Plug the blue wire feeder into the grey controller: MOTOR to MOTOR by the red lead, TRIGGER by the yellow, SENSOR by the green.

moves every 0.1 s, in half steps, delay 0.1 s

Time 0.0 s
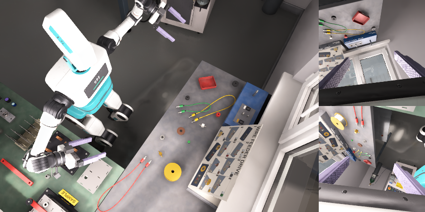C564 R429770327570556544432534565128e340792313 L536735489579553468547483587128e465762547

hold
R500496500 L500494500
R500482500e500482500 L500482500e500482500
R500466500e500466500 L500466500e500466500
R500454500e500454498 L500454500e500454500
R500450500e502452496 L500450500e500450500
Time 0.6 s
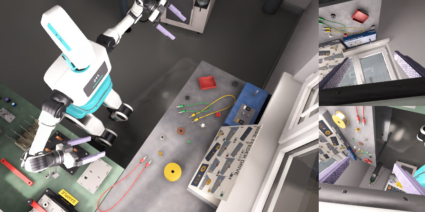C564 R429764328570556543432534565128e340788313 L536729489579552468547483587128e465758547

R500450500e502452496 L500452500e500452500
R500458500e500458500 L500458500e500458500
R500460500e500460500 L500460500e500460500
R500464500e500464502 L500464500e500464500
R500476500e499472508 L500476500e500478498
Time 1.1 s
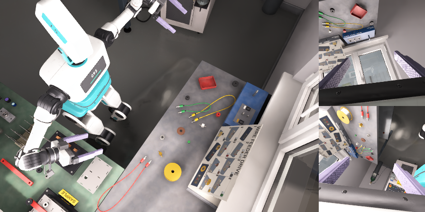C564 R429752327570557543432534565128e340775312 L536717489579553468547483587128e465745548

hold
R500500500
hold
hold
hold
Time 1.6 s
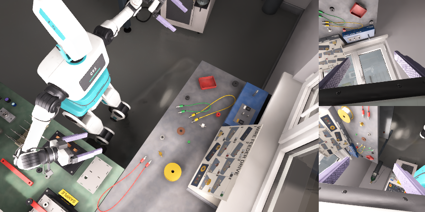C564 R429750327570556544432534565128e340772313 L536715489579553468547483587128e465743547

R506506504500494498500 L492510497502510496500
R514514505498488496500 L483522493505524490500
R523520508496482494500 L477534490509534485500
R527524510493480492500 L473542486513542483500
R527528512491478491500 L470548478519550481500
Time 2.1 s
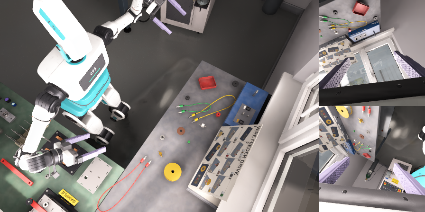C564 R433753329567555550427538557128e341772313 L532720487575548455561474575128e465754545

R529528514489478493500 L472552472522554478500
R527528516488480495500 L476554468522554476500
R527526516486482495500 L479554465524554476500
R525522518484484497500 L481552461526552476500
R523520518482486499500 L485550461528552474500
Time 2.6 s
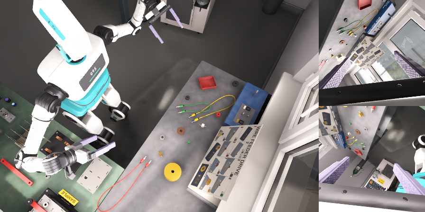C564 R441761333560558556420548536128e343770310 L525735479556545431579446529128e463774537

R524516520480488499500 L489548461530550474500
R524514522478490502500 L491546459530550474500
R522510524476490504500 L493544458532548474500
R518508527476490504500 L495540462532546474500
R516506525478492504500e510422477 L496532470526538478500
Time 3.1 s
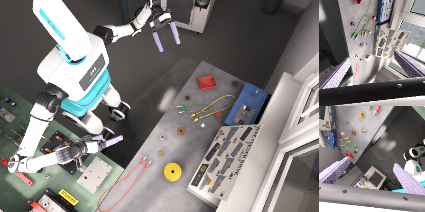C564 R447765339552570549416551516128e346757303 L522748467534555424564427475128e463775535

R511502519480496503500e519448483 L498524476523532480500
R511500517482498503500e537488485 L498522478521528482500
R514500525478496506500 L498524476525532480500
R518496531471494510500 L500526472532538474500
R519494537463492513500 L500526472536542471500
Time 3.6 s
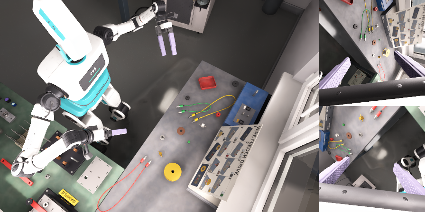C564 R450766346546582535413548501128e356749298 L521755460522568430535428441128e467767538

R519490539461492513500 L500522476538542471500
R517486537461494511500e639456510 L499514482536536473500
R514484533463494511500e613430516 L499510488532530476500e522436500
R512482533465494513500e606422524 L497508492530528478500e536480475
R515478541461494515500e614408544 L498506494536530475500e553504454
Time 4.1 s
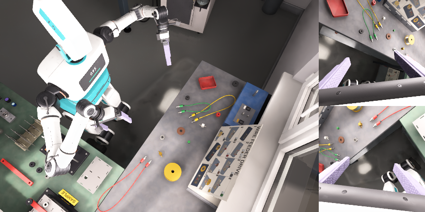C564 R455763355533594505408534480128e395743299 L521760455520584450494450414128e473747541

R517474545455492517500e613386564 L498502496542532475500e555492452
R515472545455492515500e590374574 L496496502540528475500e541474463
R511474539459494515500e564382578 L494494506536522477500e528470474
R508476529467494512500e541404571 L495494508529516484500e521474482
R510480523477496508500e524428560 L494494506521512488500e513478487
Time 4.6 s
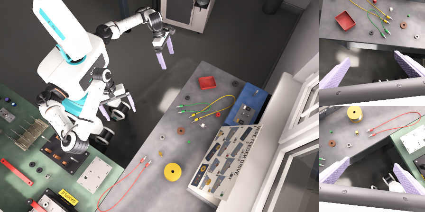C564 R459755367518592466406506466128e424708320 L520760456531593478463491408128e486742530

R507488518484496505500e513452543 L496496504516510493500
R503492512490496503500e508470527 L498496504510506495500e506488496
R502496506e503486512
R500500502500500500500
R500500500 L498502500500500500500
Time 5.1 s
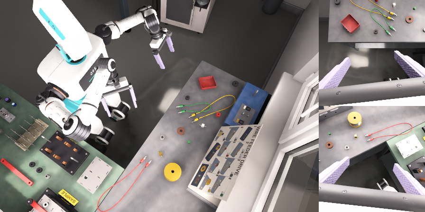C564 R460753370517589458407500464128e426700327 L519759457534593484458500409128e488739528

hold
L500500500 B501500500
B508500500
B522500500
B537500500
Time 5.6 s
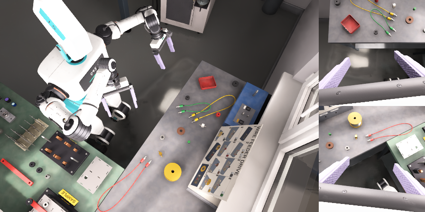C564 R463753368517589458407501464128e430700325 L522759455534593484458500409128e491739527

B548500500
B555500500
B557500501
B555500501
B548500500
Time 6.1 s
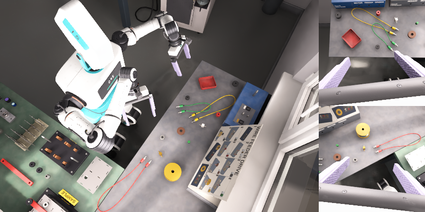C564 R490753355516589458407500464128e456700312 L549759442534593485458500409128e517739514

B536500500
B521500500
hold
hold
hold
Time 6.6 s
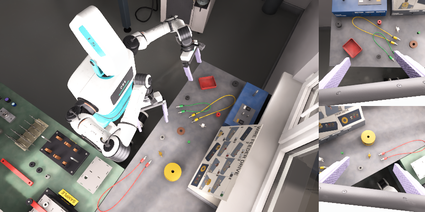C564 R499753350516589458407500464128e465700307 L558759437534593485458500409128e526739509

hold
hold
hold
hold
B500500499
B500500495
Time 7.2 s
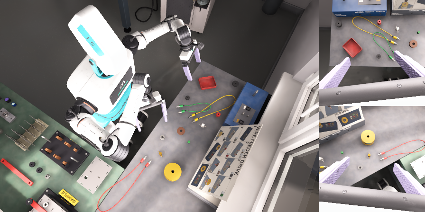C564 R499753350517589458407500464128e465700307 L558759438534593484458500409128e526739509

B500500488
B500500480
L500500498 B500500472
L500500498 B500500464
B500500457
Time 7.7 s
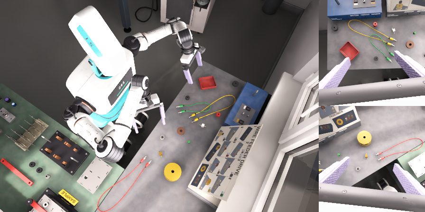C564 R495753347514589457405500469128e459700305 L559759430533593482453500412128e532739503

R498500498 L500500498 B500500451
B500500445
B500500439
B500500434
B500500429
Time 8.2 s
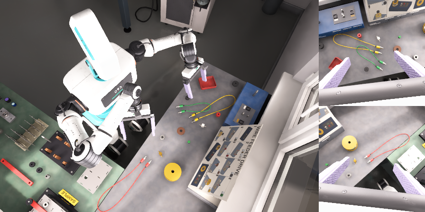C564 R479753333504589455400500491128e431700301 L560759400528593476435500424128e551739474

L500500498 B500500425
B500500423
B500500421
B500500419
B500500417
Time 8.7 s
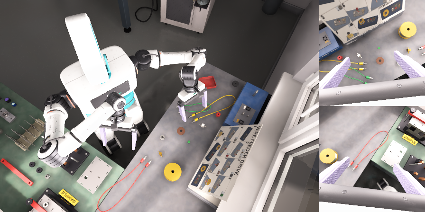C564 R454753322491589456402500520128e398700305 L551759362520593469416500446128e564739435

B500500417
B500500418
B500500420
B500500422
B500500425
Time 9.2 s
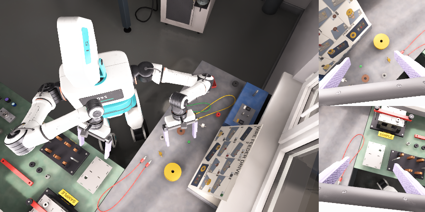C564 R424753318478589461413500549128e366700319 L529759326509593464403500475128e564739392

B500500429
B500500433
R500500500 B500500437
B500500443
B500500449
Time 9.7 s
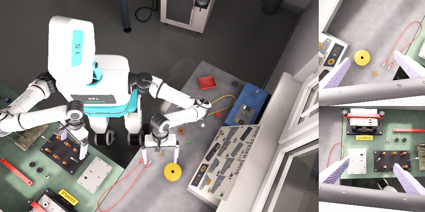C564 R400753322469589468429500570128e345700337 L503759303500593463400500501128e555739359

L502500502 B500500456
B500500463
B500500470
R502500500 B500500477
B500500485
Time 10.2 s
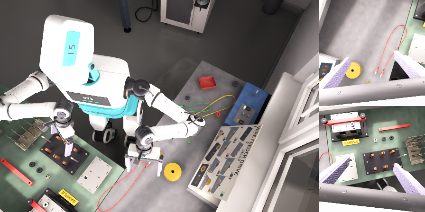C564 R388753327465589472439500579128e337700347 L488759294495593463401500515128e548739344

L502500502 B500500493
B496500498
B488500500
B477500500
B466500500
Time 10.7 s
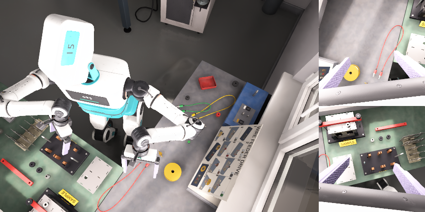C564 R386754329464590474441500581128e336700352 L485759294494593464402500518128e546739343

B456500500
B448500500
B442500500
B437500499
L500498500 B435500499
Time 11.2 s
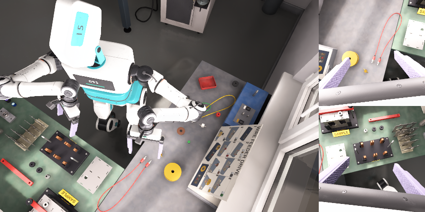C564 R391753354464589474441500581128e341700376 L490759319494593464402500518128e552739368

B434500500
B436500500
B439500500
R500500498 B444500500
B451500500
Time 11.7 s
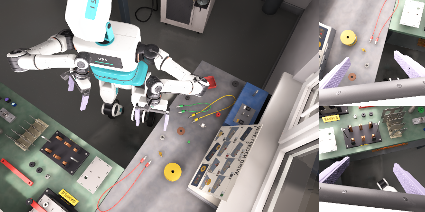C564 R398753389464589473441500581128e348700411 L498759353493593463402500518128e559739402

B459500500
B469500500
B479500500
B490500500
B498500503
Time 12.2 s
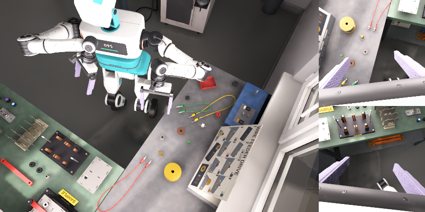C564 R403753409464589473441500581128e352700431 L502759374493593463402500518128e563739422

B501500510
B500500520
R502500502 L502500502 B500500531
B499500540
R502500498 L502500500 B499500548
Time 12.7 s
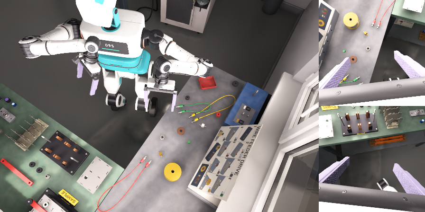C564 R408753407466589471437500577128e356700426 L509759377496593463401500512128e567739430

B500500556
L502500502 B500500563
R502500500 B500500568
B500500572
B500500576
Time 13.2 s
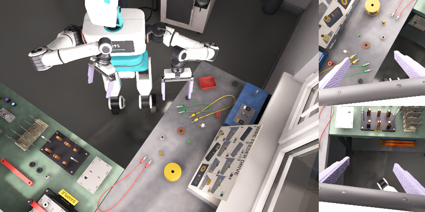C564 R428753401472589465421500562128e374700408 L533759394504593463401500490128e578739459

B500500579
B500500580
B500500580
B500500578
B500500576
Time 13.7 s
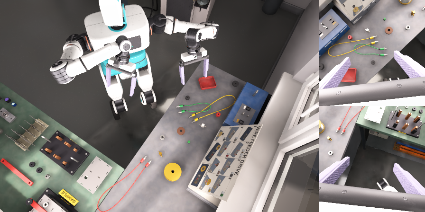C564 R456753400484589458407500536128e402700391 L559759425514593466408500461128e583739500

B500500572
B500500567
B500500561
B500500554
B500500546
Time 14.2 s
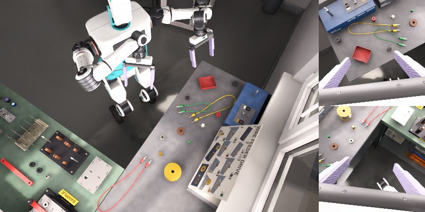C564 R483753408497589455400500508128e435700383 L574759461524593471423500436128e575739542

B500500537
R498500498 B500500528
L500500498 B500500519
B500500509
L500500498 B504500508
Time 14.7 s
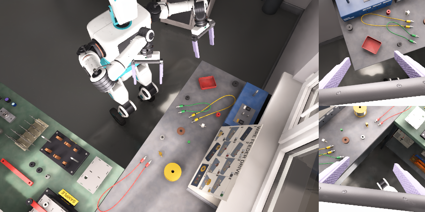C564 R492753412502589455400500497128e445700383 L576759475527593474430500428128e570739553

B514500519
B525501536
L504502500 B535502551
L502502502 B542502561
R502500502 B546503565
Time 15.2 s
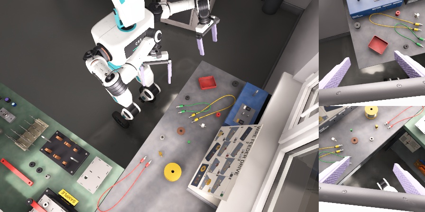C564 R511753411508589456401500484128e473700374 L587759483530593478440500420128e570739561

B544503564
B539502557
B531501546
L498498500 B521501530
R496500498 B509500513
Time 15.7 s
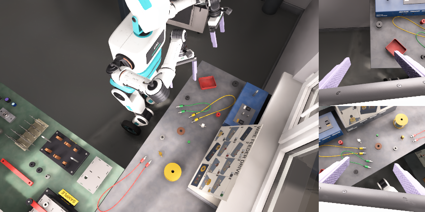C564 R543753413516589458407500464128e511700370 L602759500534593484458500409128e570739572

L498498498
hold
hold
hold
hold
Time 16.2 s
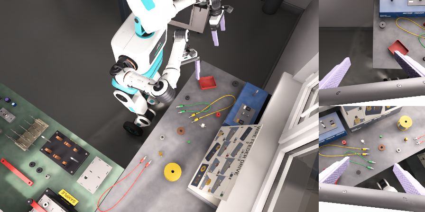C564 R544753413517589459407500463128e511700369 L603759501534593485459500409128e570739572

L500500500
hold
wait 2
R500500496500502500460 L497504492500488500460e507494491
R499502492500504500460e490488499 L495510482500476500460e515488481
R499504488500506500460e486482497 L494516470500464498460e524484470
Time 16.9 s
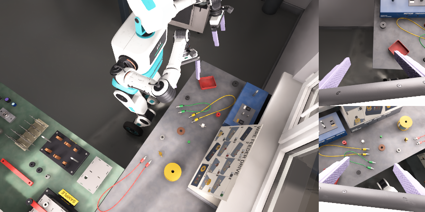C564 R545753413517589458407500463128e510699369 L603760500535593487465500406127e572738570

R499504486500508500500e486484497 L491520465500456498460e531480458
R501504484500510500460e488488495 L489522459500448498460e536472445
R501504482500512500460e488490495 L489524457500442498460e537464435
R501504482500512500460e488488495 L489524455500440498460e535460427
R501504482500510500460e486488495 L487524455500440498475e528458424
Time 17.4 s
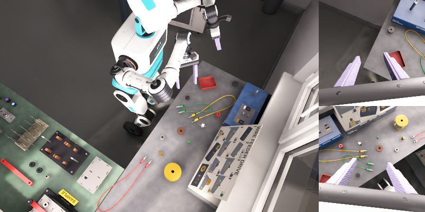C564 R544755408512589457404500472083e507696368 L600766489539592505511501401046e581730553

R501504482500510500460e486488497 L485524455498440498500e524458422
R501504482500510500500e488488497 L485522455498440498500e516456421
R501504482500510500500e488488497 L485522453500440500500e510452419
R501504484500510500500e488490499 L485522453500440500500e504448419
R501504482500510500500e490490499 L482522451500440498500e496448420
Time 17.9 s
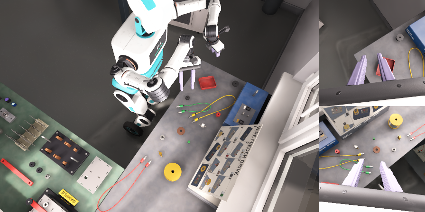C564 R545756403508589456402500482048e503693367 L596772477531591527564501423031e585717530

R503504482500510498500e488488499 L482522451500442498500e490450421
R503504482500510498500e490490499 L482524451500442498500e482454421
R501504482500510500500e490490501 L482522451500440498500e478458421
R501504484500510500500e490490501 L482522449500440500500e476466422
R501504484500510500500e492490503 L482522447500442500500e481492427
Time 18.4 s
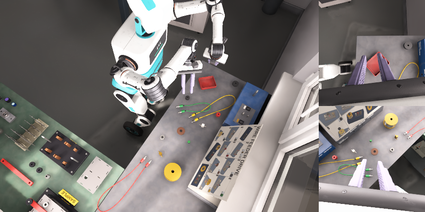C564 R545757399504589455400500491032e501690367 L592778465515590540594500465031e582706512

R503504482498510500500e490490503 L482522447500442498500
R503504482498510500500e492490503 L482524449500440500500
R503504482500510500500e492490501 L482524447500440500500
R503504482500510500500e490490501 L480524445502442500500
R501504482500510500500e492492503 L480526443502442500500
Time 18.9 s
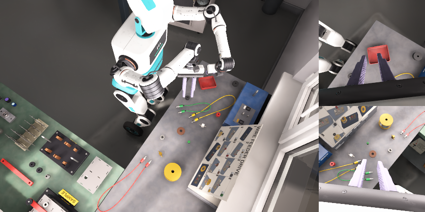C564 R546758393499589454400500501032e498687368 L586784449488590542596500527031e577712491

R501504482500510500500e492492503 L482526443500442500500
R503502482500512500500 L482526443500440500500
R503504482500512500500 L482526443500440500500
R503506480498512500500 L484528441500442500500
R502506478498512500500 L484530441500442502500
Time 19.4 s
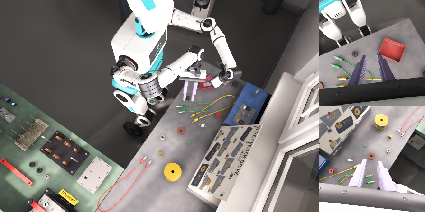C564 R546759388494589454401500512032e497687367 L581791433466589530567500575031e574723480

R503504480500512498500 L482530441500440502500
R503504480500512498500 L483532439500440502500
R501504480500512500500 L483534439500440502500
R500506478500512500500 L483536439500440502500
R502506478500514500500 L483536439500440502500
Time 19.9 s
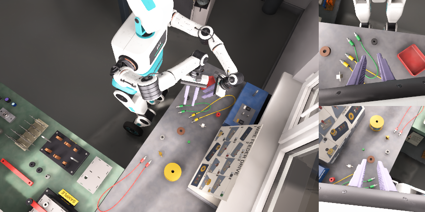C564 R547761383489589455403500524032e497689365 L576800416453588508516500599031e573731477

R502506478498514500500 L484540441500442502500
R503506480498514500500 L486538447498446500500
R501504480500512500500 L489536457498454500500
R501502484500510500500 L492530467498464502500
R501502486500508500500 L492526473500472502500
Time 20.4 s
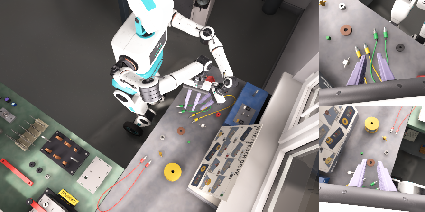C564 R547762377484588456406500535032e497690364 L573810403454587486470500595031e575734480

R501502492 L495518482500482500500
R500502494500504500500 L495512490498490500500
L500506494498494500500
hold
hold
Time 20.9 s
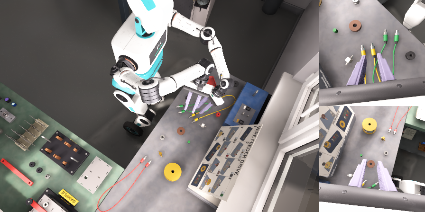C564 R547762375481588457408500540032e497691363 L571814399456587478455500589031e576736482

hold
L488512501500496500500
L478528502500492500500
L474542498500492500500
L473548492500494498500
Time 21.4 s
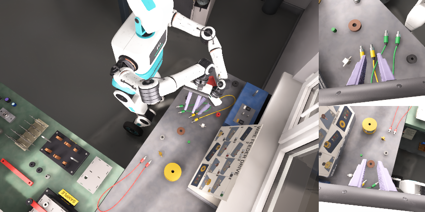C564 R547762375482588457408500539032e497691363 L567820399457587476451500587031e577737483

L475544490
L479534491500498500500
L487524493
L492518497
L496512496
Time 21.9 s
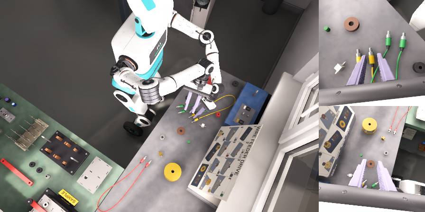C564 R547762375482588457408500539032e497691363 L563828397457587475450500586031e575741481

hold
L496508498
L496508498500500500468
hold
hold
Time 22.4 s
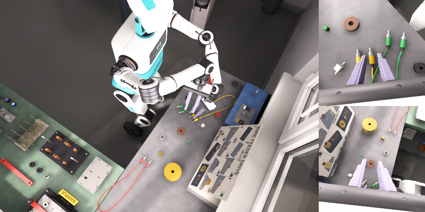C564 R547762375482588457408500539032e497691363 L563828397457587476449500586032e575742481

hold
hold
hold
hold
L502508498
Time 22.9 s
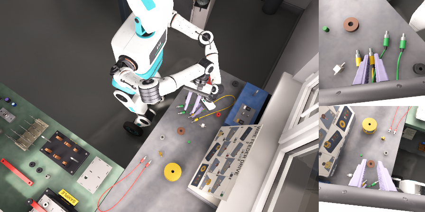C564 R547762375482588457408500539032e497691363 L562828397457587476450499586015e575742481

hold
hold
L502488496500502494500
L505466492503502488500
L509440487507504485500
R498500502500498500500 L513422483509508485500
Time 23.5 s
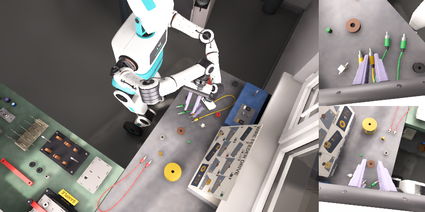C564 R547762375481588457408500539032e497691363 L563821395463590478451501587015e574735479

R494508500502498498500 L525410484509508485500
R490520499504502498500 L532404496507504487500
R498540500506510498500 L534410524500496498500
R513558507508516497500e518520497 L534422552495488508500
R527562516506522498500 L532442576489482519500
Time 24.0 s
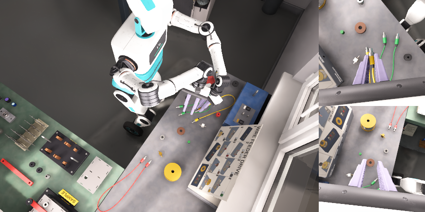C564 R547771376481591462411500545032e498694362 L571797398469593480450502587015e576720483

R536560519502524498500 L523460591488478523500
R542558523500524498500 L515472597484476525500
R546556525500526500500 L511480601484474523500
R548558527498526500500 L508488604484474523500
R550564526496528500500 L505494600485478519500
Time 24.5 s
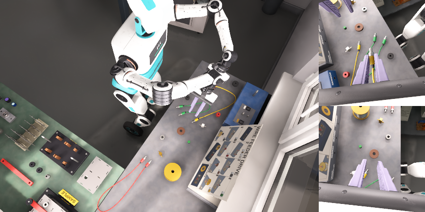C564 R559787382472591468424500565032e514704370 L576790424458581458431502572015e586719523

R554570528496530502500 L504498580489484515500
R556576530496532502500 L502500554493490509500
R548574527496532502500 L500502526496496504500
R540566521496528504500
R531554516496522502500
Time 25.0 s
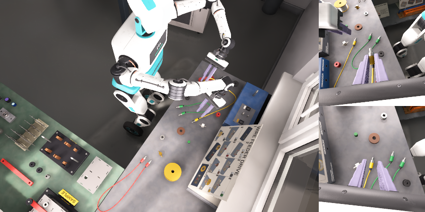C564 R572806389459588475447499585032e530725387 L576789437456574449425501566015e585722541

R523542512496516502500
R515528509498510500500
R508518505498506500500
hold
R502502500
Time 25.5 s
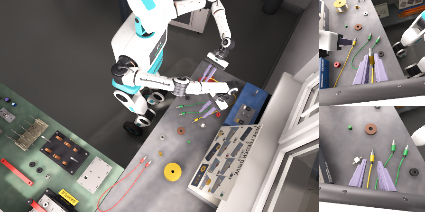C564 R575813391456587478455500590032e533736397 L576790437456574449425501566015e585722541

hold
hold
R494512498502498500500
R486524497502496500500
R481534493
R479538493500498498500
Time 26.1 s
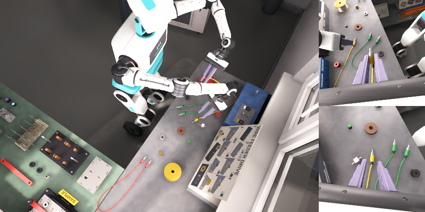C564 R574816391456587478454500589032e532736395 L576790437456574449425501566015e585722541

R479540491
R479540490502498500500
R483534491
R487526493
R492520497
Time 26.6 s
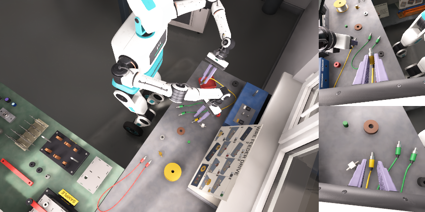C564 R569826389457587477452499588032e530738388 L576790437456574449425501566015e585722541

R492514497
R496508498
R498504498
hold
hold
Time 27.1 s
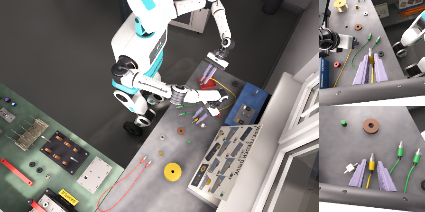C564 R567829388457587477452500588032e530739387 L576790437456574449425501566015e585722541

R500502500500500500468
hold
hold
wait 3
L502500500
hold
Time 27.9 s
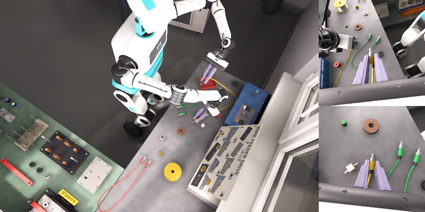C564 R567829388457587477452500588016e530739387 L576790437456574449425501566015e585722541

L500500500
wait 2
R502482500 L507490508504510498500
R506458500500498498500 L515478517508522495500
R510432497500496498500e497446490 L522468524509532491500e501492482
R508414495502496498500 L526462528511542487500e502470452
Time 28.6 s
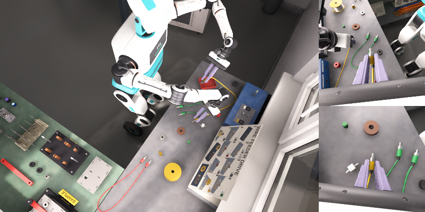C564 R568825388458588477452500588016e529736385 L578787439454576455430500572015e585721539

R510402495502494498500 L530458530513552485500
R510398493502490498500 L532452530511558483500
R505400490502488500500 L530454528507560481500
R503404490502486500500 L530458526505562482500
R499412488502482500500 L526462520503562484500
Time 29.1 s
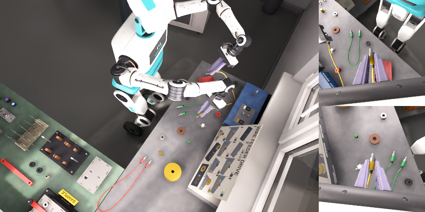C564 R570799386462589475445500583016e526718382 L586776447451586485472500596015e585714524

R497418484502480498500 L521468514501562486500
R495424482502480498500 L517470511499562486500
R495430482502478500500 L517472509499562488500
R493436482500476500500 L514476505497564490500
R491440481502474498500 L512482501495564492500e486480467
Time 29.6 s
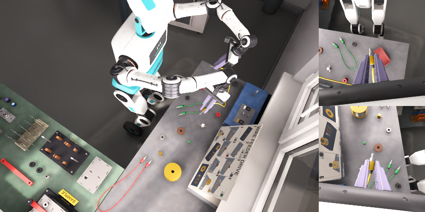C564 R569775381470590469428500570016e518703377 L592766451464592514536500593015e582708507

R488442479502472498500 L510484499495562492500e480468473
R486446479502472500500e465462485 L508486497495562492500e480470477
R486452479502472500500 L506490494496564494500e480470479
R486456477502470500500 L505492492496564498500e483476483
R486458475502468500500 L505494490496564498500
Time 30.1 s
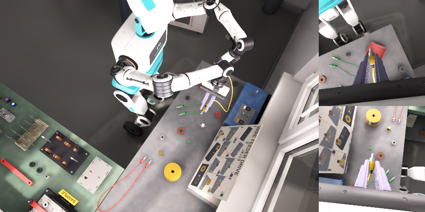C564 R566762376479591465414500551016e510695373 L594762451480595526579500561015e578702502

R484460475502468500500 L503498488496564498500
R482464475502468500500 L503500486498562500500
R484468473502468500500 L503502484498562500500
R484470473502468500500 L501508482500564500500
R482472473502468502500 L501510482500564500500
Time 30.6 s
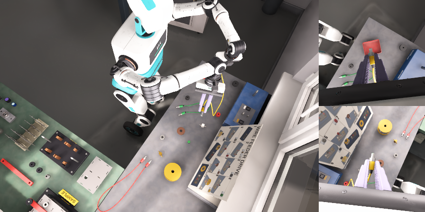C564 R562751369492592462402500522016e498690365 L596762447498595530600500505015e576700499

R482474473502466502500 L501512480500564500500
R482478473502466500500 L502514478500562500500
R482478473502468500500 L502518476500562500500
R482480473502468502500 L502522474502564500500e500500498
R482482471502466502500 L502524474502564498500
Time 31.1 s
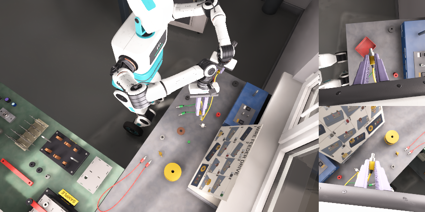C564 R556744361505593464401500487016e484691355 L596766440518595525581500442015e576700498

R484484471502466500500 L504526472502562496500
R484484473502468500500 L506530469502562496500
R486486473502468502500 L508536467502564496500
R486488473502468502500 L508542467502564496500
R488488473502468502500e463512485 L509544465502562494500
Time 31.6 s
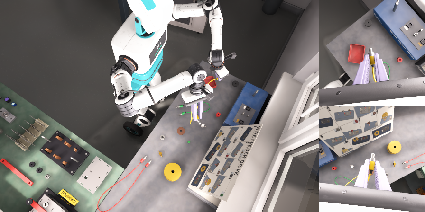C564 R552740354514594468409500459016e474694350 L597774433532594513539500408015e577703499

R488488475502470502500 L513548465500562494500
R490490477502472502500 L517554463499562492500
R494490476502474502500 L523564460499564492500
R496492476502476502500 L527572456497562492500
R499492480502478502500 L533582457495554492500
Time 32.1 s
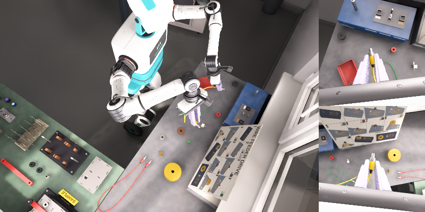C564 R550737347521595475424500435016e466698346 L601788423540591492480501402015e581711501

R501494486500484502500 L537590459495544492500
R501496492500490502500 L538590465496530496500
R500498496 L534582471498516498500
R500498498500498500500 L529570480498506498500
L523558484498502498500
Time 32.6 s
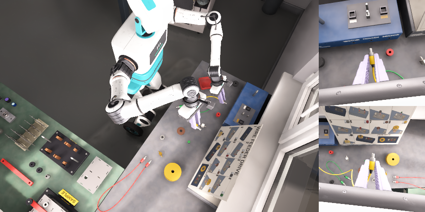C564 R549736344523595479433500425016e465699345 L611813412538589476446500416015e584729498

R500498500 L517546489
L513534491
L510520495
L504512498
hold
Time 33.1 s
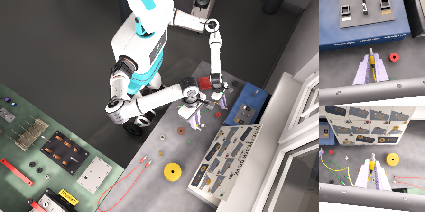C564 R549736344523595479434500425016e465699345 L615823410538589475446500416015e583734496

L502502500
hold
L500500500
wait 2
L502498498500502500500
L504496496
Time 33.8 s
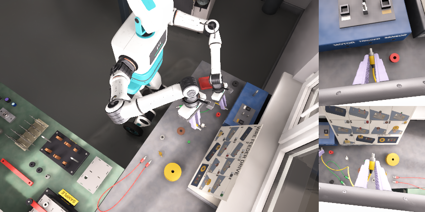C564 R549735344523595479434500425016e465699345 L615824410538589475446500416015e583735495

L509496491
L513498489
L513500491
L510502493
L510500493
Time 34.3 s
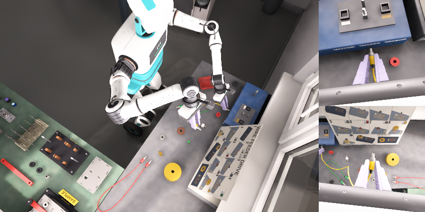C564 R549736344523595479434500425016e465699345 L618823407538589475445500416015e582736494

L512500493
L508500495
hold
L504498498
hold
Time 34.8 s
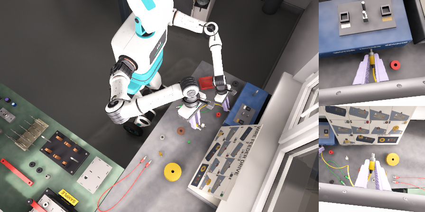C564 R549735344523595479434500425016e465699345 L620823406538589475445500416015e581737492

hold
L506498496
L510498495
L513498491
L517498489500500498500
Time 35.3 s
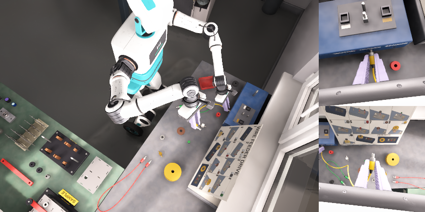C564 R549735344523595479434500425016e465699345 L620823406538589475445500416015e581737492

L517498489
L521498486
L521498486
hold
hold
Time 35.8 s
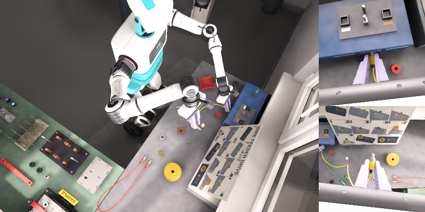C564 R549735344523595479434500425016e465699345 L622823405537590477445501416015e580738489

hold
L506498498
L498498502
L496498502
hold
hold
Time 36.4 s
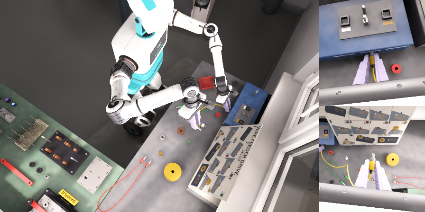C564 R550736343523595479434500425016e465699345 L622823405538589475445500416015e581737491

L496498502500500500510
hold
hold
hold
R502504500 L498498500
R510514501 L494488502
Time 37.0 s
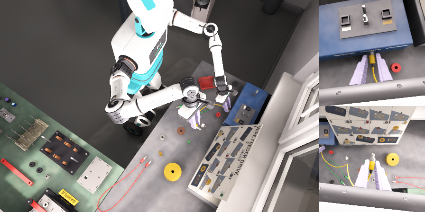C564 R549735344523595479434500425016e465699345 L621823405539589475445500416025e581737491

R518528503500500498500 L490474507
R528546502498500496500 L485460517
R532562498498498496500 L478448528
R529572492498496496500e503520492 L473438538500496500500
R525576486496496494500 L469434548
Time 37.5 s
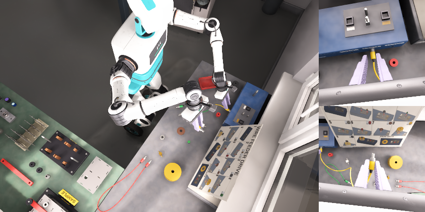C564 R556747343525594478434500425016e468703344 L617813410539589475445500416025e584728499

R516574479496494494500 L468434556500494500500
R508574473498492494500 L469438562500492500500
R504574470498492494500 L471442566502492502500
R500572468498492496500 L473444568502492502500
R496570466496492496500 L473448572500492500500
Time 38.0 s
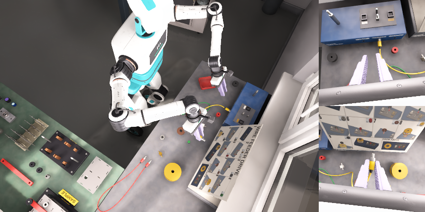C564 R559766338530593477438500421016e465711341 L610797424541588477450500413025e585717512

R493570464496492496500 L473452574500490500500
R491570465498492496500e477524494 L474454576502490500500
R489572465498494496500e475526494 L476456578502490500500
R490570467498494496500e481532493 L476458582500490500500
R490572469498494498500e486528495 L476460584500488500500
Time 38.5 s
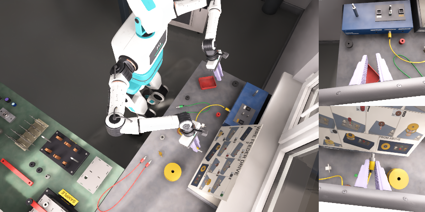C564 R557786328534591477444500417016e459719338 L602784444543588479457500410025e583709531

R492572469498496498500e492522497 L478464584502488500500
R492574471500498496500 L480466584502488500500
R494576472500498496500 L480466586502488500500
R496576476 L480470586502488500500e465498575
R499570482 L484476577500490498500
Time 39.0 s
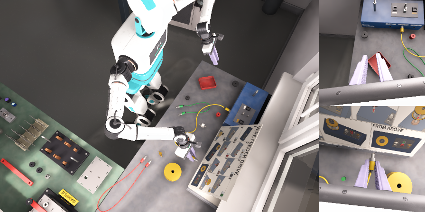C564 R555809319538590478448501415016e458728337 L596773470546587484468500405025e574706556

R501562486498502500500 L485482567500490500500
R503550492 L490484553502492500500
R504540494500502498500 L493488543502494500500
R502528496500502498500 L494494529502496500500
R500516500500502500500 L495496516
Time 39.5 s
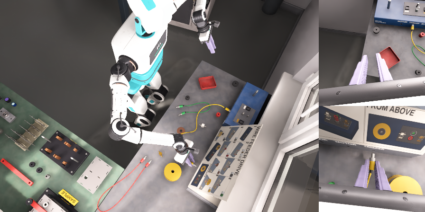C564 R555822316538590477447500415016e461731337 L593768484548587487474500403025e569709567

R500506500 L499498508
L500500504500498500500
R500500500
hold
hold
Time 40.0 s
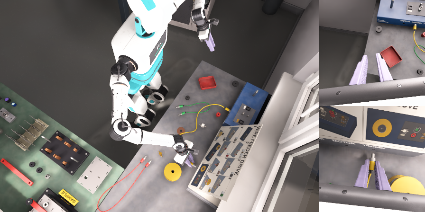C564 R556825316537590476446500416016e462732337 L592768486549587488475500403025e567710569

R504500500
R506500500498502498500
R508500497
R510500495
R513500491
R513500491e520492503
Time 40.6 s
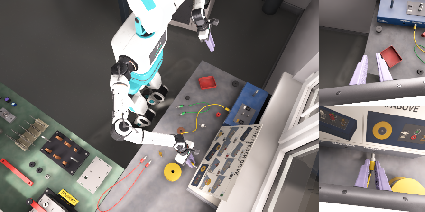C564 R557825315538589475445500416016e464732337 L592768486549587488475500403025e568710569

R513498491e520492503
R513496491e514498501 Le498494498
R517496489e514506501
R519496487e516504501
R519498487e516502503
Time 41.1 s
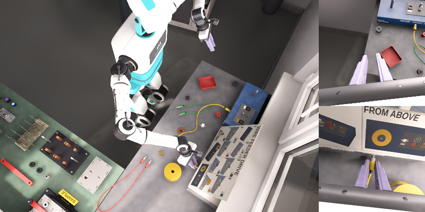C564 R560825313537590476445500416016e468732337 L592768486549586488475500403025e567709569

R523498484
hold
hold
hold
hold
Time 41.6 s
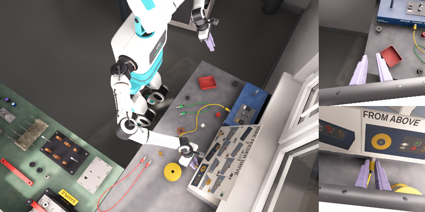C564 R561825313536590476445500416016e470732338 L592768486549586488475500403025e567709569

R506496496
R498496500
R496496502
hold
hold
R498496502500500500510
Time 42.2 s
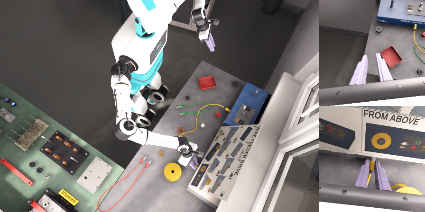C564 R561825313538589475445500416016e468732337 L592768486549587488475500403025e567709569

R498496502500500500509
hold
L500500500
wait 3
L500500500
R498500500 L500502498500500500526
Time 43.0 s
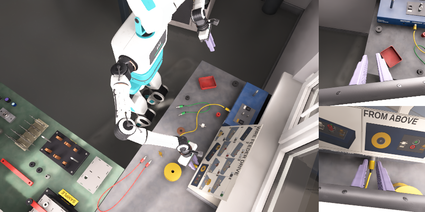C564 R561824313538589475445500416025e468732337 L592768486549587488475500403025e567709569

R496490502 L505506482500500502500
R492478505500500500506 L509514463500502502500
R486466507 L512522443502504504500
R481454509 L513528429502504504500
R475442512 L514532415500506502500
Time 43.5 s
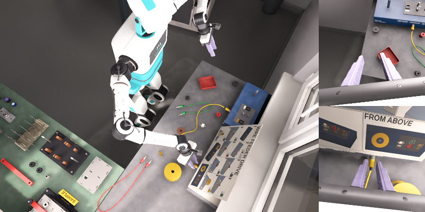C564 R559818314538589475445500416026e463729337 L594772477546588488474501403051e574706556

R471438512500500500500 L511536407498508502500
R469438510 L509536403498510502500e529496408
R469440508 L507536403498510500500
R468444506500502500500 L503538404498510500500
R466448504 L501540404498512500500
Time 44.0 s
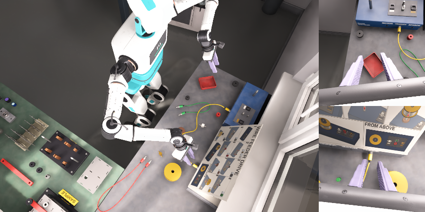C564 R550801317539589475445500416031e450727337 L597782451544589485467501406051e582706531

R464452503 L501542404498514498500
R462456501500500500500 L499542404498514498500
R462458499500502500500 L499546406498514498500
R460460497500502500500 L499548408498514498500
R458460495500502500500 L499552410498514498500
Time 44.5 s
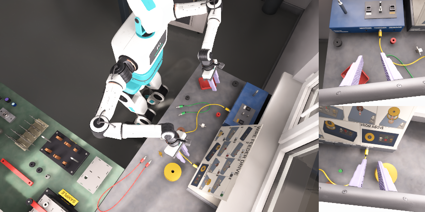C564 R541790317539588474444500417031e440728339 L597792428542589480457501410051e584712512

R456460495500502500500 L502554414498512498500
R460460497500502498500 L505554425498512498500e487536439
R464462499498502500500 L508548439498510498500
R470464500 L509540455498506498500
R476470500500502500500 L508532467498504498500
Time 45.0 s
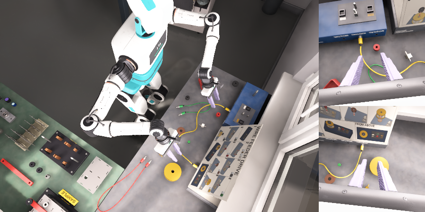C564 R529778317539588472442499418031e429732342 L597808405541588475447501415051e580724491

R482480501 L507522479498504498500
R490486501 L503512488
R496492500 L504506494
L502502498
hold
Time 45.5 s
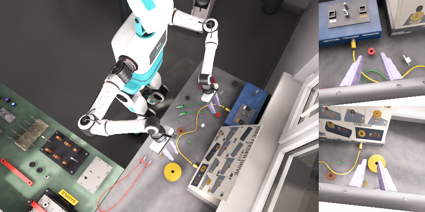C564 R526773317539588472442500419031e427733343 L599812401541587474445500416051e579727488

hold
L510514497
L517530491
L521544486
L523548486
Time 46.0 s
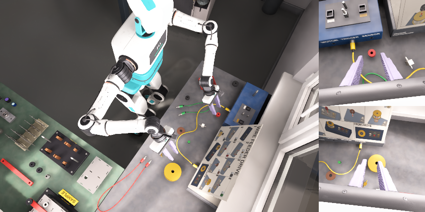C564 R526773317539588472442500419031e427733343 L602818399541587474446500416051e579731486

L519544489
L515534491
L511524491
L508516495
L504510498
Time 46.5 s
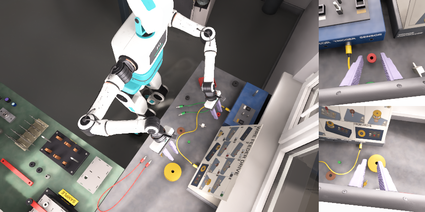C564 R526773317539588472442500419031e427733343 L606827397541587474445500416051e577738483

L502506498
hold
hold
hold
L500500500500500502460
L500500500500500502460
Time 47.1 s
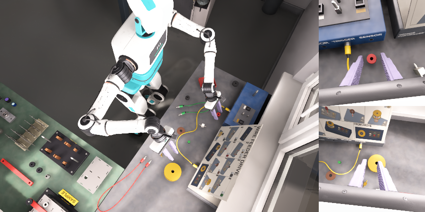C564 R526773317539588472442500419031e427733343 L606827396540588474445500416051e577739483

L500500500500500500460
hold
hold
hold
hold
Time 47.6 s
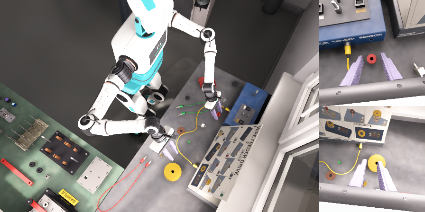C564 R526773317539588472442500419031e427733343 L606827396540588474445500416039e577739483

L500500500500500500461
hold
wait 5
L500492498
L498484494498500500500
L487480485
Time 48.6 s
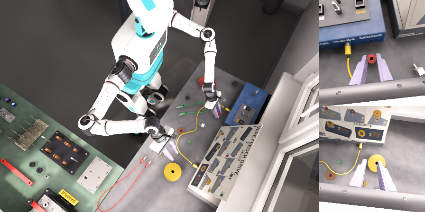C564 R526773317539588472442500419031e427733343 L606826396540587473445500416026e577738483

L478482476
L474492468
L476506468
L480516477
L489516489
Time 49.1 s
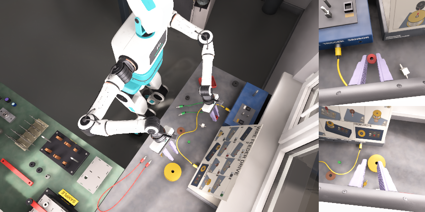C564 R526773317539588472442500419031e427733343 L599825389540588473445500416026e572739477

L498512494
L500508498
hold
hold
hold
L500502500500500500510
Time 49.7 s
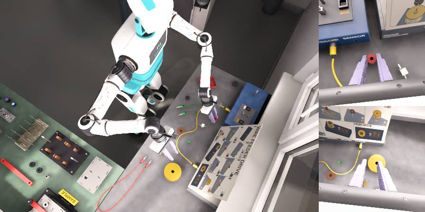C564 R526773317539588472442500419031e427733343 L599827388540587473445499416026e572740476

hold
hold
hold
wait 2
L492482507502500500500
L483464511502498502495
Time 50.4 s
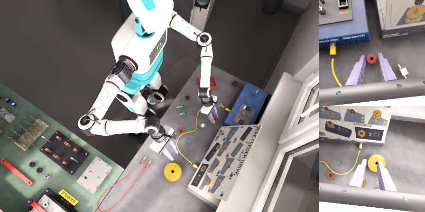C564 R526773317539588472442500419031e427733343 L599827388540587473445500416036e572740476

L473450518504490506500
L464444525509482513500
L458448527512470523500
L454458527514462531500
L450472528515460537500
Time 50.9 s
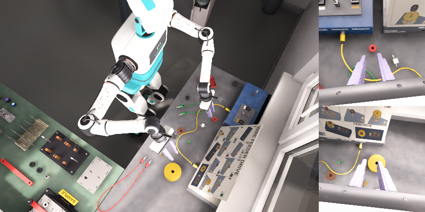C564 R526773317539588472442500419031e427733343 L590814394532594486461499408031e573732477

L448480526513462539500
L449488522509462541500
L447492520507462542500
L447498518503462542500
L445500516499462542500
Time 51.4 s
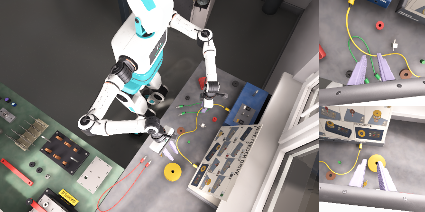C564 R526773317539588472442500419031e427733343 L574809401493600500500500400031e572734475

L445502514497464542500
L445506512495466540500
L448510508493468537500
L454512505492472531500
L462512501492478525500
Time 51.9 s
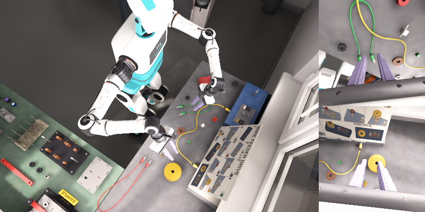C564 R526773317539588472442500419031e427733343 L560811404461591487531500405031e578743486

L468512500493484519500
L478512500495488512500
L486510499497492508500
hold
hold
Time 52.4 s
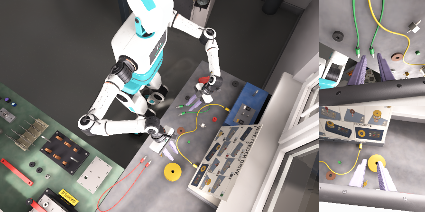C564 R526773317539588472442500419031e427733343 L554814404453586479541500409031e580748492

hold
L492516495498502500500
L483532491
L477544490500502500500
L475546488500502500500
L477542490
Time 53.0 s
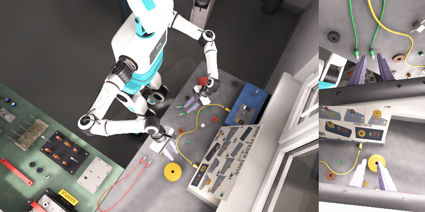C564 R526773317539588472442500419031e427733343 L551820402452586479540500408031e578752490

L481534491
L487526493
L490518495
L494510498
L498504500
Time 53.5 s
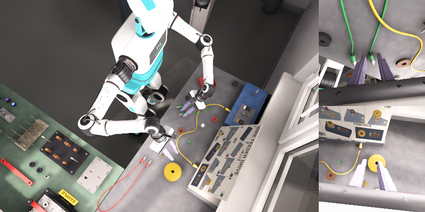C564 R526773317539588472442500419031e427733343 L546829400452586480539500408031e575757487

L500502500
hold
L500500500500500500469
hold
hold
hold
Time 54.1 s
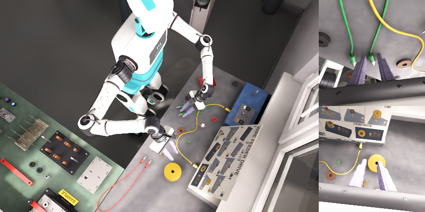C564 R526773317539588472442500419031e427733343 L546829400452586480539500408021e575757487

hold
hold
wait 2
L502480500
L506456502500498500500
L508434503500494500500
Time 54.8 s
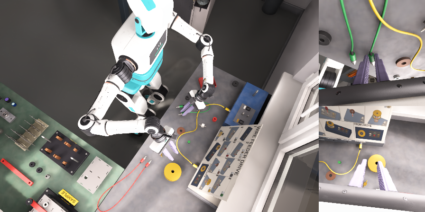C564 R526773317539588472442500419031e427733343 L547826400453586479539500408016e576756487

L510420501500490502500
L516408501500488502500e519448519
L522400496500484502500e517444519
L530398494500476500500e518440521
L535400489500468500500
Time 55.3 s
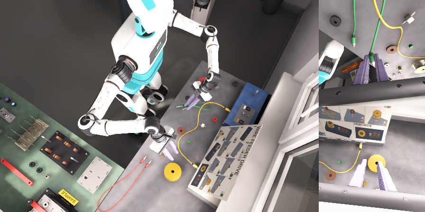C564 R526773317539588472442500419031e427733343 L551802400455585473551500414016e581744492

L545408487500458500500
L555420486500448500500
L559440488502442500500
L560460492502440500500
L558476496504440498500
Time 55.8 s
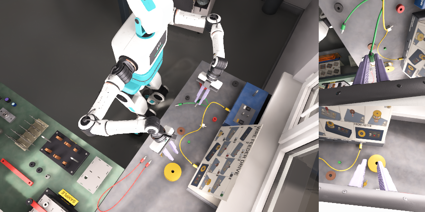C564 R526773317539588472442500419031e427734343 L567780396475586456587500451016e584727501

L556486498504440498500
L556496500504440498500
L556506504506440500500
L557512506506440500500
L555518508506440500500
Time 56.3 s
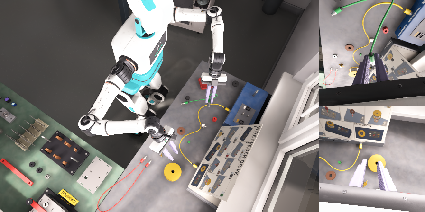C564 R526773317539588472442500419031e427734343 L581779397500588453600500500016e584720504

L553528508506440500500
L555538508506438502500
L555552506506438504500
L554564504506440504500
L550580498504446504500
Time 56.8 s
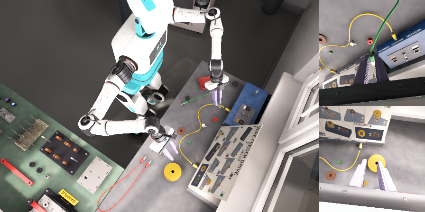C564 R526773317539588472442500419031e427734343 L596790398522591465584500554016e581717498

L546590493504452502500
L535592489502464502500
L525584486502474502500
L517570487500484500500
L511558487500490500500
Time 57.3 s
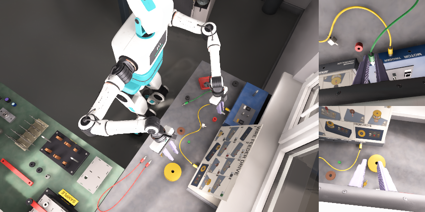C564 R526773317539588472442500419031e427734343 L606813396530593478559500580016e577730484

L507546487500494500500
L505534490500496500500
L504522494500496500500
L500512498
L500506500
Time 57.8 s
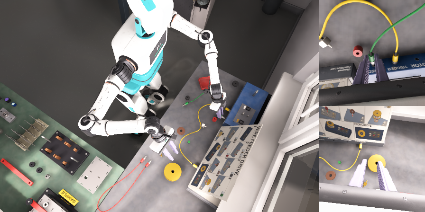C564 R526773317539588472442500419031e427734343 L607823393531593480555500584016e573738478

L500502500
hold
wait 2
L508500495496500494500
L513502491493500490500
L515504491491498489500
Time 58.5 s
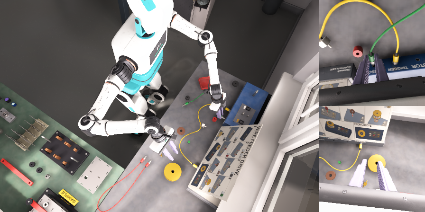C564 R526773317539588472442500419031e427734343 L608824393533592478555500584016e573738478

L511504491491500487500
L508502493
hold
hold
hold
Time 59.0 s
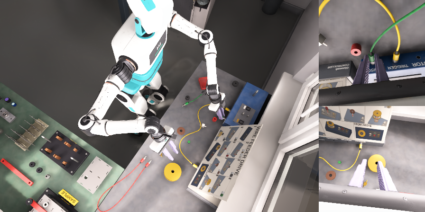C564 R526773317539588472442500419031e427734343 L610824392540588474555500584016e574738479

L506498496
L510498493
L515498489
L515498489
L519498487
L523500484
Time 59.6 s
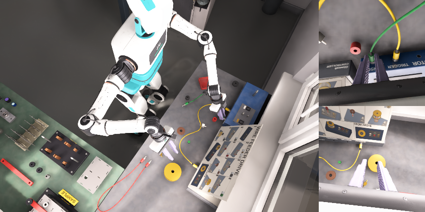C564 R526773317539588472442500419031e427734343 L612824391539589475555500584016e573740477

L519500487
hold
hold
hold
L506498496
L498498500
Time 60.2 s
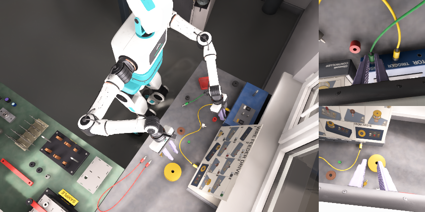C564 R526773317539588472442500419031e427734343 L612824390539588475555500584016e573740477

L496498502
hold
L496498500
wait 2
L496498500500500500510
L496498502500500500509
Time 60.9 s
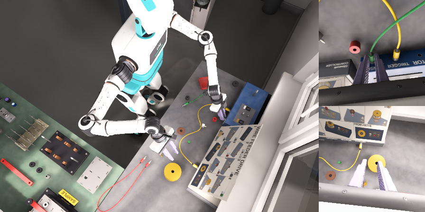C564 R526773317539588472442500419031e427734343 L612824390540588474555500584016e573739478

hold
hold
R503504508500506500500 L498494502
R510512523500516500500 L494484504e505482508
R517520541500526500500 L491470511500502500506e511464511
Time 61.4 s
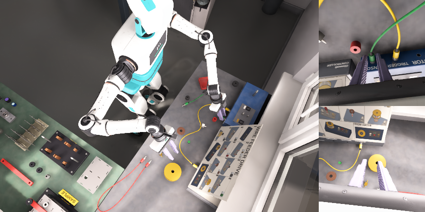C564 R527775319537588470437500422031e428733342 L611822391540588473555500584025e574737479

R524526556500536500500 L486458521e516456523
R529530568500544500500e571452483 L482448531500502502500
R532534580502552500500e601444483 L483444539500504502500
R532530584502556500500 L483442545500506500500
R533532590502556500500 L486444553500506500500
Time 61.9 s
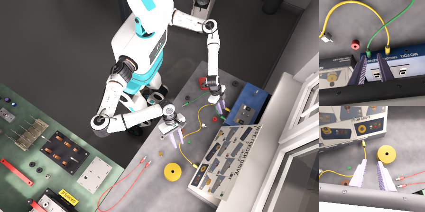C564 R534782336523588458413500451031e444723339 L607810399539587472557500582031e578727487

R535530590502556500500 L488450559500508500500
R535530590502556500500 L491452563500508500500
R535528592502554500500 L491456567502506500500
R533528592500554498500e632496552 L491458571502506502500
R533528594500554498500e621502561 L493462575500506502500
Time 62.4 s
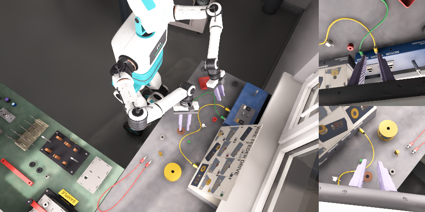C564 R543790360499588452400499501031e484715344 L604797416538587469563500578031e583715505

R533528596500552498500e609512566 L496466579500504500500
R531530596500552500500e597518571 L496468583502504500500
R531532594500550500500e586506580 L496470583
R531532594500548498500e574512579 L496472585
R531532594500548498500e566526577 L496472585
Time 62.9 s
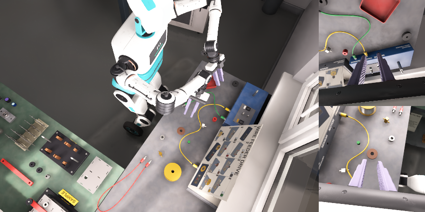C564 R553799389474587459415500553031e517718368 L602787440537587467565500576031e582708534

R527536594500546500500 L494472583502498502500
R525538594498544500500 L494470581502494502500
R523538589498538500500 L491470573502490502500
R520536577498530500500 L490470559502490500500
R515532561500522500500 L489470543502490500500e478488534
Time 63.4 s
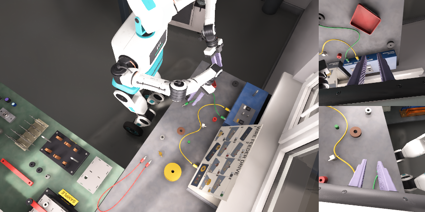C564 R559809413458586470442500581031e531729389 L600778460539587470561500579031e576708554

R510528547500516500500 L490472529502488502500
R506520534500512500500 L491480519502490502500
R506514522500506500500 L495486510
R503508512500502500500 L496492506500496500500
hold
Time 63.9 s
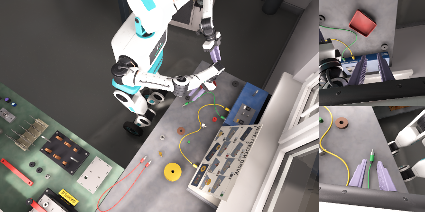C564 R561814422455585474450500587031e533735397 L598773465540588473555500583031e573705557

hold
hold
hold
R492514495
R483530487
R477544484
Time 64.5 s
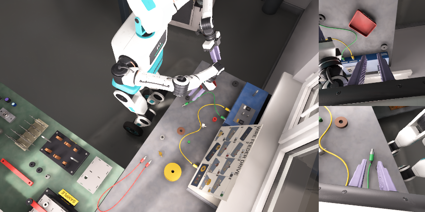C564 R560815422455585474450500587031e533735396 L598773465540588473555500584031e573705557

R475548484
R477542486
R481534489
R485524493
R490518495
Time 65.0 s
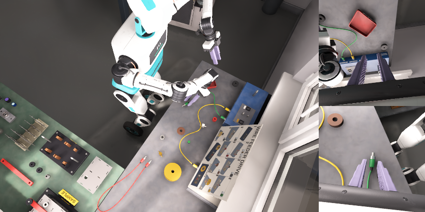C564 R554827418455585474450500586031e531740390 L598773465540588473555500584031e573705557

R494510496
R498506498
hold
hold
R500498500500502500469
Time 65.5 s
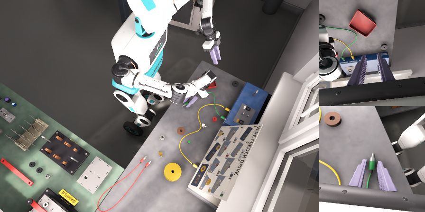C564 R552829417455585474450500587031e531741390 L598773465540588473555500584031e573705557

hold
hold
hold
hold
hold
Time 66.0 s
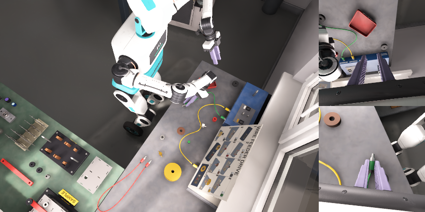C564 R552829417455585474451500587016e531741390 L598773465540588473555500584031e573705557

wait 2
R502482502502498498500
R506460504502496498500
R512440503504494496500
R516426503504492496500
R526414500504488496500
R536410495504484496500
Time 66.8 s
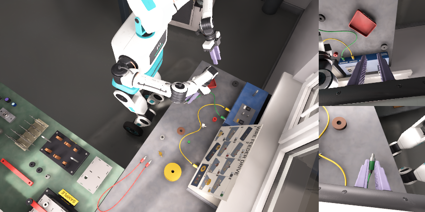C564 R556814418460588474446500584016e530730387 L598773465540588473555500584031e573705557

R543410489504478496500
R549412480504472496500e497438514
R554418470502464496500e493432519
R557424460502458496500e493444513
R554430448502454498500
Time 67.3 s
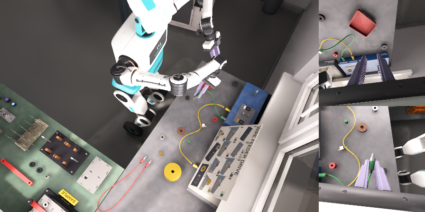C564 R569791412471590468425500566016e529715390 L598773465540588473555500584031e573705557

R551436436502448500500
R545446427500444500500 L500500500
R536454423498442498500
R524466418498442498500
R514476415498444500500
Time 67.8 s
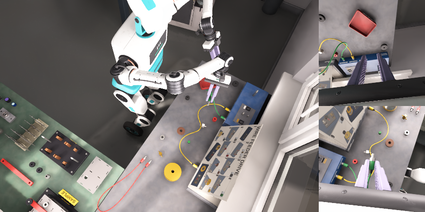C564 R581775393491591459402500521016e522707380 L598773465540588473555500584031e573705557

R504488412496444500500
R494500412496444500500
R486516413496444500500
R484532415496444500500
R482550421498446500500
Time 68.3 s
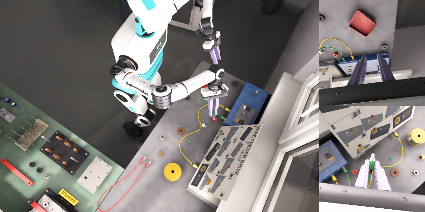C564 R580774372513589457404501473016e508705363 L598773465540588473555500584031e573705557

R481564431498452500500
R484578445498458498500
R489586455498462498500
R493592464498466498500
R498594474500470498500
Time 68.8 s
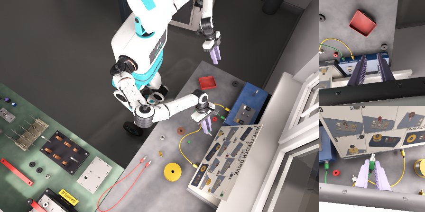C564 R576793354531588465425500434016e489716346 L598773465540588473555500584031e573705557

R503590482500476500500
R507580487500482500500
R508568493500486498500
R506556498500488498500
R504544498500490500500
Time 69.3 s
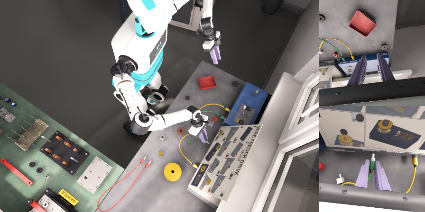C564 R577816349539588472441500420016e487728343 L598773465540588473555500584031e573705557

R504534500500494500500
R504522500
R502512500500498500500
hold
hold
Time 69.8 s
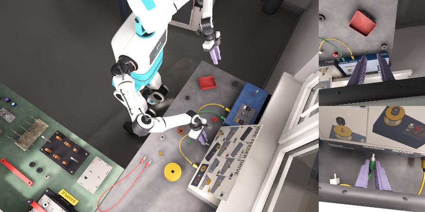C564 R578824349540588474445500416016e488732343 L598773465540588473555500584031e573705557

R500500500
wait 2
R502498500498498498500
R506498498
R512498493
R515498491
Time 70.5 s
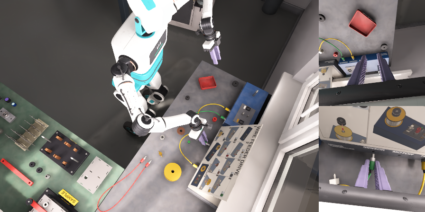C564 R579824348541587474446500416016e488732343 L598773465540588473555500584031e573705557

R515498491
R515498491
R515498489
R517498487
R519498487
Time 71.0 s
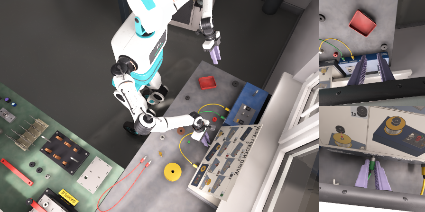C564 R582824347540588474446500416016e491732344 L598773465540588473555500584031e573705557

R523498484
hold
R521500484
hold
hold
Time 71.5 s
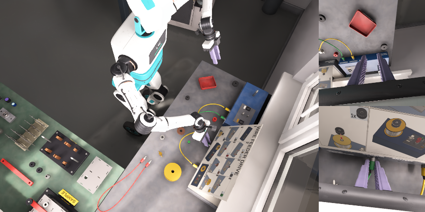C564 R583824346540588475446500416016e492732345 L598773465540588473555500584031e573705557

R515498489
R510498493
R500498500
R494498502
hold
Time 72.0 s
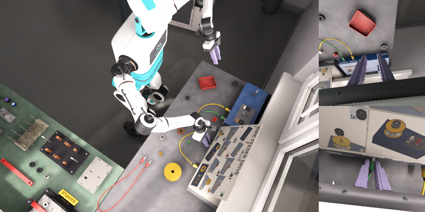C564 R583824346541587474446500416016e491732344 L598773465540588473555500584031e573705557

hold
R496498504500502500510
hold
hold
R494496502
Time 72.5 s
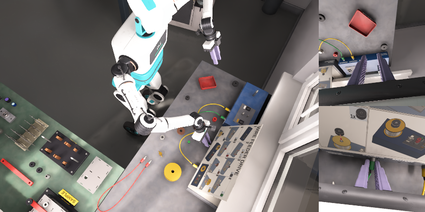C564 R583824346541587473445500416016e491732344 L598773465540588473555500584031e573705557

hold
hold
R500500500
R494486504500498500500
R489468509500498500506e486474495
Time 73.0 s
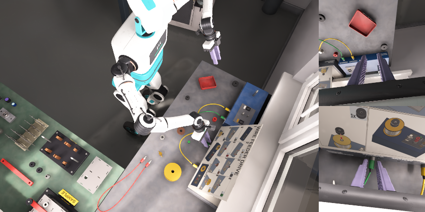C564 R582823347541587474446500416026e489732344 L598773465540588473555500584031e573705557

R479448514500498500500
R471434518
R465420521
R460414523 L500500500502500500500
R454414525
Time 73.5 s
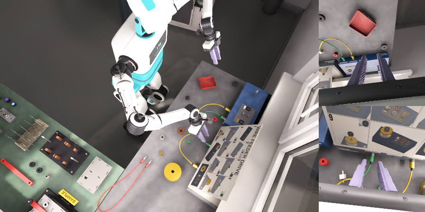C564 R575806351542587474447500415032e483724342 L598773465540588473555500584031e573705557

R452418526
R454428525
R458440523
R465454517
R475464512
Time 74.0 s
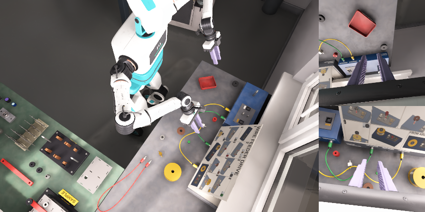C564 R563786358542587474447500415032e470717340 L598773465540588474555500584031e573705557

R485474509e490484503
R492484505
R496494502
hold
R500500500
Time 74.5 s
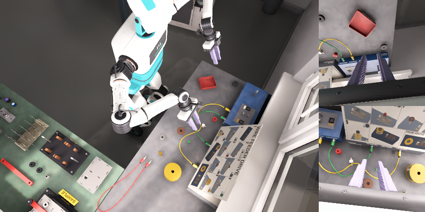C564 R560781359542587474447500415032e467714340 L598773465540588474555500584031e573705557

hold
B499500499
B491500490
B476501474
R494498500 B461502457
R492496501 L494496500 B451502445
L496498498 B448502441
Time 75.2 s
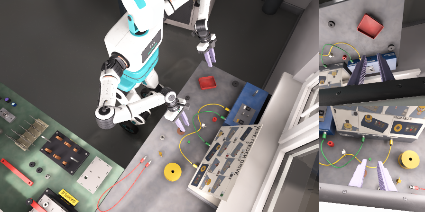C564 R532781357538587469437500422032e438714349 L583773458537588470564500577031e569705552

L500500498 B452502446
B461502457
B476501473
L504502502 B492501488
R506504498 B501500493
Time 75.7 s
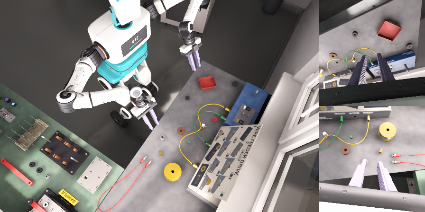C564 R500781359534587464427500432032e405714364 L564773451533588465574499567031e564705546

B502500488
R500500500 B501500478
R496498500 B500500468
L500500498 B499500459
B499500451
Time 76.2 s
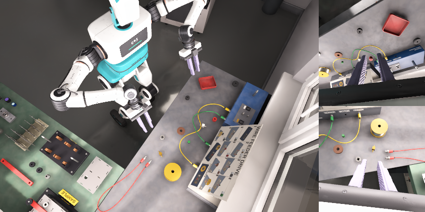C564 R488782354530587461421500439032e394714368 L561773440529588462580500560031e569705534

B500500445
R498500500 B500500439
L500500498 B500500433
B500500428
B500500424
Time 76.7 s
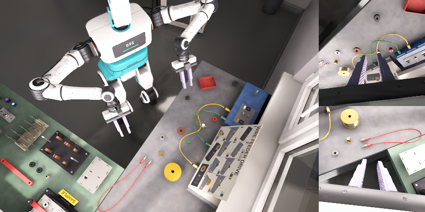C564 R453781348520587455408500460032e366714384 L544773413519588456592499539031e576705503

B500500422
R498500500 B500500420
B500500419
B500500419
B500499421
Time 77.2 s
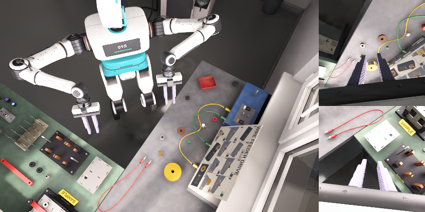C564 R409781352506587451401500489032e336714413 L516773387505588453600499509031e573705463

B500499423
B500500426
B500501430
R502498500 B500500436
B500500442
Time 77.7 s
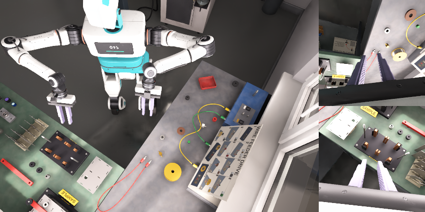C564 R373781367492587452401500517032e319714446 L485773372492588453598499481031e560705430

B500500448
B500500455
R502500500 B500500463
L502500500 B500500471
R502500498 B500500480
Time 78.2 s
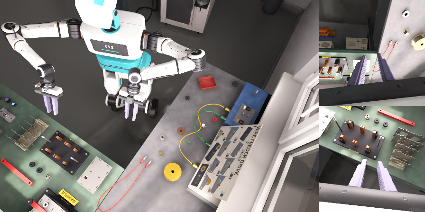C564 R355781380485587453405500532032e314714464 L466773367485588455594499467031e551705414

B500500489
R502500498 L502500500 B502500498
B510500507
B522500514
B535500521
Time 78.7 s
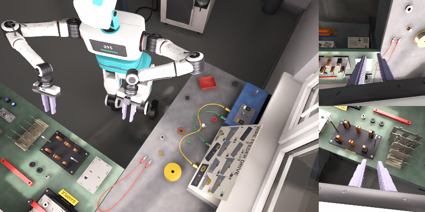C564 R353781376484587453405500532032e313714462 L465773363484588455594499466031e549705408

R500504496 L500504496 B545501526
B554502531
L502502500 B559502535
R502502498 B563502538
B563502538
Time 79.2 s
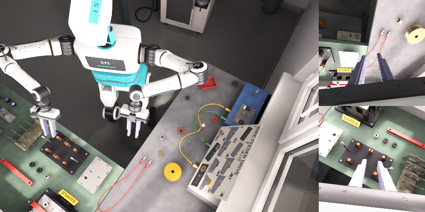C564 R361781341489587452402500522032e312714427 L474773340489588453597500476031e552705396

B562502537
R500498500 B557502535
B551502531
B542501525
R500498502498500500500 B531501519
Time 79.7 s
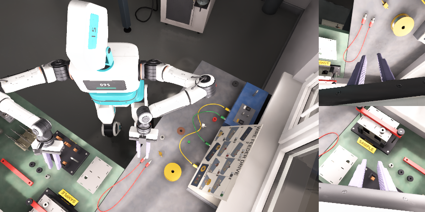C564 R378782297496587451400500508032e317714371 L489773312495588453599500490031e559705377

B519500512
R498498504 L498498502 B508500506
L498498502 B501500511
B499500527
B499500545
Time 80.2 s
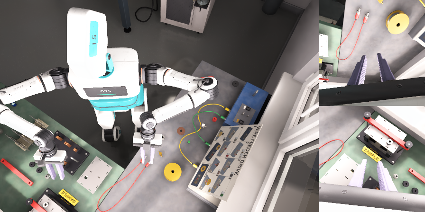C564 R383781290498587451400500504032e319714362 L494773310498588452600499494031e561705376

R504500500 L504500500 B500500555
R504500500 B501500556
L500500502 B501500549
B500500535
R498500500 B500500516
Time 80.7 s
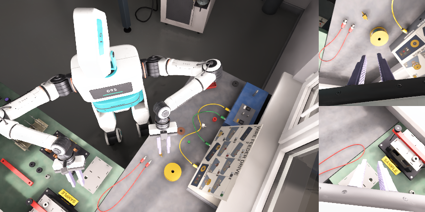C564 R412781282508587451401500484032e335714338 L516773323507588453599500514031e568705403

R494500500 L498500498500500500500
hold
R500500500 L498500498
hold
hold
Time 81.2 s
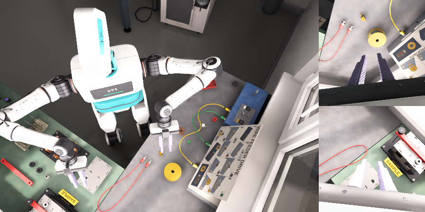C564 R412781282508587451401500484032e335714338 L516773323507588453599500515031e568705403

hold
R518500503506506502500 L489508509506506502500
R539500507514512503500 L475516520514514503500
R559502514522520502500 L466522529522520502500
R574504519530524502500 L457528537526524500500
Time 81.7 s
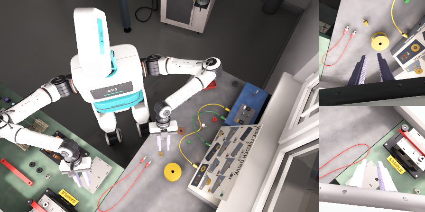C564 R417781283504590457401500490032e341712334 L512775326503591459600500508031e568705402

R586508524536528499500 L449530546530528500500
R594512527538532497500 L446534550534532499500
R599518533540534495500e610506468 L444534554536534497500
R599524535540534493500 L444532556536534493500e457490439
R595530535539534489500 L446530556535532491500
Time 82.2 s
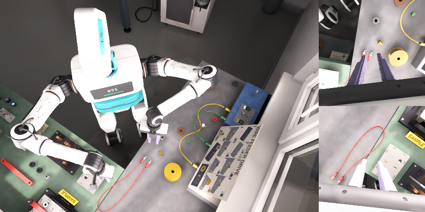C564 R442785290498600491402500519032e370710322 L498784340498599488598500479031e562705391

R593536537537534487500 L448532554535532489500
R591544537535532485500 L448532552533532488500
R589550538533532484500 L450530552531532486500
R581558538529530482500 L450528550531532484500
R575562539525528482500 L451526546529530484500
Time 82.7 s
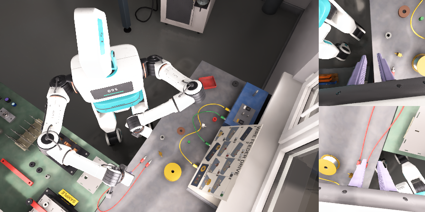C564 R470798302515595527414499551032e393726318 L483793356514597521585499447031e540706367

R563560533521524484500 L459524537525526484500
R548554529515520487500 L466520529521522484500
R536546521509514489500 L473514520515518487500
R525536516507510491500 L479510516511514491500
R517524511504506494500 L487508509508508495500
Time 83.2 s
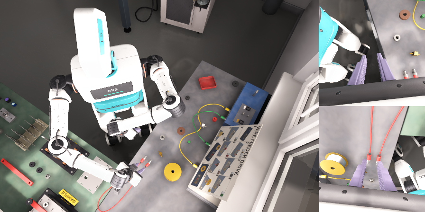C564 R482811309529589536423499564032e396737318 L474798363531589533574500432031e523710357

R510514505502504496500 L492506507504504498500
R504506502
hold
L500500500500500500500
hold
R500504502
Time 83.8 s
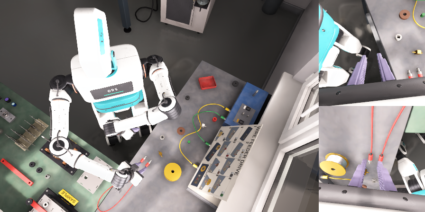C564 R484814310532588536425500566032e396740318 L473799364534587535571500430031e518712355

R508516505500498500500
R517530511500494500500
R523542516500494500500
R522548520500496500500e531520508
R517544519
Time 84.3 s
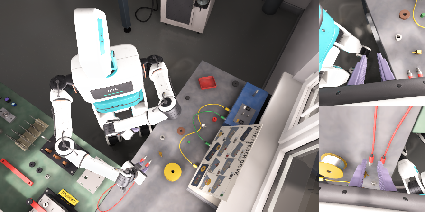C564 R488822314530587538422500563032e402745320 L473799364534587535571500430031e518712355

R513536515
R509526511
R507518508
R504512504
hold
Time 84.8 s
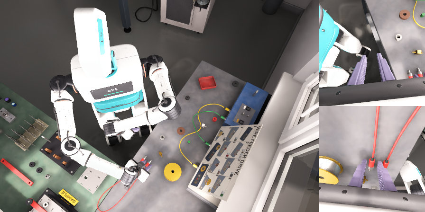C564 R490829317530587538422500563032e404748321 L473799364534587535571500430031e518712355

hold
R500500500500500500469
hold
hold
hold
hold
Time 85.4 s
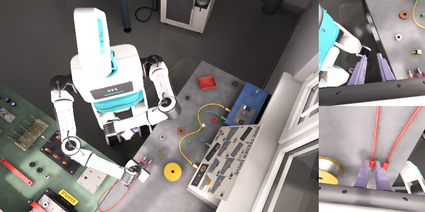C564 R490829317530587538422500563017e404748321 L473799364534587535571500430031e518712355

hold
R502480498
R504456496500504500500
R504434494502506500500
R505420492504506498500
R509408487504510496500
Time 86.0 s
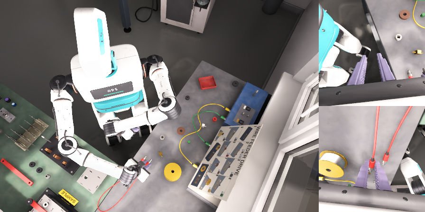C564 R491816315533587537424500565017e402741319 L473799364534587535571500430031e518712355

R511400481506512496500 L502500498
R512396477506514496500 L501504488
R514398473506516496500 L502510476
R517400465506520494500 L502518452500502500500
R521402456506524494500 L505524429498504500500e481516491
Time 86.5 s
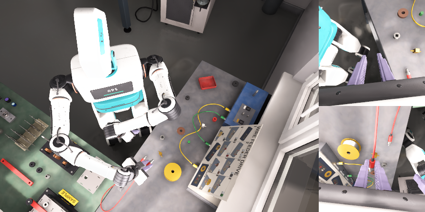C564 R495791309541584536433500575017e400732319 L473800360534587535571500430031e518713355

R522408446507528491500 L504526413498504500500
R526416438507532489500 L501526406498506500500
R530428424507538487500 L501526402
R534442413505540486500 L503526402498504500500
R532462415503538486500 L504524417
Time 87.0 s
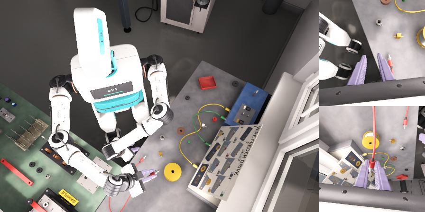C564 R501768292558577527459499591017e403724320 L474807335535587534569500428031e510721352

R529482426503534488500 L505520435
R517492455501522492500 L506518449498498500500
R507498483 L509520459498494500500
L508516475498494498500
L507512487500494498500
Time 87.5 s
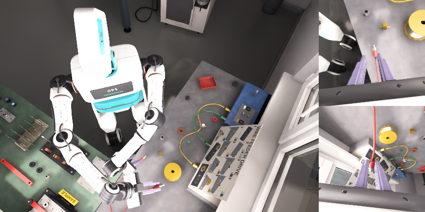C564 R506764279568572515478500598017e407724321 L476813320534587534571500429031e501730350

hold
hold
hold
hold
L506516502
L514534505500498502500
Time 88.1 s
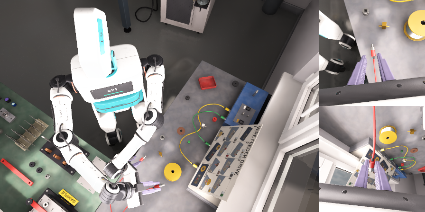C564 R506764279568572515478500598017e407724321 L476814319534587535572500430031e500732350

L519544511
L519548515498498500500
L517544515
L513534513
L509524509
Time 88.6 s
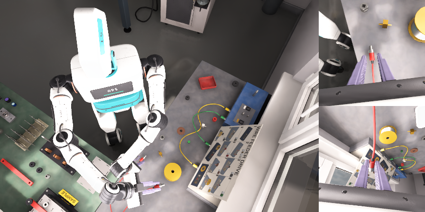C564 R506764279568572515478500598017e407724321 L481826322533588535573500432031e505737350

L506518506
L504510504
hold
L500502502
hold
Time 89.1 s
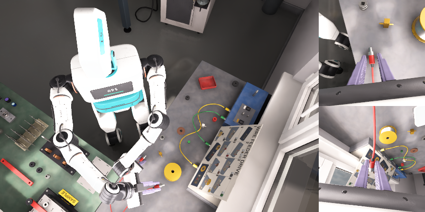C564 R506764279568572515478500597017e407724321 L482829324533588535573500432031e506738350

L500500500500500500469
hold
hold
hold
hold
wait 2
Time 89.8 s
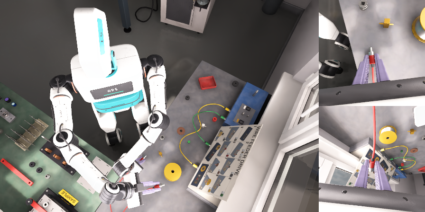C564 R506764279568572515478500597017e407724321 L482829324533588535573500432016e506738350

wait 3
R491492489500506502500 L496480498500502500500
R480484477500510502500 L492458495500506502500
R470476468498514502500 L487436493500508500500
R465472460498518504500 L487420493502510500500
R460468453500524504500e476468500 L489404493502516500500
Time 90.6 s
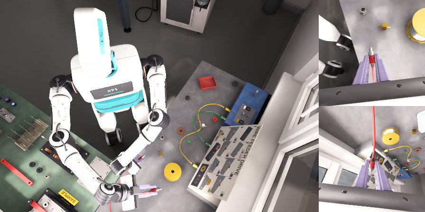C564 R500759273567574508488500599017e403721320 L480816322535588533569500427016e506730350

R458466451500526506500 L492394497502520500500e497430508
R457464455498526506500 L498392500500524500500
R457464459498528506500 L504392506500528500500
R459466465500530506500 L515394509500532500500
R464468471500528506500 L523396514500536500500e522412532
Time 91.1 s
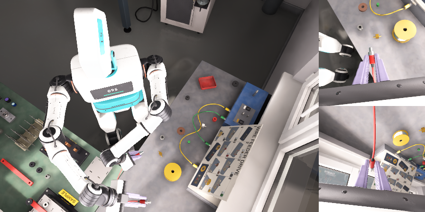C564 R489750261563577491514500599017e396712321 L480787323541588522548500412016e509711354

R466474478500528506500 L534400520502540502500e531406544
R471476488502530506500 L542406525502544502500e540406555
R476480498502530506500 L551414532500546502500e557420562
R482484507502526506500 L559420536500550502500e573440567
R489490517502526506500 L567428539502552502500
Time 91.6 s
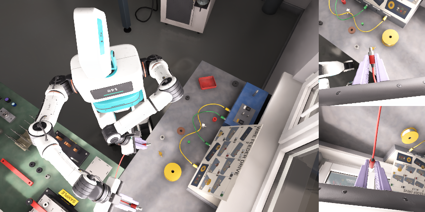C564 R482744258555580477538500592017e391705323 L491764329545589505512499401016e519690366

R496494524502526506500 L573436541502554502500
R501498534504524506500 L579444540502554502500
R505504540504522506500 L583452542502554500500
R509512545504522506500 L585462544502556500500e604520601
R516516551504522506500 L587468544502556500500
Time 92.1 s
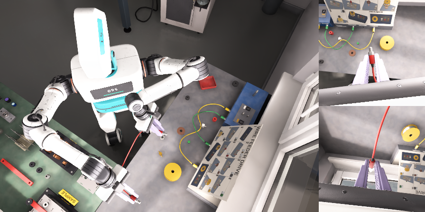C564 R482745268543584467560500580017e388694328 L514747342539590480455500411016e552686394

R520520555504520506500 L591472541500554500500
R524528554504520506500 L593478539500554498500
R524532550504518506500 L585484532500548496500
R523534546504518504500 L574488523498540494500
R519536535504516502500 L559492510498530494500
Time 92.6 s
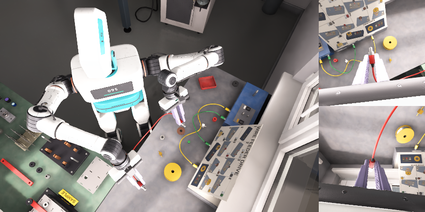C564 R488751281534587463573501569017e394689332 L535742351527589464421499439016e571703418

R514534523504512502500 L546494503498522496500
R509526513504508502500 L530496496496514496500
R504518506502506502500 L516496495496508496500
R502510502
hold
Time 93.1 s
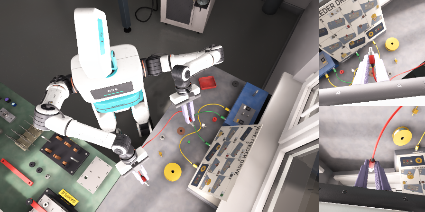C564 R490758285529588463579500561017e400688334 L544741351524587457412500452016e575714429

L500500498
hold
hold
hold
hold
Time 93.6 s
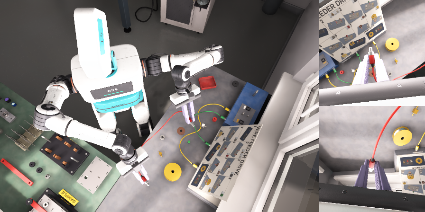C564 R491758285529588463579500561017e400688334 L544741351524587457412500452016e575713429

hold
hold
B500500506
B500500519
R502500502 L502500502 B500500534
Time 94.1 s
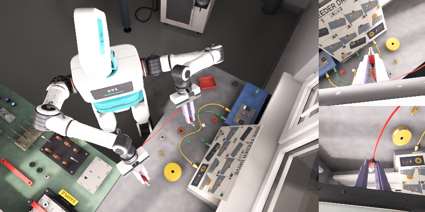C564 R492758286530588463578500563017e401688334 L545741352524587457413500451016e575713430

B500500547
L502500504 B500500558
R502500502 B500500566
B500500570
B500500571
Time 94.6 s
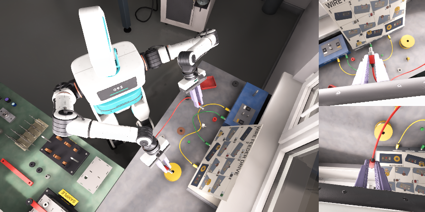C564 R520758300536588470564500577017e419689328 L558741376533587463425500434016e572714456

B500500570
B500500566
B500500558
B500500548
B500500535
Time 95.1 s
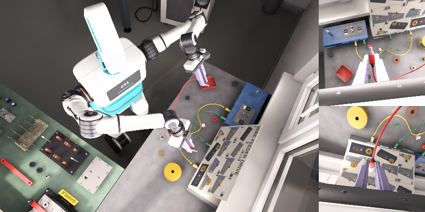C564 R548758324542588480543500590017e443689326 L566741407541587472443500418016e559714488

R498498498 L500500498 B500500521
hold
R498500496 L500500496
hold
hold
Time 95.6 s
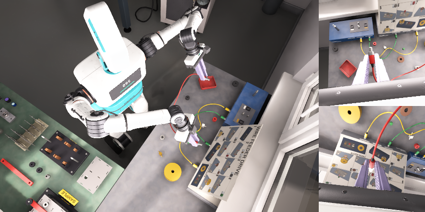C564 R552758329544588482538500593017e450688326 L566741413542587474448500415016e554714496

hold
R500502502
R498516506500502500500 L500492504500498502500
R499532512500504500500 L501486510502498504500
R501550518500508502500 L505480516505498508500
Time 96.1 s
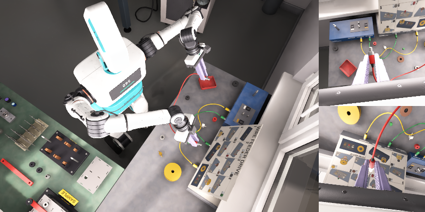C564 R552762331543588481539500592017e451689327 L566739414541588475448500414016e554713496

R504562522500510502500 L507478520505496508500
R508574523500510502500 L511478519505494508500
R510582523500510500500 L511480519507494510500
R512584523502510500500 L515482519507494510500
R514584521502508502500 L519486517505494508500
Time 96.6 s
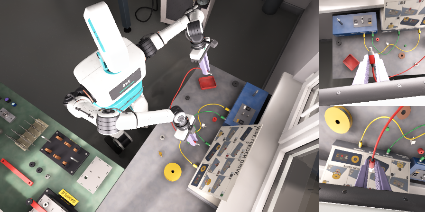C564 R554780336540589478547500588017e458693331 L569734419535592481452500412016e554711495

R513574515500508502500e537544511 L517490513504496506500
R513564513500508500500e528552498 L515494509504498506500
R511550509e520548493 L512496505502498506500
R508538505500504500500e514536497 L510498503502498504500
R506524504e510524499 L508498503
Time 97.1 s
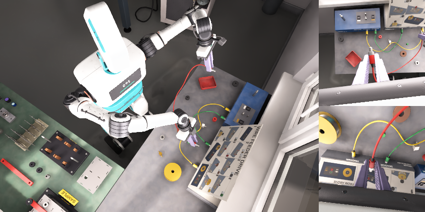C564 R557799340538589476553500585017e468707333 L573732421529595485455500411016e555710493

R502516502500502500500e506518498 L504500502500498500500
Re502510496
R500502500 L500500500
hold
hold
R506510496
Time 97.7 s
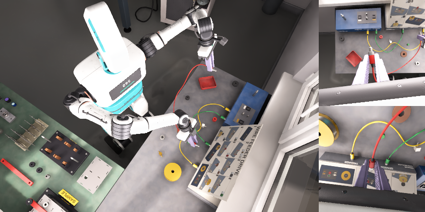C564 R558801340538589476554500584017e468710332 L574732422529594485456500410016e555710493

R512524493
R517536489e510538497
R521544484e510552493 L500500500500500502500
R523552482e512556499
R523556482500500498500e512560501
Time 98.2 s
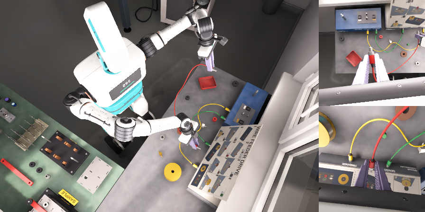C564 R561808338537590476554500584017e471718332 L574732422529595485456500410016e555710493

R521554482e510562501
R517546487e506552504
R513536489e507536508
R510528493
R506520496
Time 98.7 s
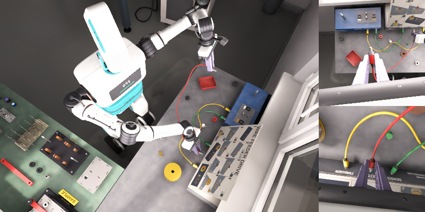C564 R566822334538589476554500584017e473733333 L574732422529595486456500410016e555710493

R504512498
hold
R502500500
hold
hold
hold
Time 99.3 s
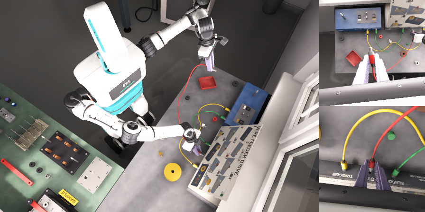C564 R568825333538589476554500584017e474735334 L574732422529595485456500410016e555710493

Re498514494
Re493526488
Re491534487
Re491534489
Re493534492
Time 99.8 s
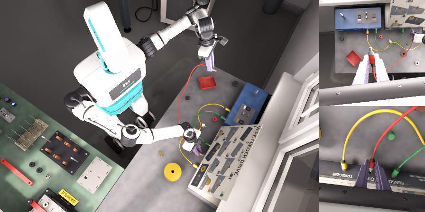C564 R567825333538589476554500584017e472742332 L574732422528595485456500410016e555710493

R502500498e494532496
R511500491500502500500e501524510
R519500487
R517500489
R515498491
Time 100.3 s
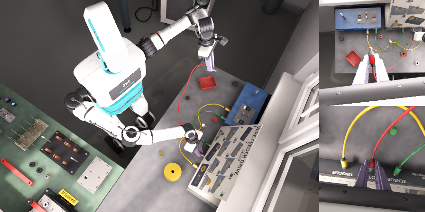C564 R570825331537590476555500584017e473747334 L574732422529595486456500410016e555710493

R517498489
R519498489 L502500500
R521498486
R523498486498500496500
R517498489
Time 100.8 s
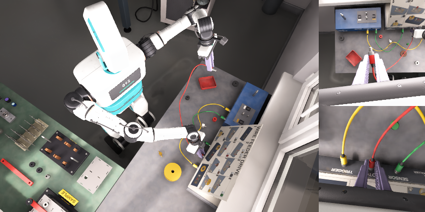C564 R572825329535591477555500584017e476748340 L574731422529595485456500410016e555710493

hold
hold
hold
R506498496
R498498500
R496498502
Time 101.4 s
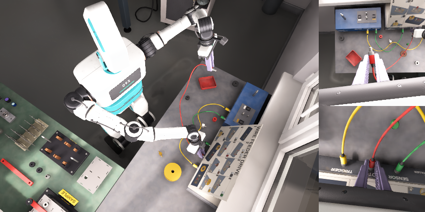C564 R572825329536590476555500584017e475748339 L574732422529595485456500410016e555710493

hold
hold
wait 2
R496498502500500500510
R496498502500500500508
hold
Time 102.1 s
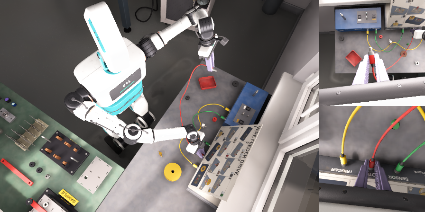C564 R572825329538589475555500584017e474748337 L574732422528595486456500410016e555710493

hold
R498498500 L502504500
R494488502 L508516501502498500500
R490476503500502500500 L514532505502494500500
R480462505 L522548504500492500500
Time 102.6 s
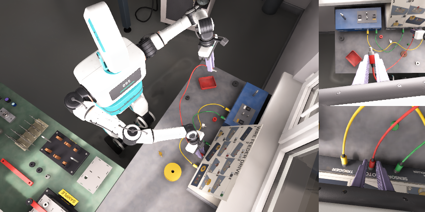C564 R571823330538589475555500584025e473747335 L575733422529595486456500410016e555711493

R466452506500502500500 L531560506500492500500
R452442506500504500500 L540568505500494500500
R442438502500506500500 L548574504
R436440499500506500500 L552572504498500498500
R429442495500506502500 L552568504498502496500
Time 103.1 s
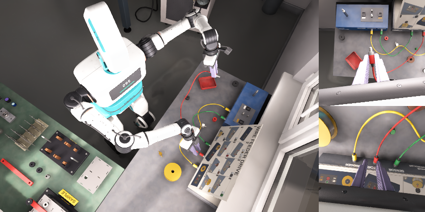C564 R561810331538589473558500582025e466737323 L584750423529595488461500408016e555719498

R425446491500508502500 L552564502498504496500
R423450488500508500500 L552562500498506496500
R423452486500508500500 L550560500500508496500
R421454484500510502500 L548558500500508494500
R418458482500510502500 L546558499498508494500
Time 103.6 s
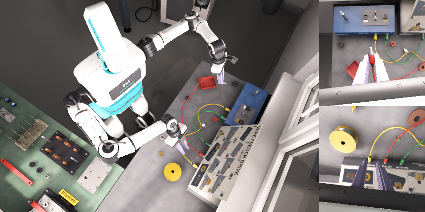C564 R539794328537588470563500577025e449725308 L600770424531594486457501410016e554727501

R418460482500510502500e440468468 L546558499496508496500
R416462480500510500500e438468472 L544556499498508496500
R416464478500510500500 L542556501498508496500
R416466478500510502500 L538556499498508494500
R416466476500510502500 L536558499498508494500
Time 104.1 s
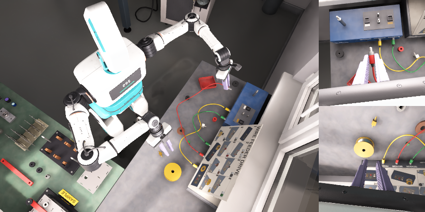C564 R519784323535588467569499572025e435719301 L611784424533593482451500413016e554729502

R416470474500510502500 L534560499498506496500e502502496
R416470474498512500500 L534560499496506496500e502498494
R414472474498512500500 L530560500498506496500e505500492
R414474472500512502500 L526562500498504496500e509510489
R414476470500512502500 L522564500498502496500e507508487
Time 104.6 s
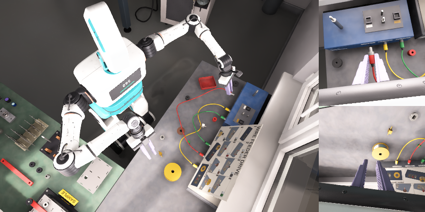C564 R496775317532587463576500565025e414716296 L620801424535591478445500416016e555730500

R416478470498510500500 L520566503
R424480474498510500500 L516560501498500496500
R434484477500510502500 L510554501
R449488482500508502500 L508546503
R459492487 L506536502498498498500
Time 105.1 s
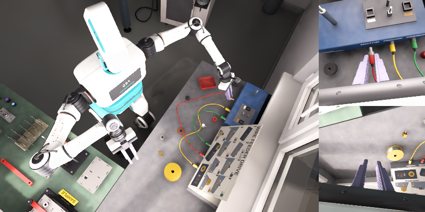C564 R474769310529587459582500558025e392718297 L625818424537590476445501417016e557733496

R473494490500504500500 L502524500
R483496493 L500512502
L500506502
hold
hold
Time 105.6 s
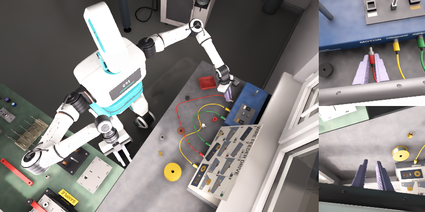C564 R468768307528587459584499555025e384719298 L626824424538589476445500416016e558734495

hold
hold
hold
L502498498
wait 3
L498502496
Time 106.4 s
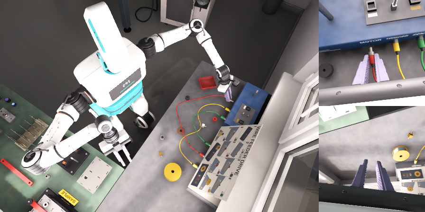C564 R468768307528587458584500555025e384719298 L626824424538589476445500416016e558734495

L495502492500498502500
L497502492
L502500496
L506500498
L508500495
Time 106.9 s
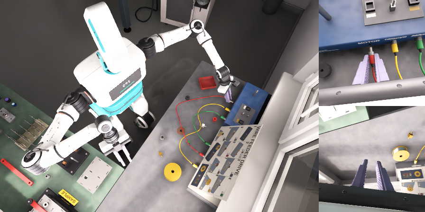C564 R468768307528587458584500555025e384719298 L626824423537590476446500416016e559734493

L510500493
L514500493
L513498491
L513498491
L515496489
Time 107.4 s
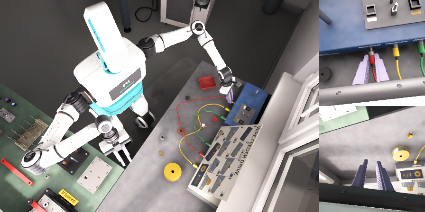C564 R468768307528587458584500555025e384719298 L629825421537590476446500416016e560734491

L519496487
L519496487
L521498484
L521498486
hold
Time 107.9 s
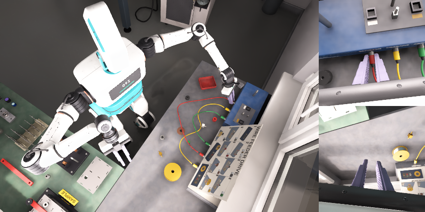C564 R467768307528587458584500555025e384719298 L631825420535591477446500416016e562734487

R500502498 L515496489
R502502498
L513496491
L506496496
R502500500 L498496500
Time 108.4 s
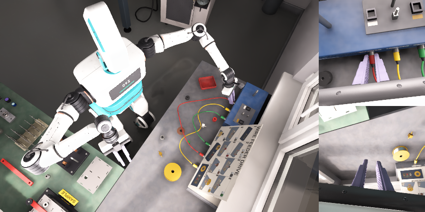C564 R467768307528587458584500555025e384719298 L631825420535591477446500416016e562734487

L496496500
hold
hold
L496496500500500500510
L496496500500500500509
hold
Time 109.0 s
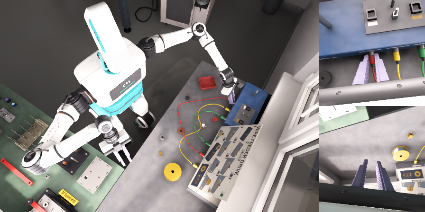C564 R468768307528587458584500555025e384719298 L631825420537590477446500416016e561734488

hold
hold
hold
L496494502
L492480505
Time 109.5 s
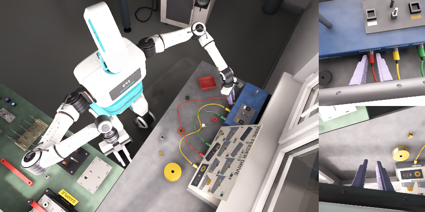C564 R468768307528587458584500555025e384719298 L630824420537590476446500416025e561734489

L484462507500498500500
L477446510500496500500
L467436512500492502500
L459430511500490502500
L452426508500486500500
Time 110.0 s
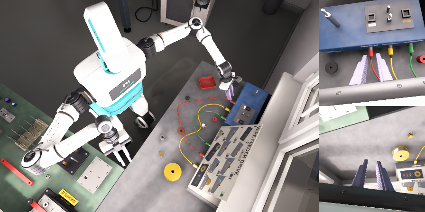C564 R468768307528587459584500555025e384719298 L624811422538590478450500413025e557732496

L448428506502482500500
L444430502502478502500
L442434498500474502500
L442440496500472500500
L448450496500474500500e503480490
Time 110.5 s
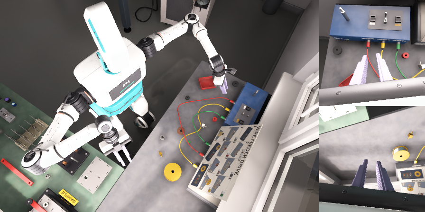C564 R468768307528587458584500555025e384719298 L607790423542590487471500404025e553731503

L455460493500478502500e509478483
L463470493502480502500
L474480496502486502500
L484486497500492502500
L492494499500494502500
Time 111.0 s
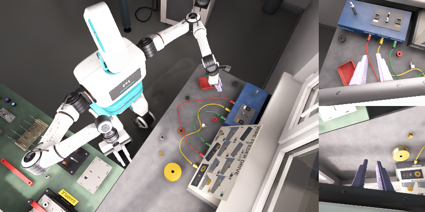C564 R468768307528587458584500555025e384719298 L599782422543590494486500401025e555727500

L496498498500498500500
hold
hold
hold
hold
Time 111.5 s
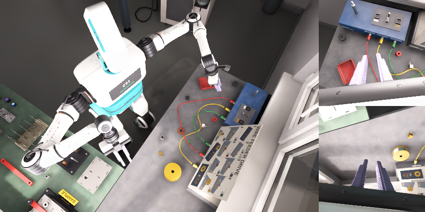C564 R468768307528587458584500555025e384719298 L598782422543590494487500401025e555726499

hold
hold
hold
hold
hold
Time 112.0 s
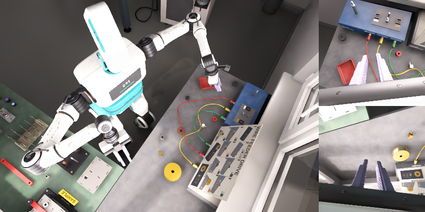C564 R468768307528587458584500555025e384719298 L598782422543590494487500401025e555726499

done
